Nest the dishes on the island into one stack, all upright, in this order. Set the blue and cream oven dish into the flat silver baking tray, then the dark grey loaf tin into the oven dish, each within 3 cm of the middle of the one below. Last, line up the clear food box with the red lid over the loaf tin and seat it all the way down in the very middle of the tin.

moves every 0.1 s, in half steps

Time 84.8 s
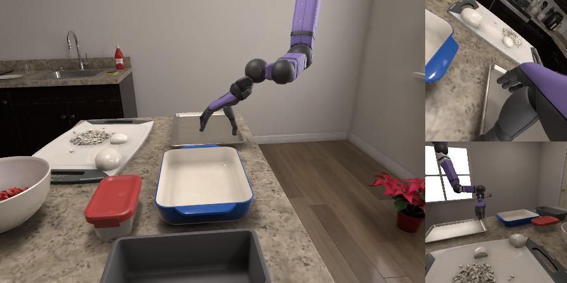C523 R503587483494600497402495522093t515490622i521603619m504605623r487605619l472601598e582535533

Rt500501500i500499500m500499500r500499500
R500490502496500500500t500509500i500492502m500491500r500491500l500494503
R500472502488500499500t500512500i500490503m500488500r500488500l500492504
R498452504478500498500t500511500m500488500r500489500l500493504
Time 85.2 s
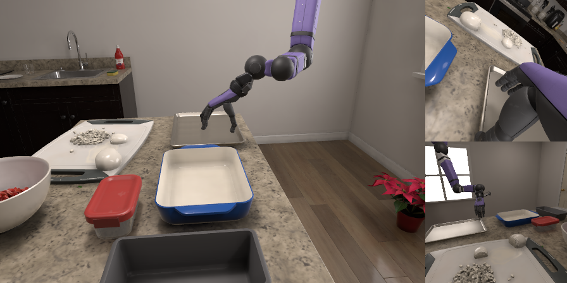C523 R503584483494600492402496522080t515500622i521595621m504595623r488595620l472595602e582535534

R496434502468498500500t500511500i500491502m500488500r500490500l501494503
R483438487471494508500t500511500i500490501m500488500r500489500l501493503
R466458466483488519500t500510500i500489501m500488500r500490500l501491503
R454480443496484528500t500507500i500487500m500488500r500490500l500490503
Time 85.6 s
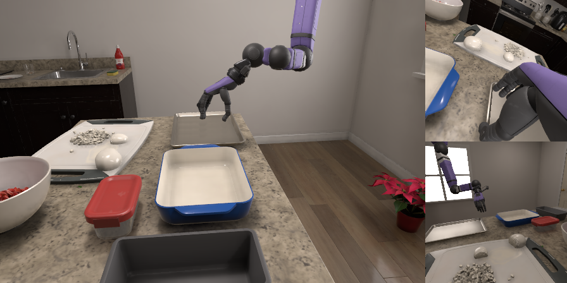C523 R498573478488596476402492517054t515512622i521583623m504581623r488583620l473586605e584536540

R448494438502482532500t500505500i500488500m500493500r500489500l500489503
R448500436504482534500t500505500i500491500m500494500r500495500l500490502
R448502438506482534500t500506500r500495500l500495501
R448504436506482534500t500507500l500497500
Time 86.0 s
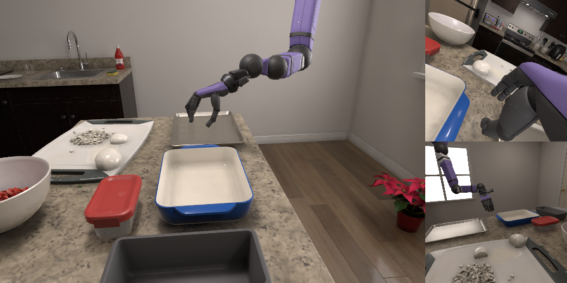C523 R487573466469592477405469504039t515519622i521572623m504573623r488574620l472575608e582536537

R448502438504484534500t501507498i500494499m500496499l500499500
R457504451504486528500t500499500i499500500m500499500
R469502462502490522500t500505499i500498500m500498500
R482502477501494514500t499500500i500503500m500501500
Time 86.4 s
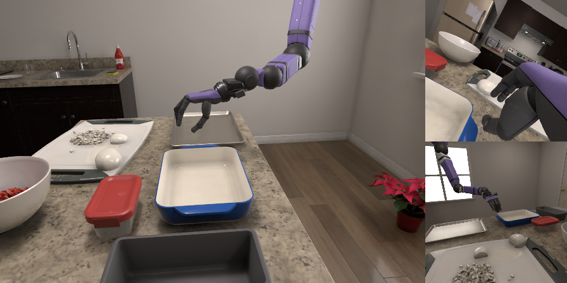C523 R478573456455586476412453495032t515524622i521570623m504571623r488573620l472575608e578534531

R493502489t500501500
Ri500502500
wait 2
B501500500
B510500500
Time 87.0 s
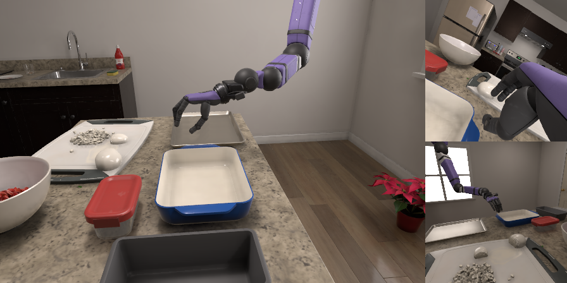C523 R478573456454586476413452495034t515523622i521572623m504572623r488573620l472575608e578533531

B524500500
B541500500
B553500500
B560499500
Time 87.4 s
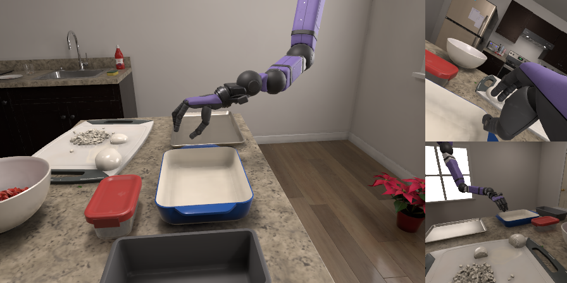C523 R479573442454586476413452494034t515523622i521572623m504572623r488573620l472575608e579533517

B560499500
B555500500
B544500500
B530500500
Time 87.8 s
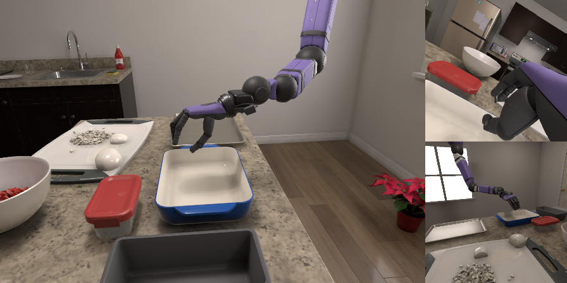C523 R481573419454586476413452495034t515523622i521572623m504572623r488573620l472575608e580533495

hold
hold
hold
hold
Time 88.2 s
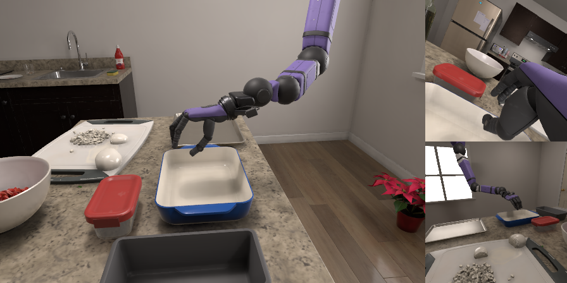C523 R481573417454586476413452495034t515523622i521572623m504572623r488573620l472575608e581533491

hold
hold
hold
R492502499501500492500
R482506499501500484500
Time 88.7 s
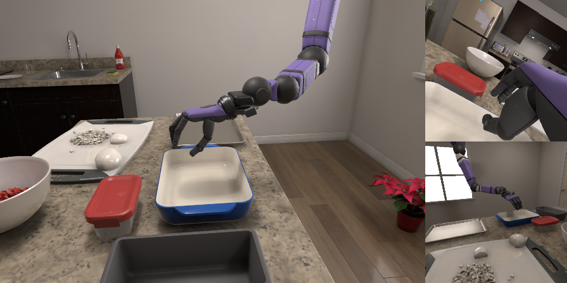C523 R480573417457587476411455495034t515523622i521572623m504572623r488573620l472575608e580533491

R468506498502500476500
R464510499502500470500
R460510499502500466500
R462512499504498466500
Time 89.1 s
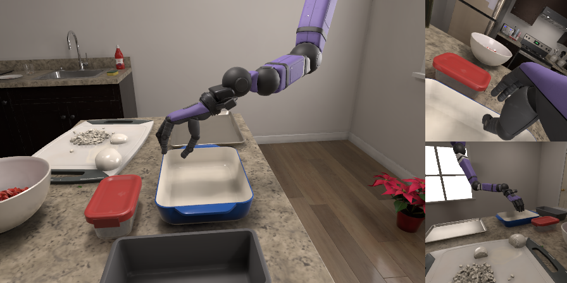C523 R474576416476594477404474494034t515523622i521572623m504572623r488573620l472575608e573530487

R462510499504498466500
R460512501502500466500
R462518501502500466500
R468528500502500468500
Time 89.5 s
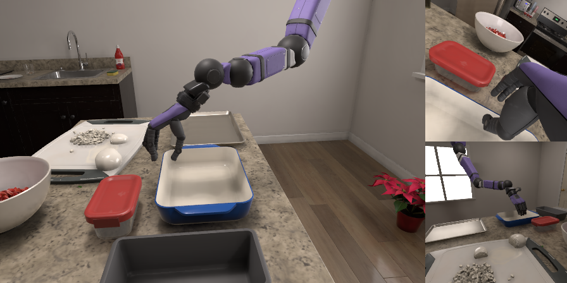C523 R467579416499598479400497493034t515523622i521572623m504572623r488573620l472575608e561524482

R480546501502500476500
R492560501501500484500r500499500l500499500
R504566502501500490500t500505499i500498500m500499500
R502558500t500503500m500497500r500497500l500497500
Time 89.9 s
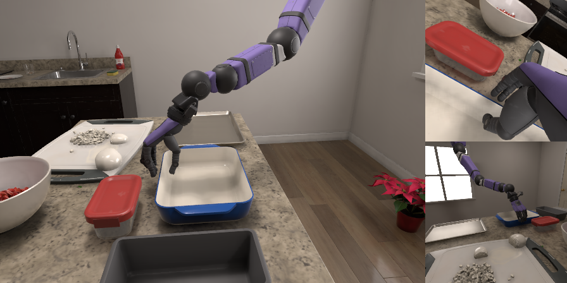C523 R466591416509598480401508493031t515525621i521571623m504571623r488572620l472573608e553518479

R504548498500500498500t500508499i500496500m500498500
R502538500t502518494i500490498m500495498r500496500l500496500
R502530498t500501500i500499500m500499500
R502526500t501509497i500494499m500496499
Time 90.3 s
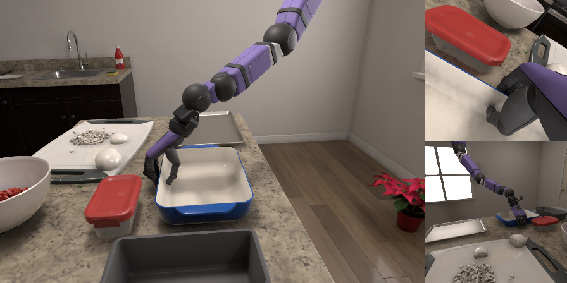C523 R466599416510597480401508493016t516535619i521566622m504568622r488568620l472569608e550515477

Rt499491503i500503501m500500501
Rt500503500i500499500
R500500500t499492503i500503501
Rt499500501i500498500m500496500r500494500l500494500
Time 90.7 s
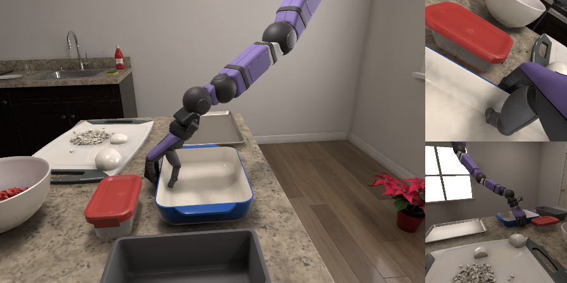C523 R466600416510598480401508493019t515532621i521566623m504567623r488567620l472569608e549514477

Rt499501501i500497500m500496500
R500500500i500495499m500496500r500493500l500495500
Rt500503501m500496501r500493500l500496500
Rt500503501i500497500m500496501r500494500
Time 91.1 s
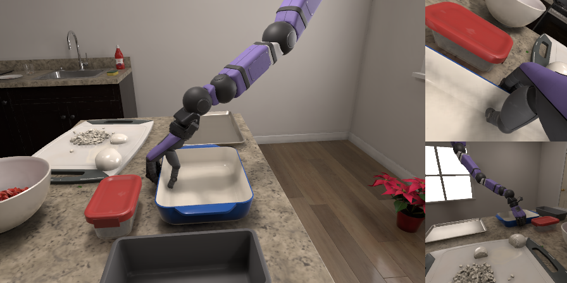C523 R466600416510598480401508493011t515535622i521561622m504562623r488558620l472562608e549514477

Rt500503500i500499500m500495500r500493499l500496500
Rt500505500m500494500r500498499l500497500
Rt500505500i500498500m500494500l500496500
Rt500505500i500496499m500494500l501496500
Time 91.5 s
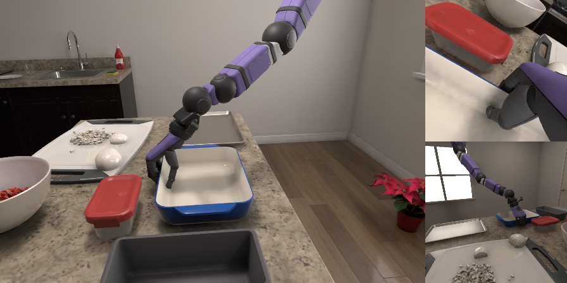C523 R466600416509598480401508493004t515539623i521559622m504556624r487556620l472557608e549514477

Rt500500499i500495499m500499499l501496499
Rt500500499l500498500
Ri500501500l501500500
Rt502517493i500495498m500492497r500498499l500502500
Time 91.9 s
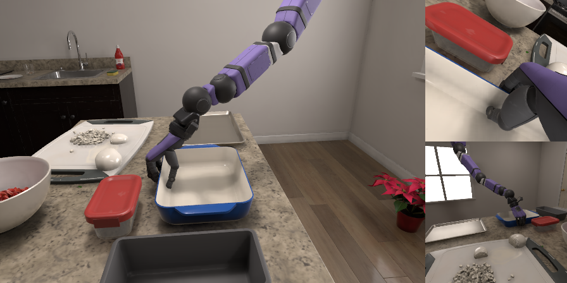C523 R466600416510598480401508493003t515539622i521557622m504556623r487556619l472557607e549514477

Rt504531484i499486495m501488495r501496499l501498500
Rt507539475i499479491m501484493r501494498
hold
Rr501493497l500497499
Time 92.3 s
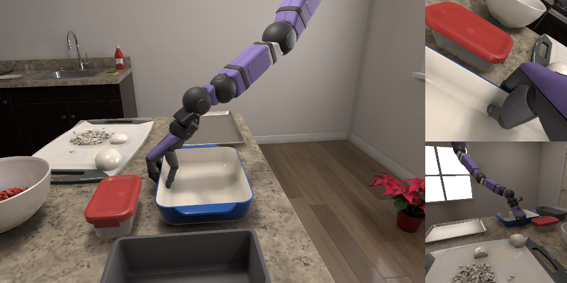C523 R466600416510598480401508493000t515542621i519555621m506555624r488556619l472556607e549514477

hold
hold
R500490500l501501500
R502480500500502498500
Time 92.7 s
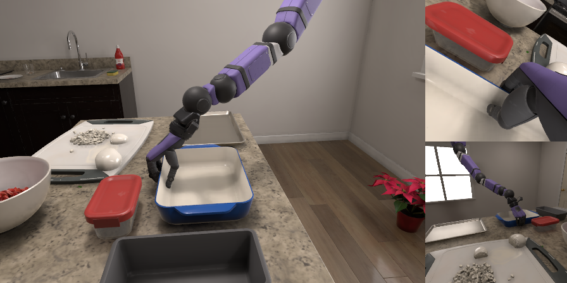C523 R467600416510598480401509493000t515542621i519556621m507555624r488556619l473557607e549514477

R502464500
R500450496m498484492l500501500
R502444496
R500434498m498483491
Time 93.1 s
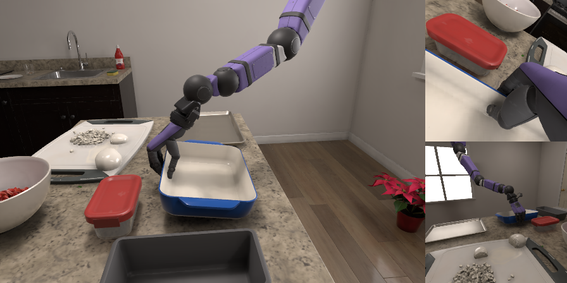C523 R468591416511597480401509493000t515541622i520554621m509555624r488555619l473558607e553518480

R500430498
R500428498500502498500
R500428496t509539474i501483493m503486493r500495498l500501500
R502424498
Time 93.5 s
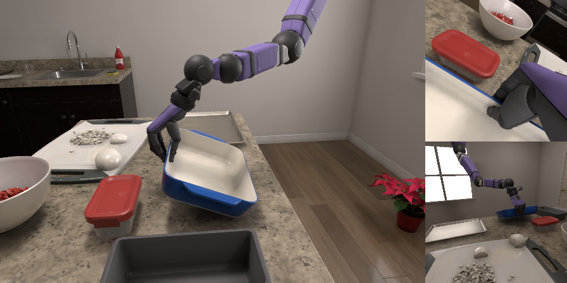C523 R469579416511597480401510493000t514540622i519553620m506555624r488555619l473558607e556521481

R504422498
R506420496m497483491r500496498l500502500
R515422493498498496500
R521422493499496492500
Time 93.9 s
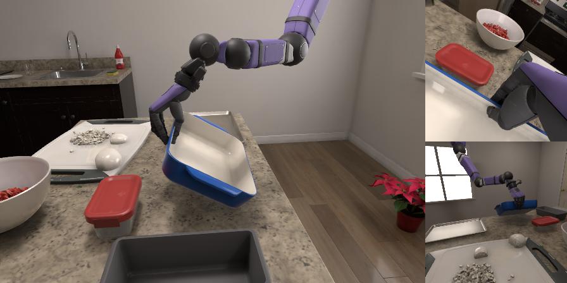C523 R471568417508598480400507493001t514540622i518554621m505557624r487556619l473560607e559522480

R531436492499494492500
R533450488499492490500i502481492m501483491r501496499l500501500
R533472490501492490500
R523480492499494490500
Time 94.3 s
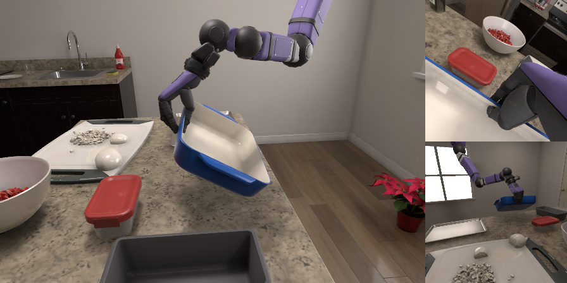C523 R479560415509598481401507488001t514540622i519555621m501557624r487556619l473561607e562523479

R513484493m504485493l500502500
hold
Rt508539475i500482492m503483492r501495498
Rm500481490
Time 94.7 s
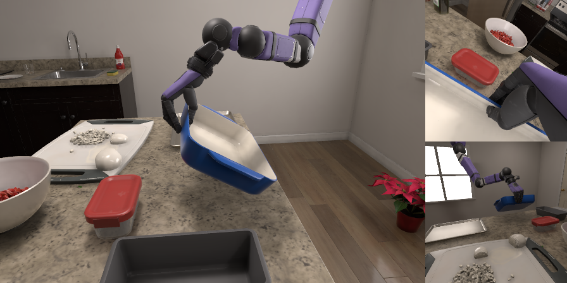C523 R480560415509598480401507487001t515540622i521555621m506557624r488557619l473563607e563523479

R496490500501500490500i499483493
Ri497486494m501481491
hold
Ri498484493m502482491
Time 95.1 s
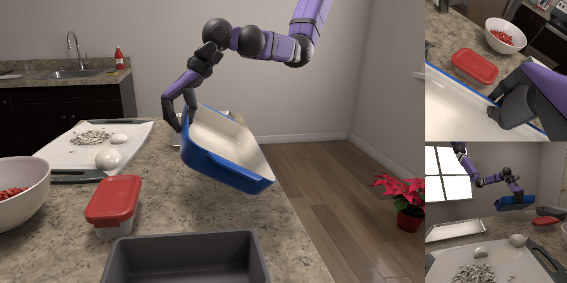C523 R480560415509598481401507487001t515540622i524554621m502557624r488557619l473563607e563523479

Ri496485494 B497500500
B492500500
Ri499482492m501481490 B483500500
B473500500
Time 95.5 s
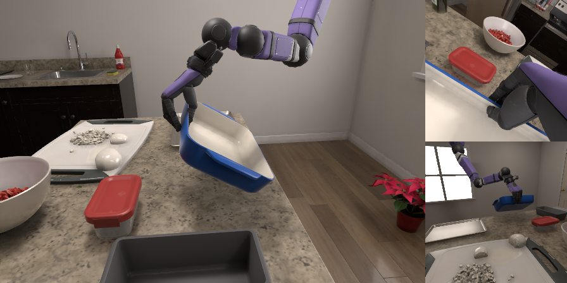C523 R480559419509598481401507487001t515540622i522555621m502557624r488556619l473563607e563523482

Ri498483493 B464500500
Rm504483492 B456500500
R498490500499500488500 B448500500
R498492502499498486500 B441500500
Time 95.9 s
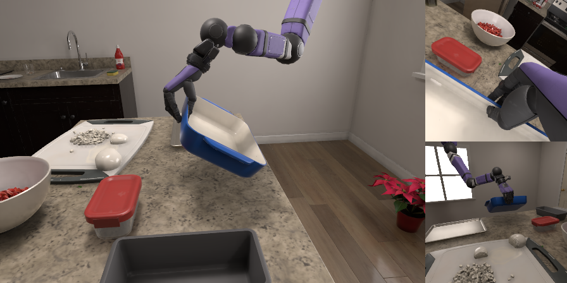C523 R478560437510598480401508487001t515540622i524555621m503558624r488557619l473563607e561523499

Ri496484494m502481491 B436501500
B432501500
R498488498501500488500 B428500500
R496488498i499483493m501480490 B425500500
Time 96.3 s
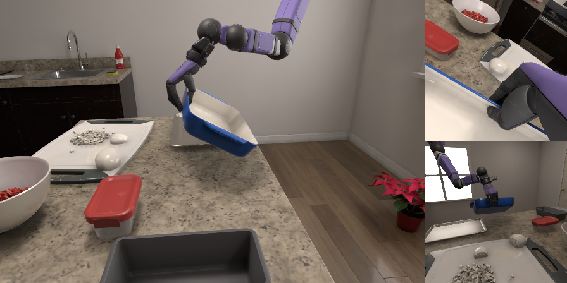C523 R476560465512597481401509487001t514540622i520554621m504558624r488557619l473563607e559523526

Rt508540474i499481492m501483492r501495498 B424501500
R500492500499500488500 B425501500
B426500500
R496490500501500488500 B428500500
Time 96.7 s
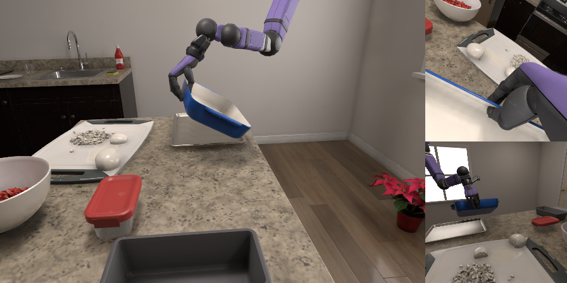C523 R474560496513597480401510487001t514540622i523553621m510557624r488559620l473563607e556523556

Ri497483492m495482491 B432500500
B437501500
B443501500
B450500500
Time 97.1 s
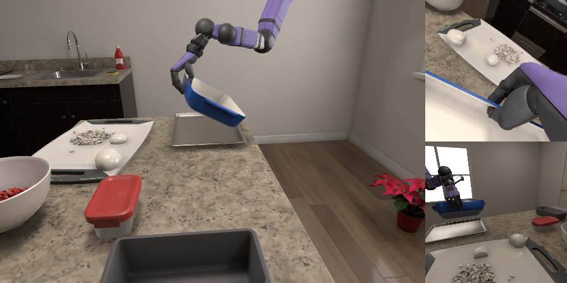C523 R473560520513597481401511487001t514540622i522554621m510558624r488559620l473563607e554523582

B457500500
Rt509540473m495481490 B465500500
B474500500
B484500500
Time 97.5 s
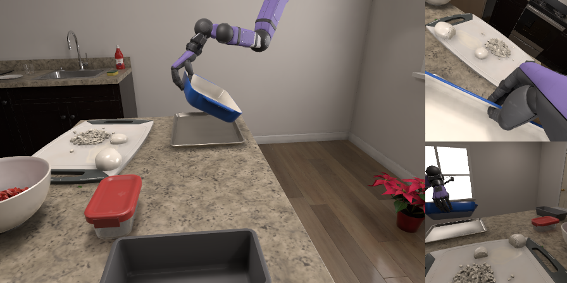C523 R471560534513597481401511487001t513540622i522554621m505558624r488559620l473563607e553523597

Rt509540474m500482491r500494498
hold
hold
R504500498501506490500 B499500500
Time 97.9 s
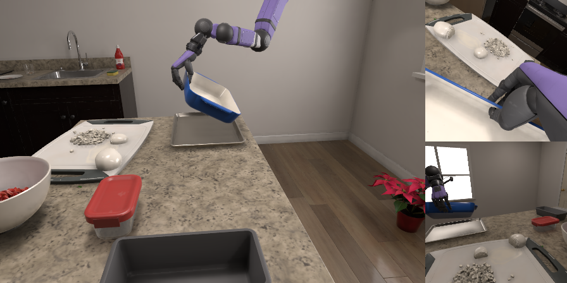C523 R471560534513597480401511487001t511540621i522554621m500558624r487559619l473563607e553523599

R512512495501510490500m505481491
R518528495503514490500
R512532495503514490500
R506532496i497482492m499482491
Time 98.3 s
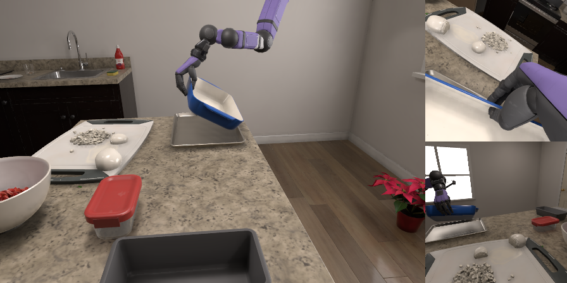C523 R475566533511597479401511496001t511540621i522553621m508558624r488561620l473563607e556524598

R500534498
R492534499
R486534499
R480538499
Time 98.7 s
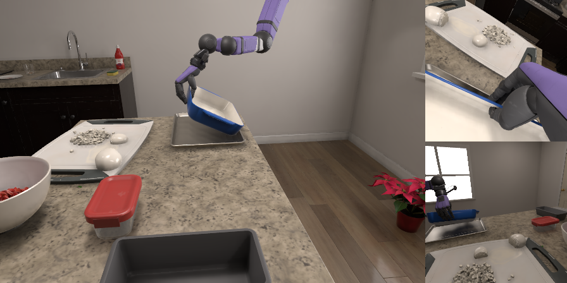C523 R473575533513597479401512496000t511541621i523553621m507558624r487560620l473563607e556525600

R476544498
R478552498
R482554499502500498500
R488554499
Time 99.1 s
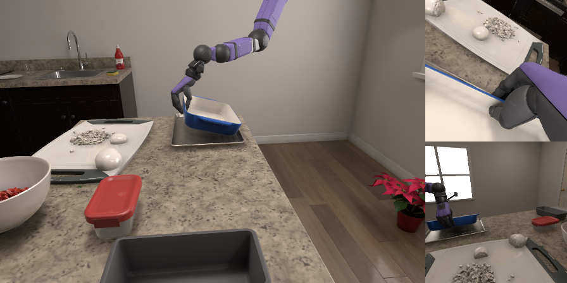C523 R469585533514597479401513496000t511542621i523554621m507558624r487560620l473563607e552523600

R490550499
R492546499
R494544502
R496534500
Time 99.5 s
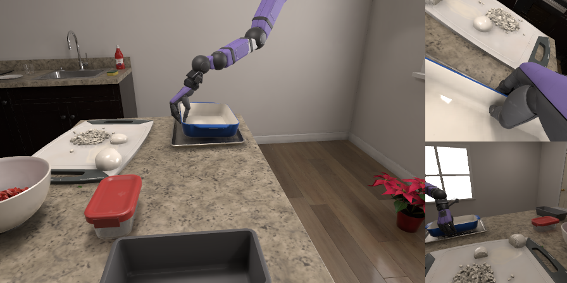C523 R467595533514597480401514496000t512543621i523556621m507558624r487560620l473563607e549521599

R498528500499500512500t507529483i497484494m498486494r501494498
R500516498t502510496i499494498m499495498r500498499
R502506500t500499500i501500500m501501500r500501500l500501500
R500502502t501498500i501501501m501502500r500503500l500502500
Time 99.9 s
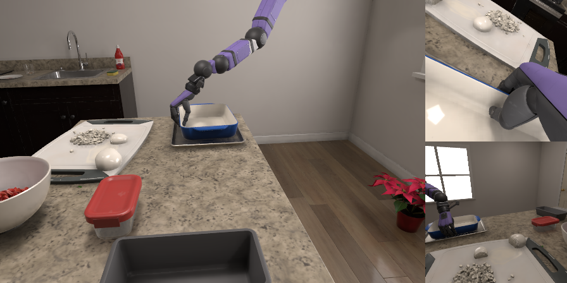C523 R466598532509597479400508496002t510541622i523557622m506558624r487560620l473564607e549520598

Rt501498500i501503501m501504500r500504500l500504500
Rt501497500i500504501m501505500r500505500l500505500
Rt503488500i500510501m500510499r500509500l500508500
Rt503490500i499508501m498505499r500506500l500508500
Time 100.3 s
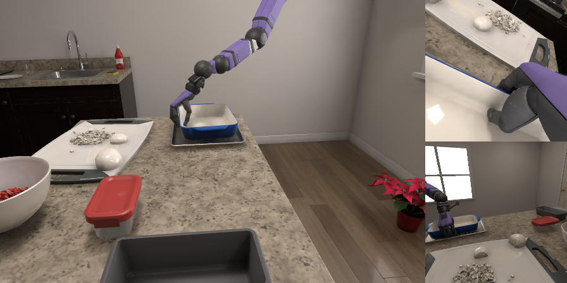C523 R467598532509597479400508496017t513533622i523564623m507566624r487568620l473571607e549521598

Ri499504500r500501500l500504500
Rl500499500
Ri499500500r500498500l500496500
Rt501500500r500499500l500495500
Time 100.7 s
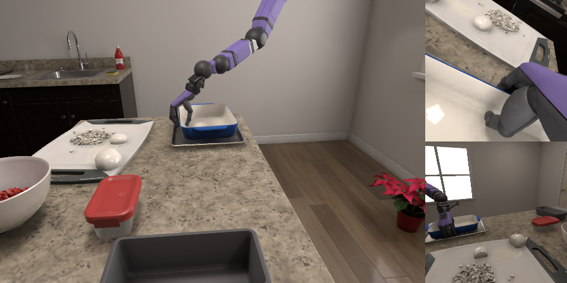C523 R467598533509597479400508496022t514529621i521566623m505567623r487567620l473571607e549521598

Rm499499499
hold
hold
R496476500
R490448499t500495501i500504500m500505501r500504500l500505500
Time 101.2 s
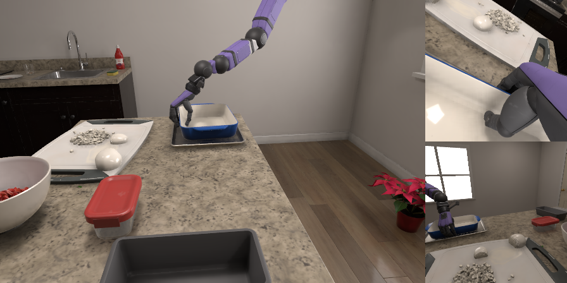C523 R467597533509597479400508496022t515529621i521566623m504566622r487567620l473568607e549521598

R488418495500496502500t500493501i500507500m500508501r500507500
R492408493502492504500t500494500m500506500
R507428486501482508500
R523460482501472514500
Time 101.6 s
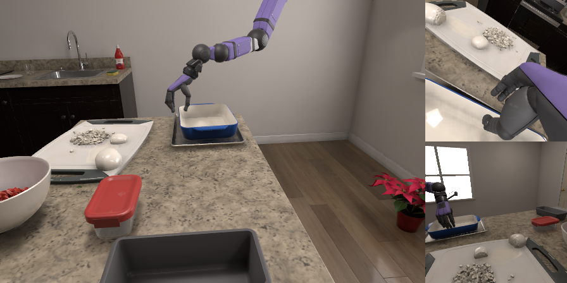C523 R465580531507598480401505490035t515523622i521573623m504573623r487574620l473573607e551523600

R537486481501466518500
R540492479501466520500
R538496479501466518500
R535498480501466518500
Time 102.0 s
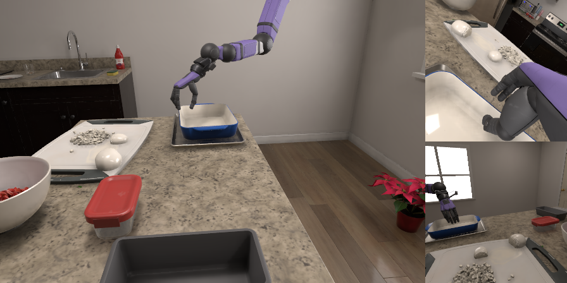C523 R472578527499598482406493467035t515522622i521573623m504573623r487574620l473573607e558527605

R535498480501466518500
R537496481501466518500
R538494479499466518500
R537496481499466518500
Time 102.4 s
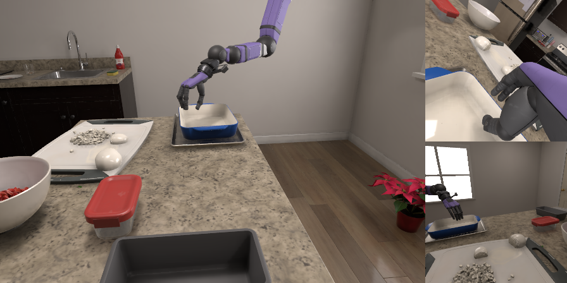C523 R479577523491598482418482446035t515522622i521573623m504573623r487574620l473573607e563531610

R537498481501466518500
R537498481501466518500
R537498481499466518500
R535498480499466518500
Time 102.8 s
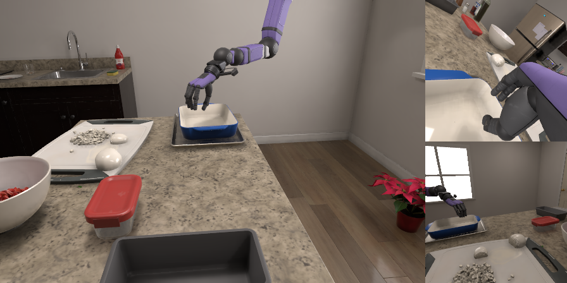C523 R486577519482596479436473428035t515522622i521573623m504573623r487574620l473573607e566533613

R535498480501466518500
R535498480501466518500
R535498482501466518500
R535500482499466518500
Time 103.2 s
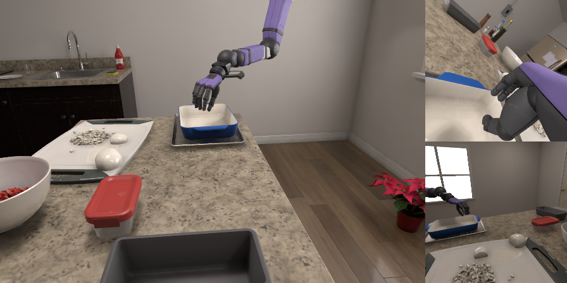C523 R493576515475594475458466415035t515522622i521573623m504573623r487574620l473573607e568534616

R537502481499466518500
R537502483501466518500
R535500480501466518500
R533500482501466518500
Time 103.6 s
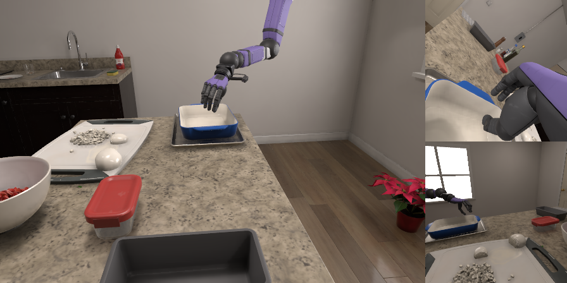C523 R500576511470590469484463408035t515522622i521573623m504573623r487574620l473573607e568534617

R535502480501466518500
R535502482501466518500
R535500480501464518500
R533500482501466516500
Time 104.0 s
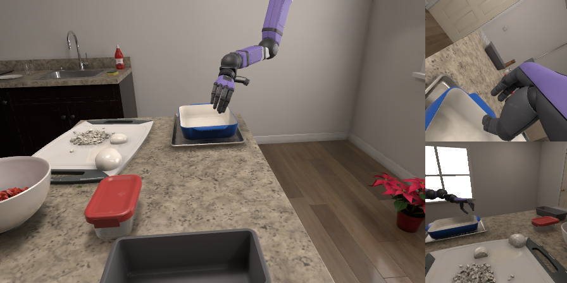C523 R507576506466586462511464408035t515522622i521573623m504573623r487574620l473573607e566533616

R533500482501468516500
R531502484501470516500
R525502486499474512500
R517500489499482508500
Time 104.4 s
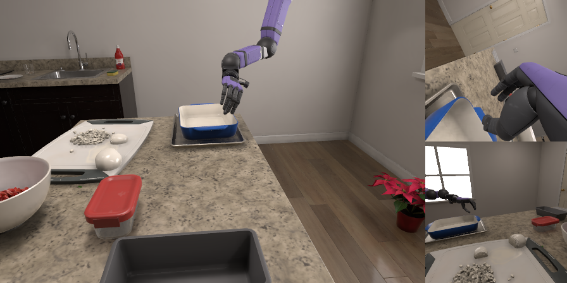C523 R514576503466583455534467412035t515522622i521573623m504573623r487574620l473573607e564532613

R508500495500490504500
hold
hold
hold
hold
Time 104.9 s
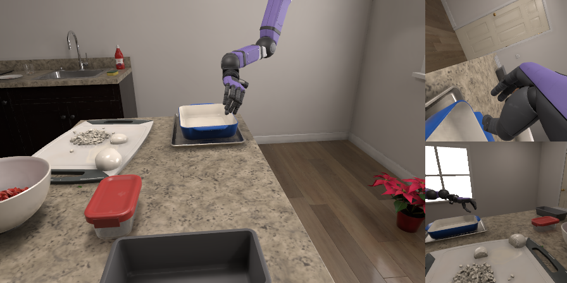C523 R515576502466582454538467414035t515522622i521573623m504573623r487574620l473573607e563532613

B503500499
B509500498
B516500496
B523500494
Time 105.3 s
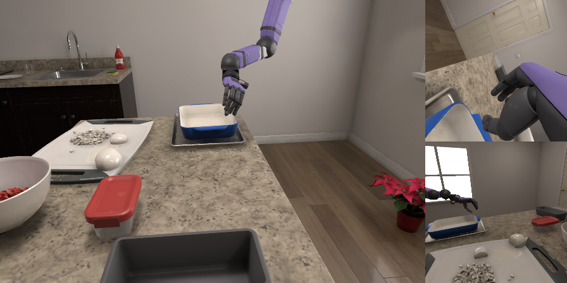C523 R514576499466582454538467413035t515522622i521573623m504573623r487574620l473573607e563532610

B529500492
B536500490
B542500489
B547501488
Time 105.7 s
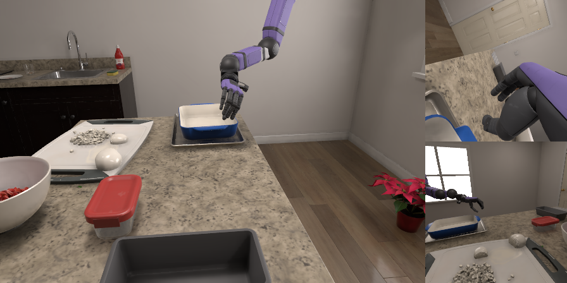C523 R511576486465582455535467413035t515522622i521573623m504573623r487574620l473573607e563532597

B552502486
B557502485
B562502483
B566503482
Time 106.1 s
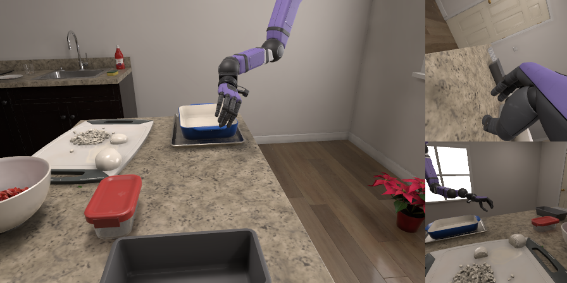C523 R507576466463582456532467411035t515522622i521573623m504573623r487574620l473573607e564532576

B570505481
B573506481
B575507481
B576508480
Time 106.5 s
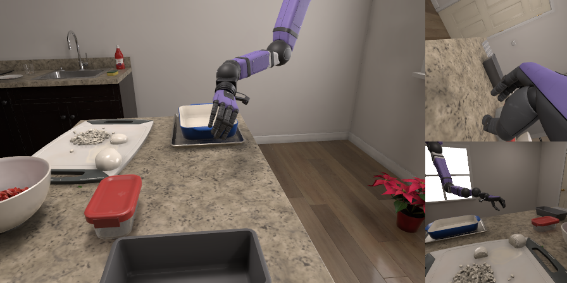C523 R503576441461582458527467409035t515522622i521573623m504573623r487574620l473573607e565532548

B578510479
B578511479
B578512479
B577512479
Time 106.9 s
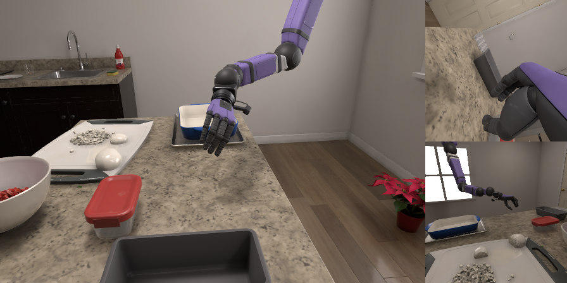C523 R498576415458582461521467408035t515522622i521573623m504573623r487574620l473573607e567532518

B577513479
B575515480
B572516481
B568515482
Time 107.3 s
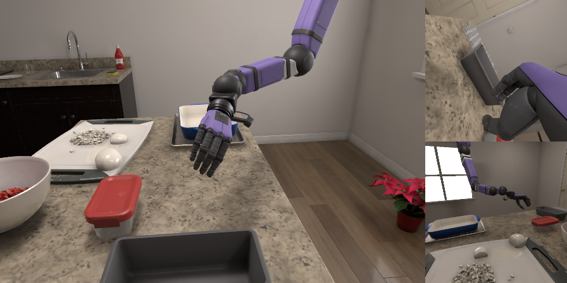C523 R494576390456582463516467407035t515522622i521573623m504573623r487574620l473573607e568532489

B564515482
B560515483
B556515485
B551514486
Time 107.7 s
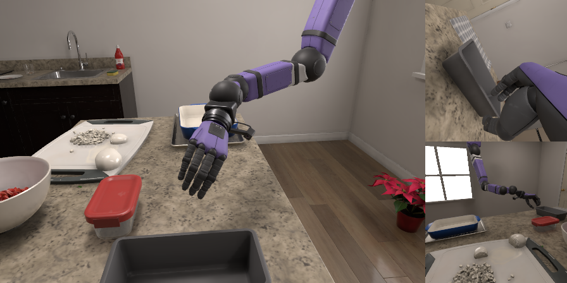C523 R491576370454582465512467406035t515522622i521573623m504573623r487574620l473573607e569532465

B546514487
B540512489
B534511491
B528509492
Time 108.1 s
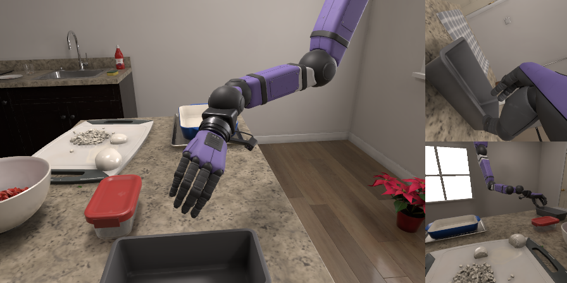C523 R489576358453582467509467406035t515522622i521573623m504573623r487574620l473573607e570532449

B522507493
B516505495
B509503498
hold
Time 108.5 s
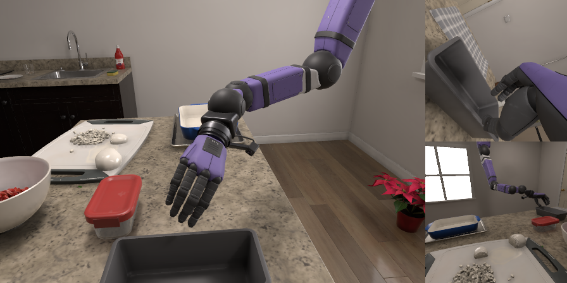C523 R488576353453582467508467406035t515522622i521573623m504573623r487574620l473573607e570532442

hold
hold
hold
R498516500500502500500
R494534500
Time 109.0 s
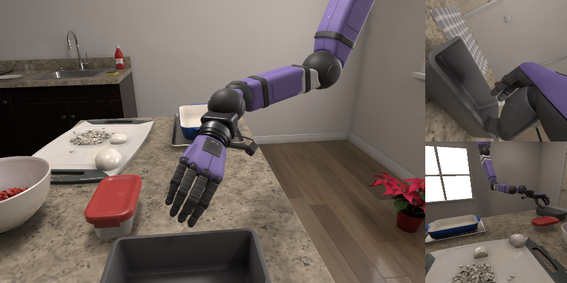C523 R488577353453582467508467406035t515522622i521573623m504573623r487574620l473573607e570532442

R496552498500502500500
R496558494t500503500i500496500m500497500r500496500l500499500
R501558492t501508499i500494500m500498500
R499548492t500503500i500496500m500497500r500496500l500496500
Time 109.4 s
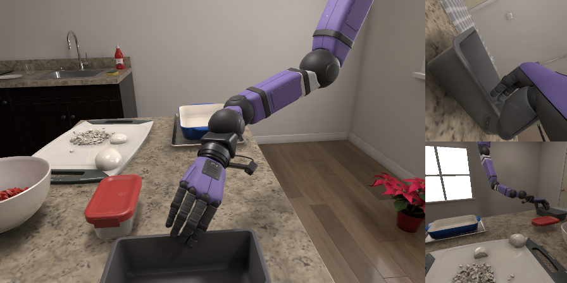C523 R487588352453582468507467406030t515525622i521570623m504571623r487571620l473572607e568530440

R500538494t500504499i500496499r500496500
R500528494t502517495i499489498m500494499
R500516496t500502500i500497500m500499500
Rt501512497i500492499m500496499
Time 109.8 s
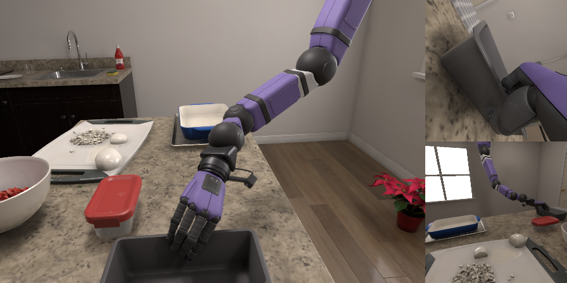C523 R487594351452582468507467406012t516537619i521561622m504567622r487567620l473569607e565529438

Rt499492503i500505501m500500501
Rt499497502i500499500m500497500r500495500l500495500
Rt499498503i500499500m500496501r500494500l500494500
Rm500495500r500494500l500494500
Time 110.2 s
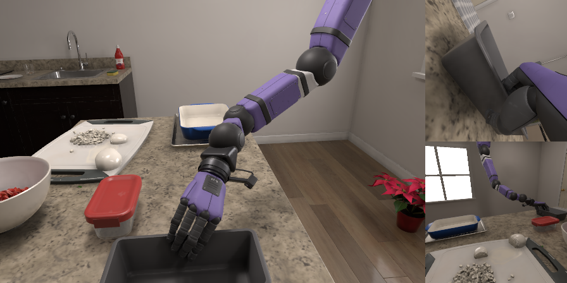C523 R487595351452582468507467406015t515533622i521561623m504564623r487563620l472565607e565529438

Rt500504500i500497499m500495500r500494500
Rt500505500i500496499m500495500r500494500l500497500
Rt500505500i500499500m500495500r500494500
Rt500505500i500501501m500495500r500500499l500498500
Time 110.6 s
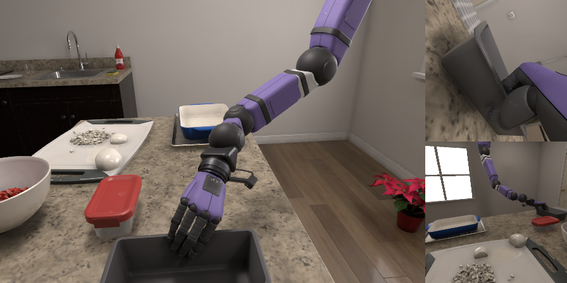C523 R487594351452582468507467406004t515538622i521557622m504558623r487558620l472561607e565529438

Rt500505500m500495500l500498500
Rt500500499i500497499m500499500l500501500
Ri500496499l500502500
hold
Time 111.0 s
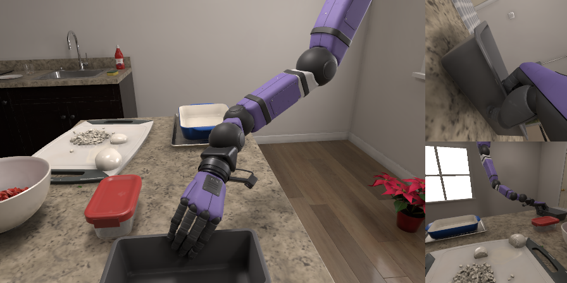C523 R487595351452582468507467406002t515539622i521556621m504557624r487559619l472562608e565529438

Ri500503501l500502500
Ri500498499
Rl500502500
Rt500499500i500499499
Rt501506498i500505502m500496499
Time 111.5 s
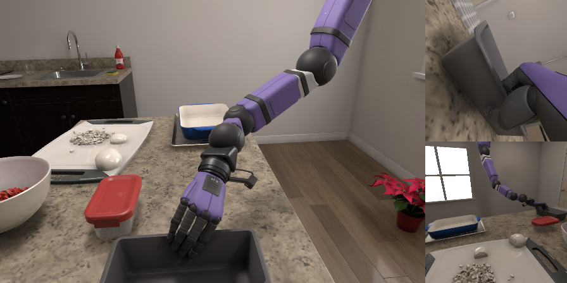C523 R487595351452582468507467406002t515538622i521555621m504556623r487559619l472565608e565529438

Rt503522490i500497499m501492496r501497499
Rt505534480i499487495m501488494r501495498l501499500
Rt506535477i499483493m501486492r501494498
Ri499485494m501484492
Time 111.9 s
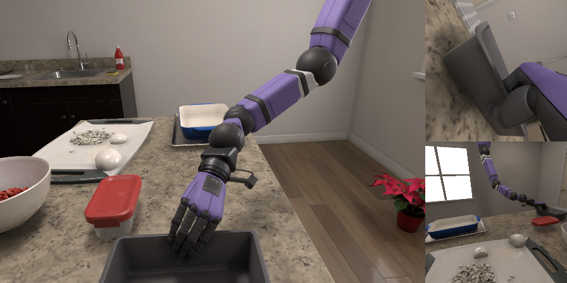C523 R487595351452582468507468406000t515544620i520556621m503556623r488559619l473564608e565529438

Rt506532478l500499500
Rt506532479i500484494
Ri501483493
hold
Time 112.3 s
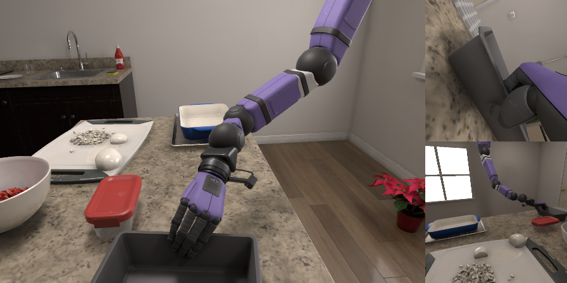C523 R487595351452582469507468406000t515544620i520556621m503555623r488556618l473563608e565529438

hold
R500474500
R500448502
R499416508500502502500
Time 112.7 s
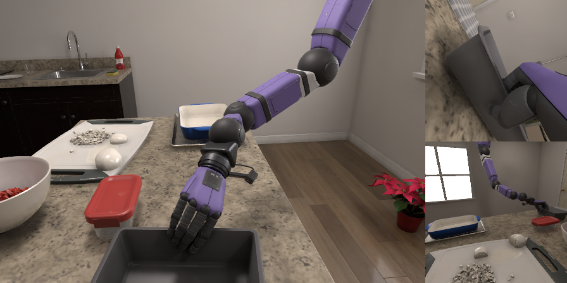C523 R487590351453582469507468406000t516544620i523556621m503555623r488557619l473563608e567530439

R501402520498506502500
R506414551498514502500
R508442585498520500500
R513470607500526500500
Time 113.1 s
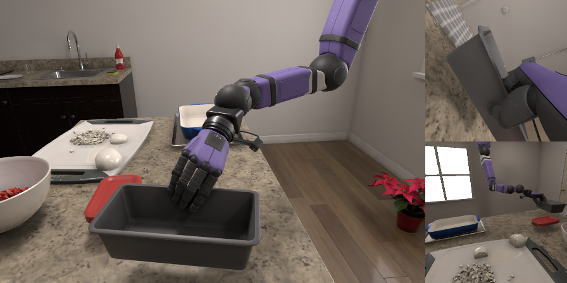C523 R488574361450582473499468405000t517544620i523556621m503555623r488557619l473563608e577535446

R512482611498528500500
R512490613498528502500
R510492615498528502500
R510496615500528502500t503532479
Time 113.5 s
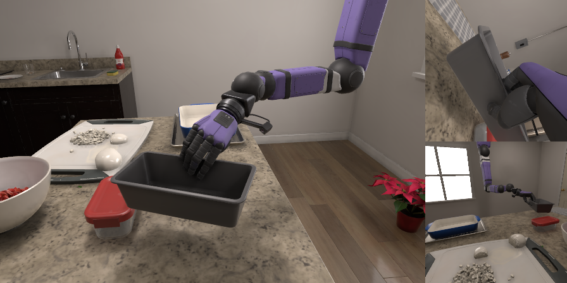C523 R491572384445582482481467407000t517544620i523556621m503555623r488557619l473563608e593538454

R512498615500528500500
R512500617500528500500
R510498615498530502500
R510500615498530502500
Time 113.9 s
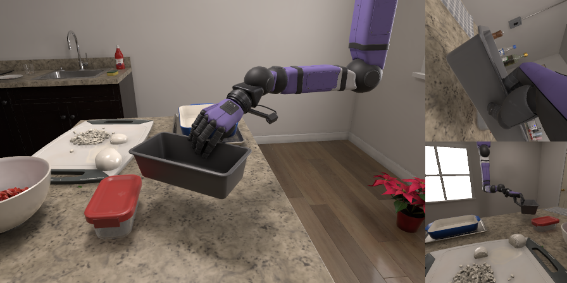C523 R493572408443582493463467413000t516544620i523556621m503555623r488557619l473563608e607538457

R510500615500528502500
R510500617500528500500i497483493m502485491
R510498615500528500500
R510498615500530502500
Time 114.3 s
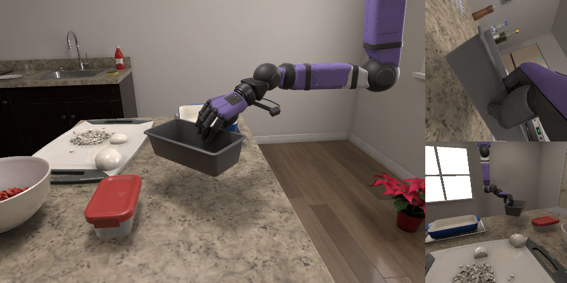C523 R496572432443582504447467422000t516544620i523556621m505555623r488557619l473563608e616537454

R510500615500530502500
R510500615500528500500
R508498615500528500500t503531480m499485492
R508498617500528502500
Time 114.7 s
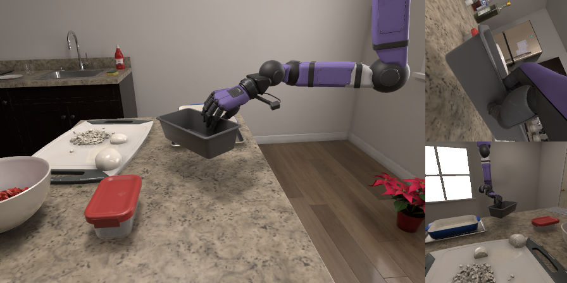C523 R498572455445582515433467433000t517544620i523556621m507555623r488557619l473563608e618537448

R510500617500528502500
R510500617500528500500m496487493
R508498615500530500500
R510498615500530500500
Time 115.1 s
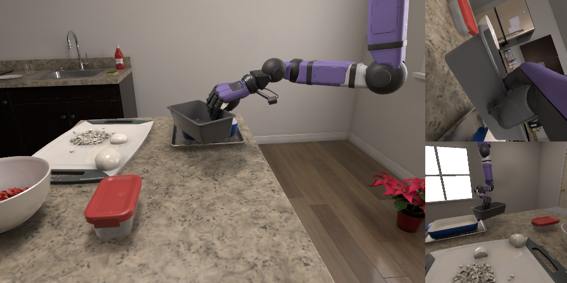C523 R501572479449582526421467448000t517543620i523556621m508555623r488557619l473563608e614537445

R510500615500528500500m497485492r500495498
R510498617500528500500
R508498617500528502500
R510498615500530502500
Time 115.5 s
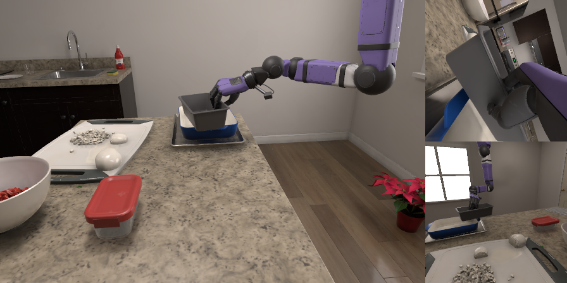C523 R503572503455582535412467464000t516543620i523556621m502555623r487557619l473563608e608538448

R510498615502528500500
R510498613502528500500i497482492m503484491
R507498607500526500500
R506498583500522502500
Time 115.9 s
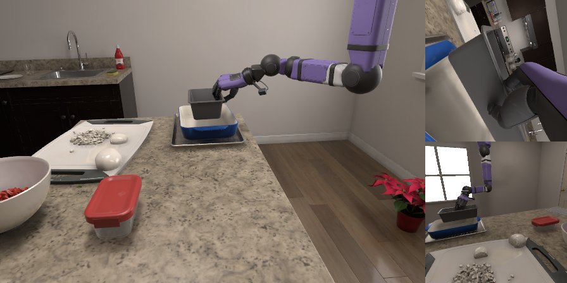C523 R505573526463582543407468482000t516543620i517556621m506555623r487556618l473563608e603538455

R504498558500514502500i503484494m499486493
R504500528500508500500
hold
Ri497483493m496486492
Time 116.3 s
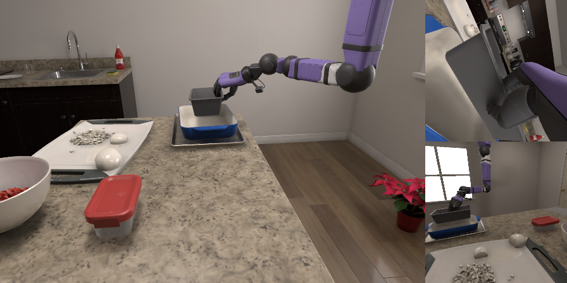C523 R506573534466583545406468488000t518543620i524555621m509555623r487557619l473563608e601538458

R500496498502500502500
hold
hold
R496512504502494506500
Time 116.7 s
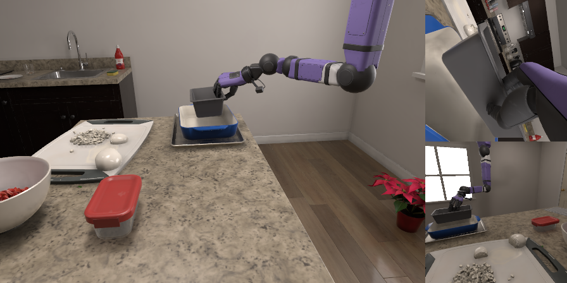C523 R506572534466582546406468488000t517543620i527554621m509555623r487558619l473563608e601538457

R494530506505488510500i493484493m496485492r501494498
R495552508505488510500
R496562504503490508500
R498562502502494506500
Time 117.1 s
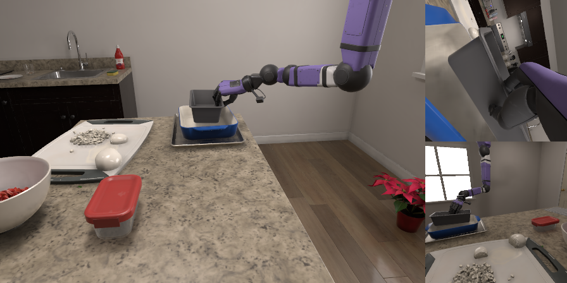C523 R505582535459579546409464480000t513543620i518556621m501554623r488555618l473563608e600538460

R498554500t507531480i502484493
R500540500
R498530500500500500500t505525487i501488496m504488494r501497499
R500516500t500509496i497495498m501496498r500499500
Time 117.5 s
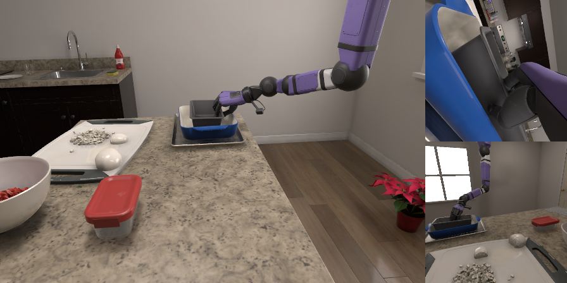C523 R505591535458578546409463479000t515543620i523556621m502554623r488556619l473563608e599538462

Rt498499500i496500500m499501500r500501500l500501500
R500500500t498498500i498502500m498502500r500502500l500502500
Rt499498499i499504500m499503499r500503500l500504500
Rt499497499i499505500m499504499r500504500l500505500
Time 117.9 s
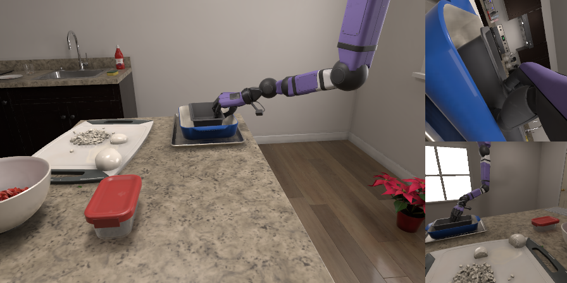C523 R505592535458578546409463479003t514539621i519558621m501557623r488558619l473565608e598538462

Rt500488500i500511501m500508499r500507500l500507500
Rt501486501i501510501m500509500r500505500l500504500
Rt502487501i502505501m502507500r500505500l500501500
Rt502489502i502500501l500498500
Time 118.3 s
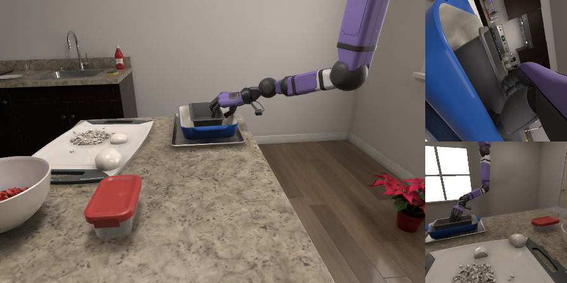C523 R504591535457578546410463479021t514531621i519568622m501566622r487565619l473571608e598538462

Rt502490501
Rt502491501m502500500r500501500
hold
Rt501492501
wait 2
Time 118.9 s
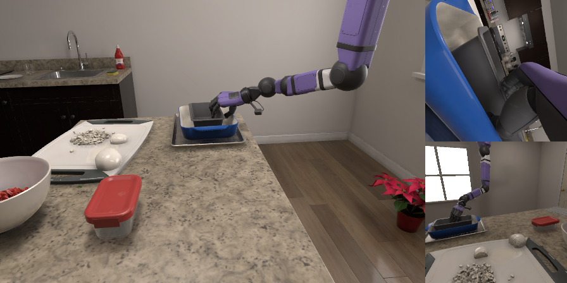C523 R504591535458578546409463479025t515527621i521567623m504567622r487567619l473569608e598538462

R514484499t501493502
R520458497t501487501i500505500m500505501r500506500l500505500
R519430487498502500500t501479500i500514500m500514501r500513500l500511499
R506418470496500500500t501471497i500521500m500518501r500519501l501513498
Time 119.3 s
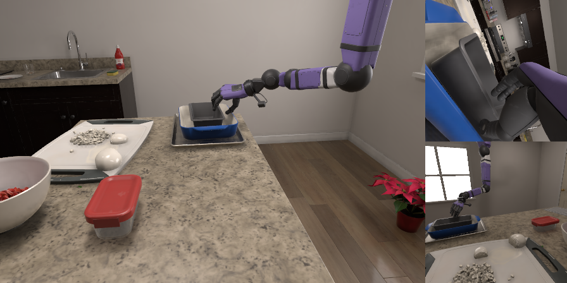C523 R507581534458579545409463480051t516511623i521576623m504576623r487576619l473577607e600538459

R486434441492500499500t500476497i500524498m500522500r500519501l499521494
R468460418490498499500t499483499i501523496m500525500r500523501l499521493
R455480401486498499500t499493501m500519499r500516500
R453486400486498499500l499508496
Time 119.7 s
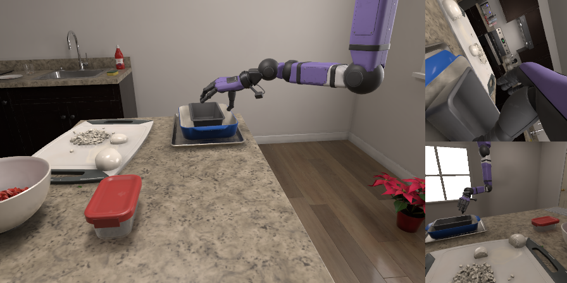C523 R500574517458582538409462482093t515490622i522602620m504603623r487601621l472599600e604538453

R453490398486498499500r500505499
R453494396488498499500l500502499
R453494398488498499500
R453496398486496499500
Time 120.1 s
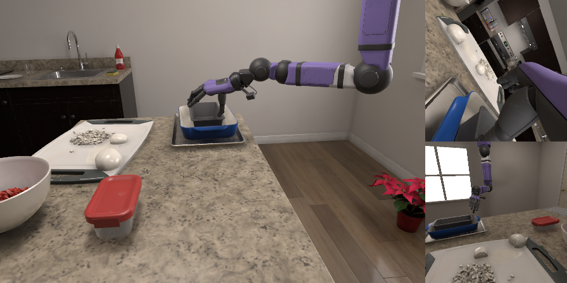C523 R490572496459586530409462485093t515489622i522603619m504605623r487605620l472601598e609538451

R453496400486496499500
R453496400488498499500
R453496398488498499500
R453498396486498499500
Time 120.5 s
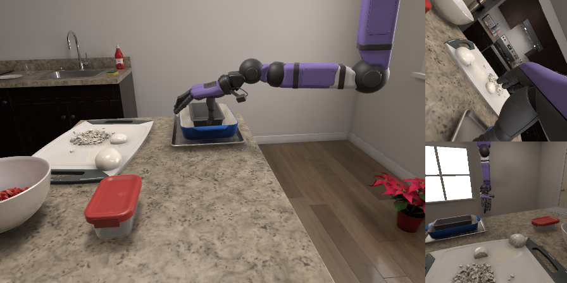C523 R481572475459589521409462487093t515489622i522603619m504605623r487605620l472601598e609538454

R453496398486498501500
R453498398486498499500
R453498398486498499500
R451496398486496499500
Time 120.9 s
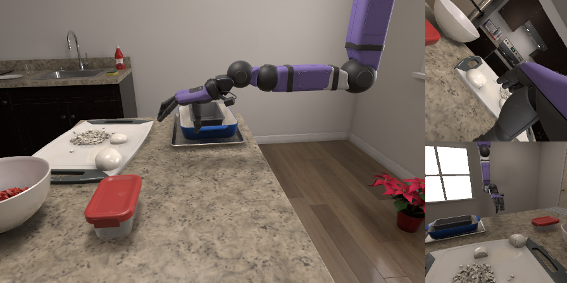C523 R471572454460591512409461489093t515489622i522603619m504605623r487605620l472601598e601538456

R453496398488496499500
R453496400488498499500
R453498398486498499500
R453498398486498499500
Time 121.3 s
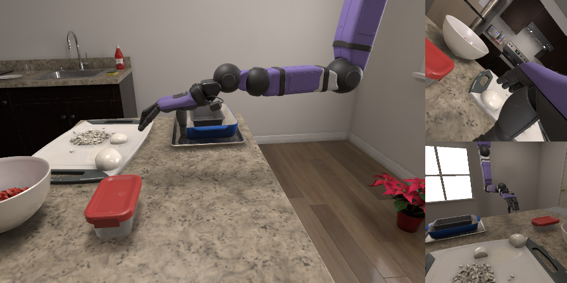C523 R462571434460592503409461491093t515489622i522603619m504605623r487605620l472601598e590538454

R453496400486498499500
R453496398486498499500
R453496398486496499500
R453496398486496499500
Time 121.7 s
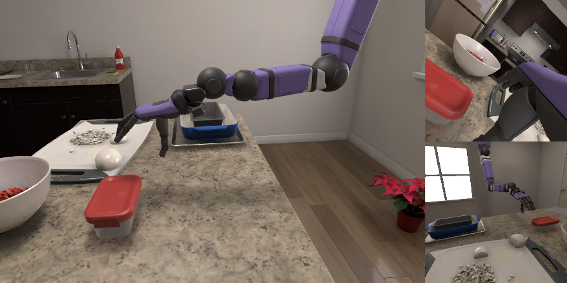C523 R452571413461592493408460493093t515489622i522603619m504605623r487605620l472601598e578535448

R455494403486498499500
R458496409488498497500
R467496430490498499500
R477498452
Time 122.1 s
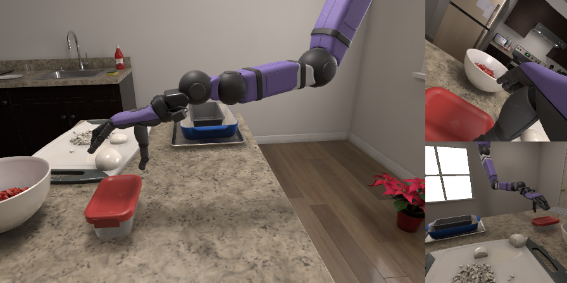C523 R444570396462591486408461495093t515489622i522603619m504605623r487605620l472601598e566530440

R492500475496500500500
R495498490
hold
hold
hold
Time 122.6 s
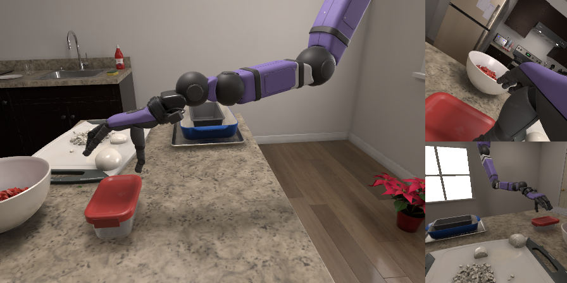C523 R443570394462591485408461496093t515489622i522603619m504605623r487605620l472601598e564529438

Ri500502499
Rt500493499i500510496m500505498r500503498
Rt499483494i500521488m500515492r500508496l499505497
Rt500478487i499520486m500522485r500517490l498511492
Rt501481485i499516485m500520483r500521484l497517484
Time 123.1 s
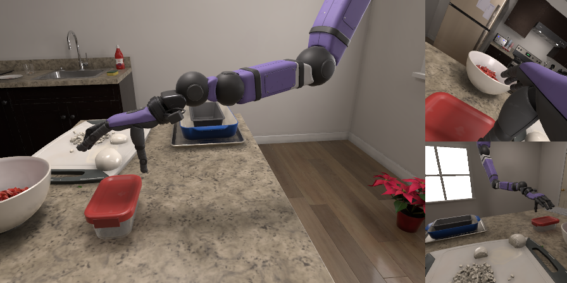C523 R443570394462591485408461496093t515474617i521622609m504619615r487614615l471607595e564529438

Rt499490490i500509490m500512489r500517485l498516483
Rt500496494m500506494r500510490l499510489
Ri500502498r500505495l499505493
Rt500499498i500500499l499503496
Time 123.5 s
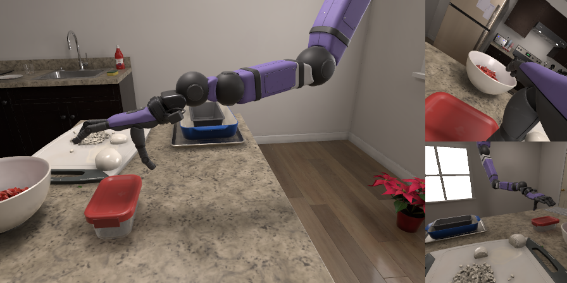C523 R444570394462591485408461496093t515463605i521631600m504632603r487632600l469623579e564529438

R500504500502500496500t500508505i500489509m500491508r500491508l502494507
R498512500505500488500t500510509i500486511m500488511r500488511l503491511
R496520498507500482500t500512509i500487510m500488510r500487510l503491510
R496524500510500479500t500511507i500490508m500488509r500489508l502491509
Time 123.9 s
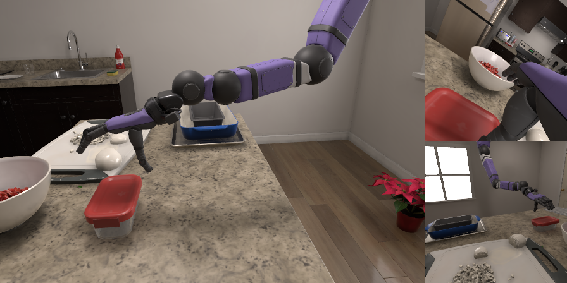C523 R443572394468594487406467495093t515472613i521618610m504621613r487621610l471615587e562527437

R496528498510498477500t500505503i500496503m500494504r500494504l501496503
R494528498510498477500i500496503m500495503r500496503l500496503
R494528500510500477500t500500499i500498501l500498502
R496528500510500475500t500501500
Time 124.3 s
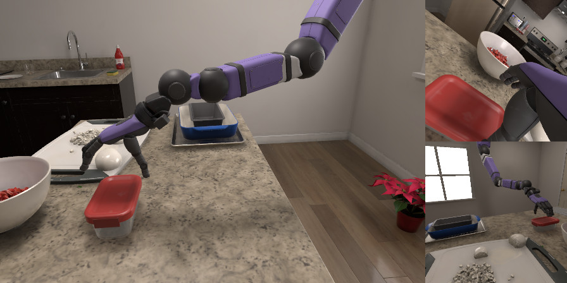C523 R443577394482598493402481493093t515478617i521613614m504614618r487614614l472610592e554522433

R496526500510500479500t500503501
R496526500507500484500i500498501m500499501
R498526498505500488500t500509503i500495502m500497501
R498524500503500490500t500502500i500499500m499500500
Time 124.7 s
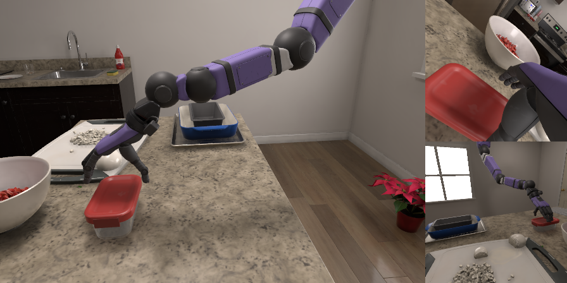C523 R443584394496600498400496492093t515482618i521610615m504612619r487614615l472609593e547516430

R498520500502500494500i500502499m500501499
R500518500502500494500t500497499
R502514498
hold
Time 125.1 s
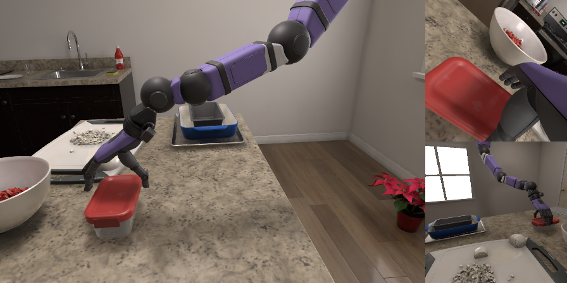C523 R443587394500600500400500492093t515483618i521611614m504613618r487614615l472609593e544513429

hold
hold
Rt500509504i500492505m500493505r500491505l500493505
Rt500513504i500489506m500489505r500487505l500491506
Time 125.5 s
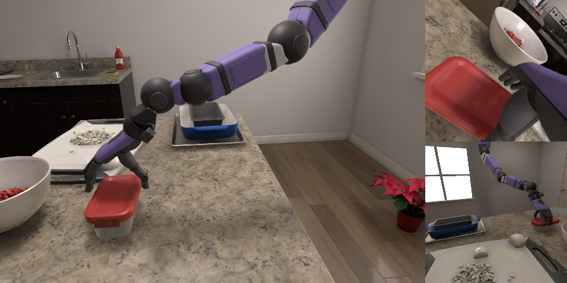C523 R443587394500600500400500492093t515486620i521608617m504609621r487609618l472605596e544513429

Ri500488505m500488503r500487503l500492505
Rt500505501i500495502m500495501r500497501
Rt500491497i500501499r501500500l500498501
Rt500509501i500494502m500496501r500497501l500497502
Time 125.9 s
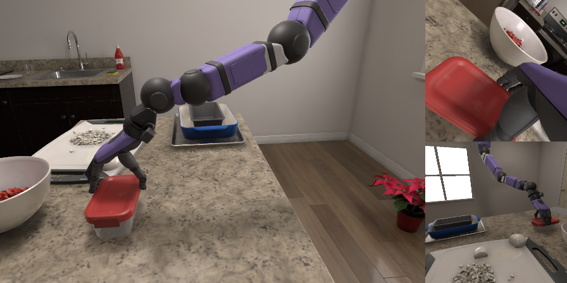C523 R443587394500600500400500492093t515488620i521603619m504602623r488602620l472599600e544513429

Rt501527502i500485503m500490501r500496501
Rt502544500i499476504m500485501r500494501l500497502
Rm500485500
R500502502t501545498i499473503m500481499l500495502
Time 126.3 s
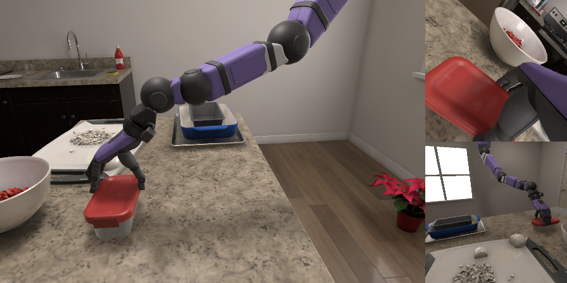C523 R443587394500600500400500492092t516493622i521600620m504600623r487600620l472596602e544513429

Rt501543498i500474503r500495501
Rt501542499i500475504m500483500
Rt500543499i500477503
hold
Rt500542499i500478503m501485500
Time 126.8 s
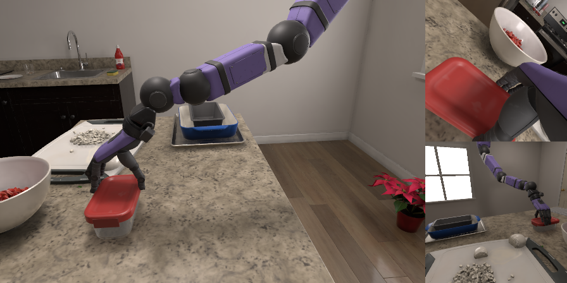C523 R443587394500600500400500492091t516491622i521598621m504598623r487598620l472592603e544513429

Rt499541500i500480503m501486500r501497500
R502498500t499539500i500481503r501498500
R502482500500500504500t499537501i500482503m500487500
R502460500499500508500t500542500i500480503m500486500r500496501
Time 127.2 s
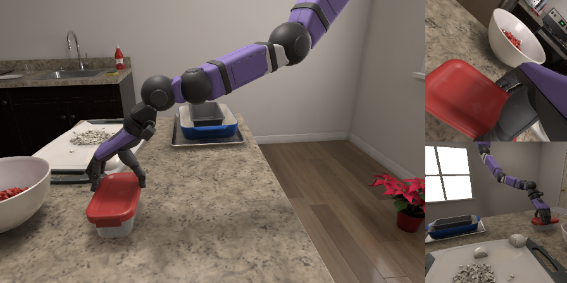C523 R443585394499600499400498492092t514491622i521597621m504598623r488598620l472592603e545514429

R500428500497500512500t501546499i499478503m500485500
R500402500495500516500t502547498
R502386502493500520500t502546498i499479502
R507390513492500522500
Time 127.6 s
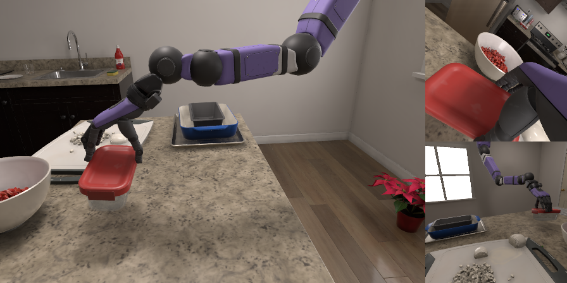C523 R443565394487599496401487493091t514491622i521597621m504598623r488598620l472592603e552520432

R517412543494500526500
R529440576496500528500
R537468601500500528500t502543499i499480503
R537480607502500528500t502539500i499482503m500486500r500496501
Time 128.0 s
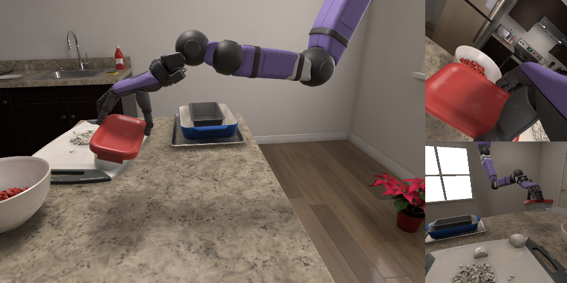C523 R448554409469595494405468493091t515491622i521597621m504598623r488598620l472592603e565530441

R538492609502500522500t502536501i499483503m500487500r500497501
R538496611505502514500t502534501i500485502m501488500
R534496611507502509500t501532502r500498500
R534498609510502505500t501539500i500482503m501487500
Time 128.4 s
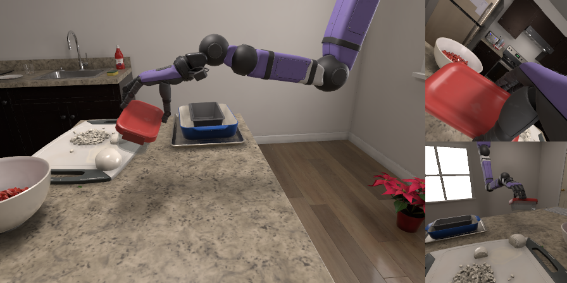C523 R455553432459591498409459492091t516491622i521597621m504598623r488598620l472592603e579536451

R536500609510502501500t501542500i499481503m500486500r500497501
R536500609510502499500t501545499i499480503m500485500r500495501
R534500611510502499500
R534500611510502501500r500497501
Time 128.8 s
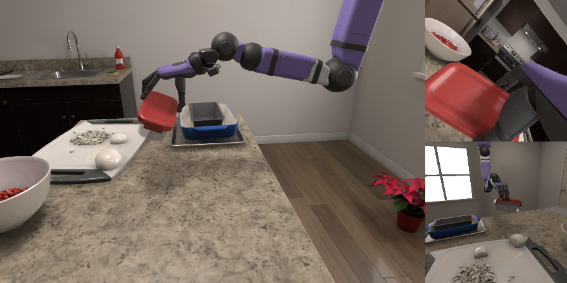C523 R463553454460591505409460490091t516491622i521597621m504597623r488598620l472592603e588537456

R534500609510502501500
R536500609510500501500
R536500609510502499500
R536500611510502499500
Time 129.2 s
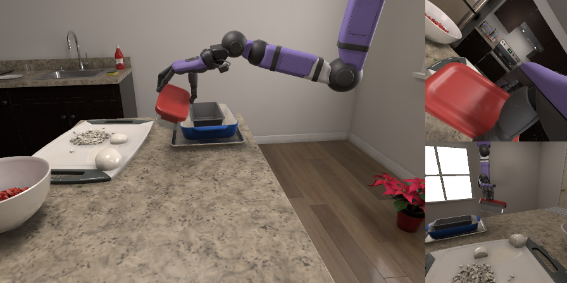C523 R470553476459591512409461488091t515491622i521597621m504597623r488598621l472592603e593538459

R534500609510502499500
R534498611510502501500
R534500609510502501500
R536500609510502499500
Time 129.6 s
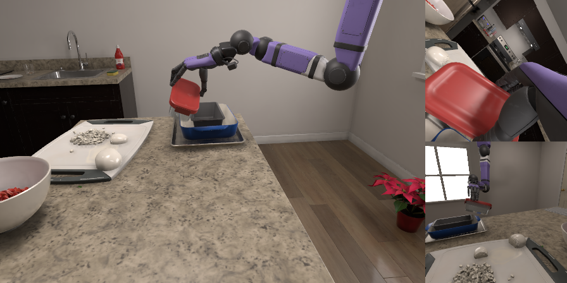C523 R477552498459589519409461486091t515491622i521597621m504597623r488598621l472592603e592538462

R534500611508500497500
R534502611506500496500
R534502611506502494500
R534504609505502492500t500545499m501485500
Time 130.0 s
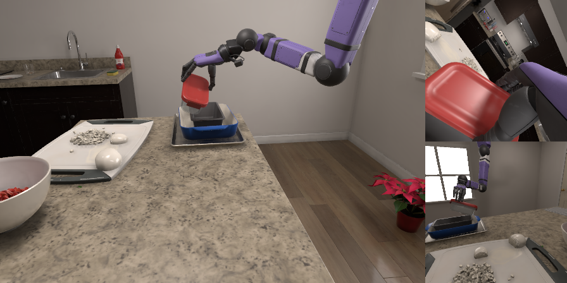C523 R484553521462589524408464485091t515491622i521597621m504597623r488598621l472592603e589536471

R533502607503502492500
R531502600501500492500
R525504576501500492500
R516502553500500494500
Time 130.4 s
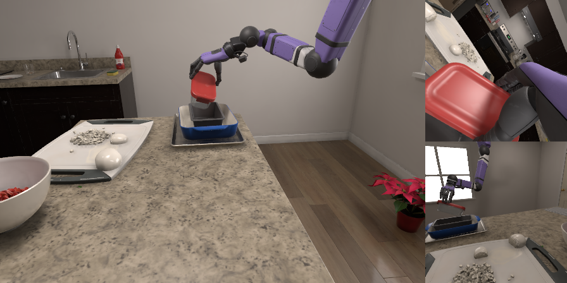C523 R490554539466591524406469485091t515491622i521597621m504597623r488598621l472592603e585533484

R508502525
hold
hold
hold
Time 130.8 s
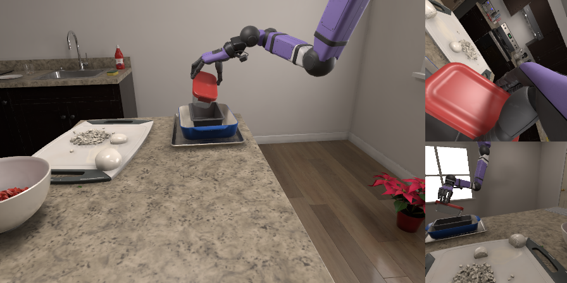C523 R491554541467591524406470485091t515491622i521597621m504597623r488598621l472592603e584532486

R498502500498500498500
R500514496494500494500
R501528492491500487500
R501542488487498483500
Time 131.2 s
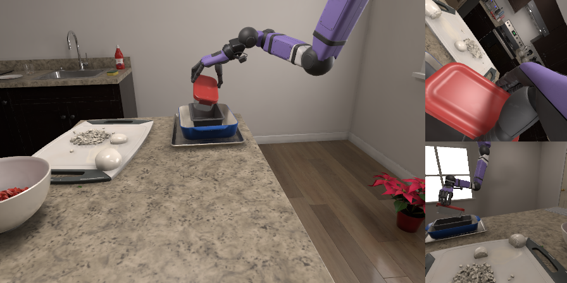C523 R491558540472594520404475486091t515491622i521597621m504597623r488598621l472592603e583531487

R499546490485498481500
R496548494485498481500
R496546498485498479500
R492542503485498481500
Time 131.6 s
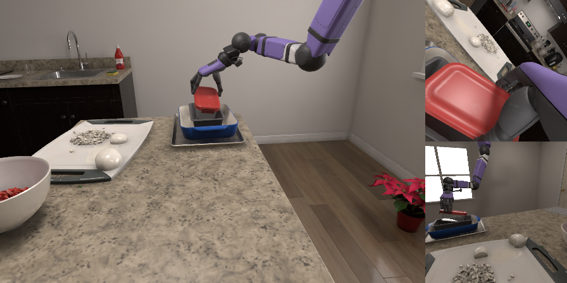C523 R491568538485598510402487486091t515491622i521597621m504597623r488598621l472592603e579529492

R489540507485498483500
R489538507487498485500
R491530507489498487500
R494524506493500489500
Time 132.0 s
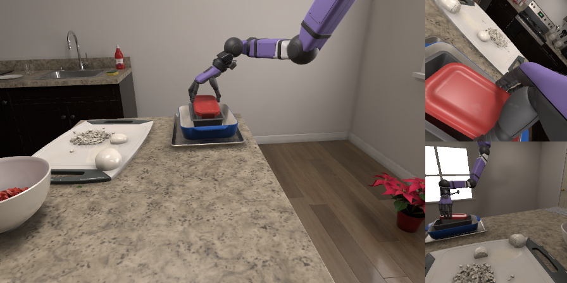C523 R489575539495600501401495486091t515491622i521597621m504597623r488598621l472592603e574524498

R496518504495500492500
R498516502
R496514504496500496500
R498516500496500496500
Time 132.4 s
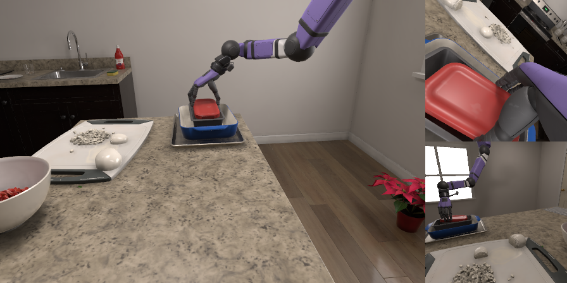C523 R489579540500600498401499486091t515491622i521597621m504597623r488598621l472592603e572522501

R496512502496498496500
R498508502
R498502502t502544499m500484500
hold
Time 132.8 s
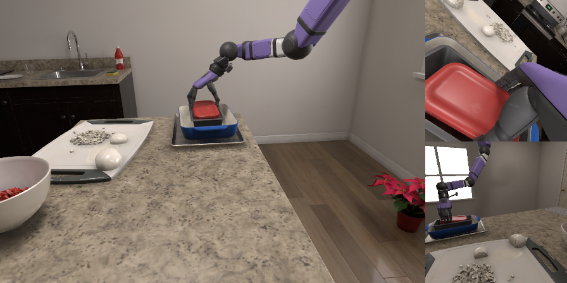C523 R489580540501600497401500485091t515491622i521597621m504597623r488598621l472592603e570520502

hold
hold
R498500498
Rt501533501i499486502m501488500r500498500
Rt500511502i500495501m500496500r500499500
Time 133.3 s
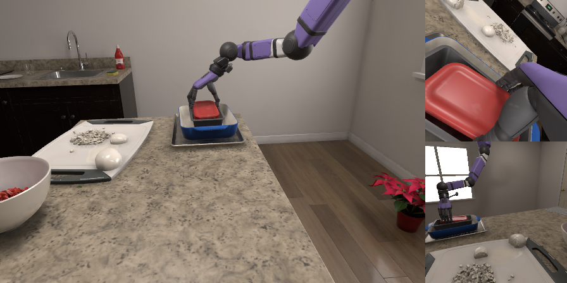C523 R488581539501600497401500485091t515491622i521597621m504597623r488598621l472592603e570520502

Rt500499500i500501500m500501500r500501500l500501500
Rt500498499i500502499m500502500l500502499
R500500498t500498498i500502499m500503500r500503500l500502499
Rt500499499
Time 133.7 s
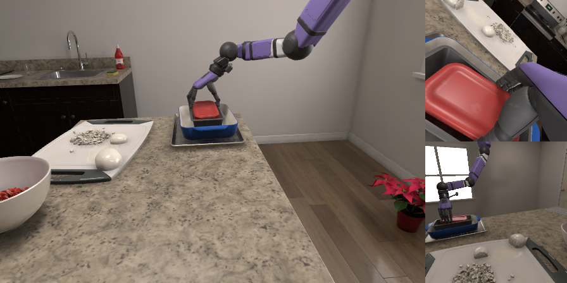C523 R488580539501600497401500485093t515488621i521599620m504600623r488600620l472593603e570521502

Rt500497499i500504499m500505500r500505499l500504498
Rt500498499i500508497m500508498r500506498l500507496
Rt500500501r500506498
Rt500501500i500504498r500504498l500505497
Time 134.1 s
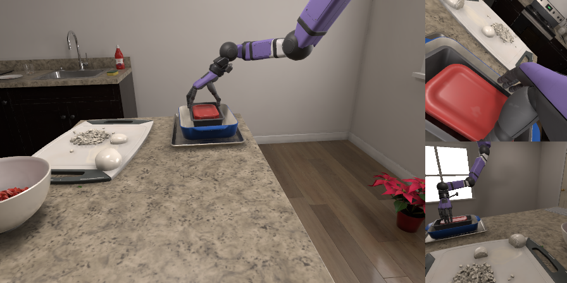C523 R488581539501600497401500485093t515486620i521606618m504607622r487607619l472600599e571521502

R500496500t500499499i500503498m500503498r500504498l500507496
R500484500504500504500
R502468500507500511500t500497499i500503498m500504498r500504498l500506496
R506460496511500515500t500497499r500503498
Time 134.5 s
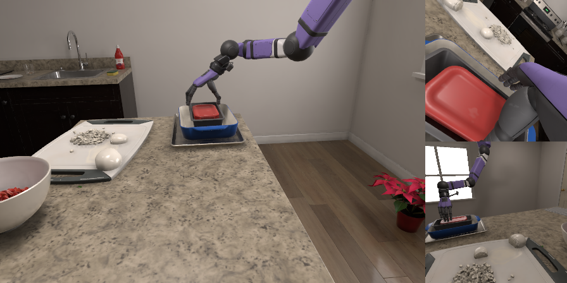C523 R488577539498600499401498485093t515484619i521609616m504611620r487611617l472607595e572522500

R508456495513500517500t500497499i500503498m500504498r500503498l500503497
R515452487515500519500t498498498r500502498
R523450482516500523500t500498499i500503498m500503498r500503498l500502498
R532448478518500525500t498498499
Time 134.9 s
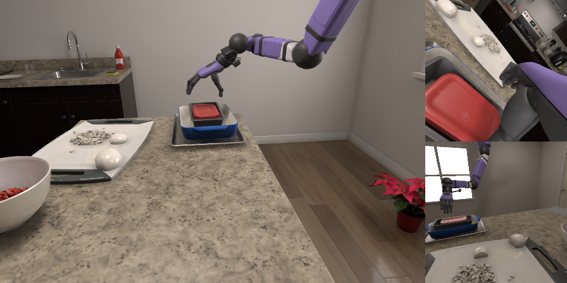C523 R491567537484598510402486484093t514481617i521612614m503615618r487614614l472610592e579528493

R532450474518500527500t501497499i500503498m501502498r500503498l500503498
R532450476518500527500t500497499
R530454476518500525500t501497499m500502499r500502499
R525462484515500521500i500501499
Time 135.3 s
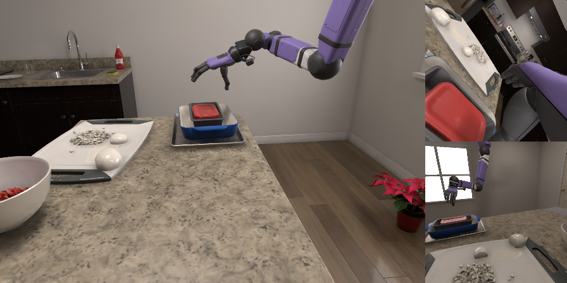C523 R497557533467592522406470481093t515478616i521615612m504617616r487617612l472613590e588534481

R517472487511500515500
R508486495
hold
hold
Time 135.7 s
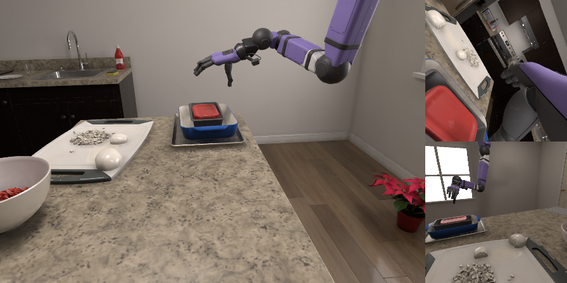C523 R499553531461588527408465480093t515477616i521616611m504618616r487618612l472613590e591536476

hold
hold
hold
hold
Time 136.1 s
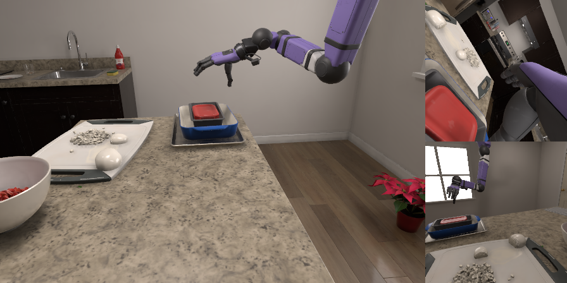C523 R499553532461588527408465480093t515477616i521616611m504618616r487618612l472613590e591536476

hold
hold
hold
hold
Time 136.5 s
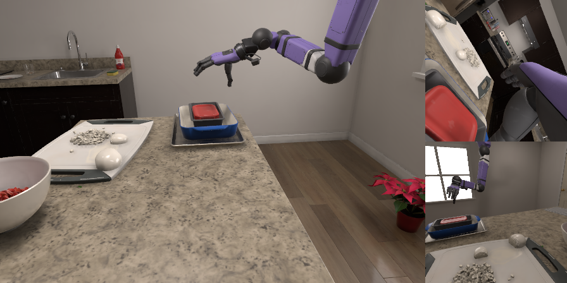C523 R499553532461588527408465480093t515477616i521616611m504618616r487618612l472613590e591536476

done
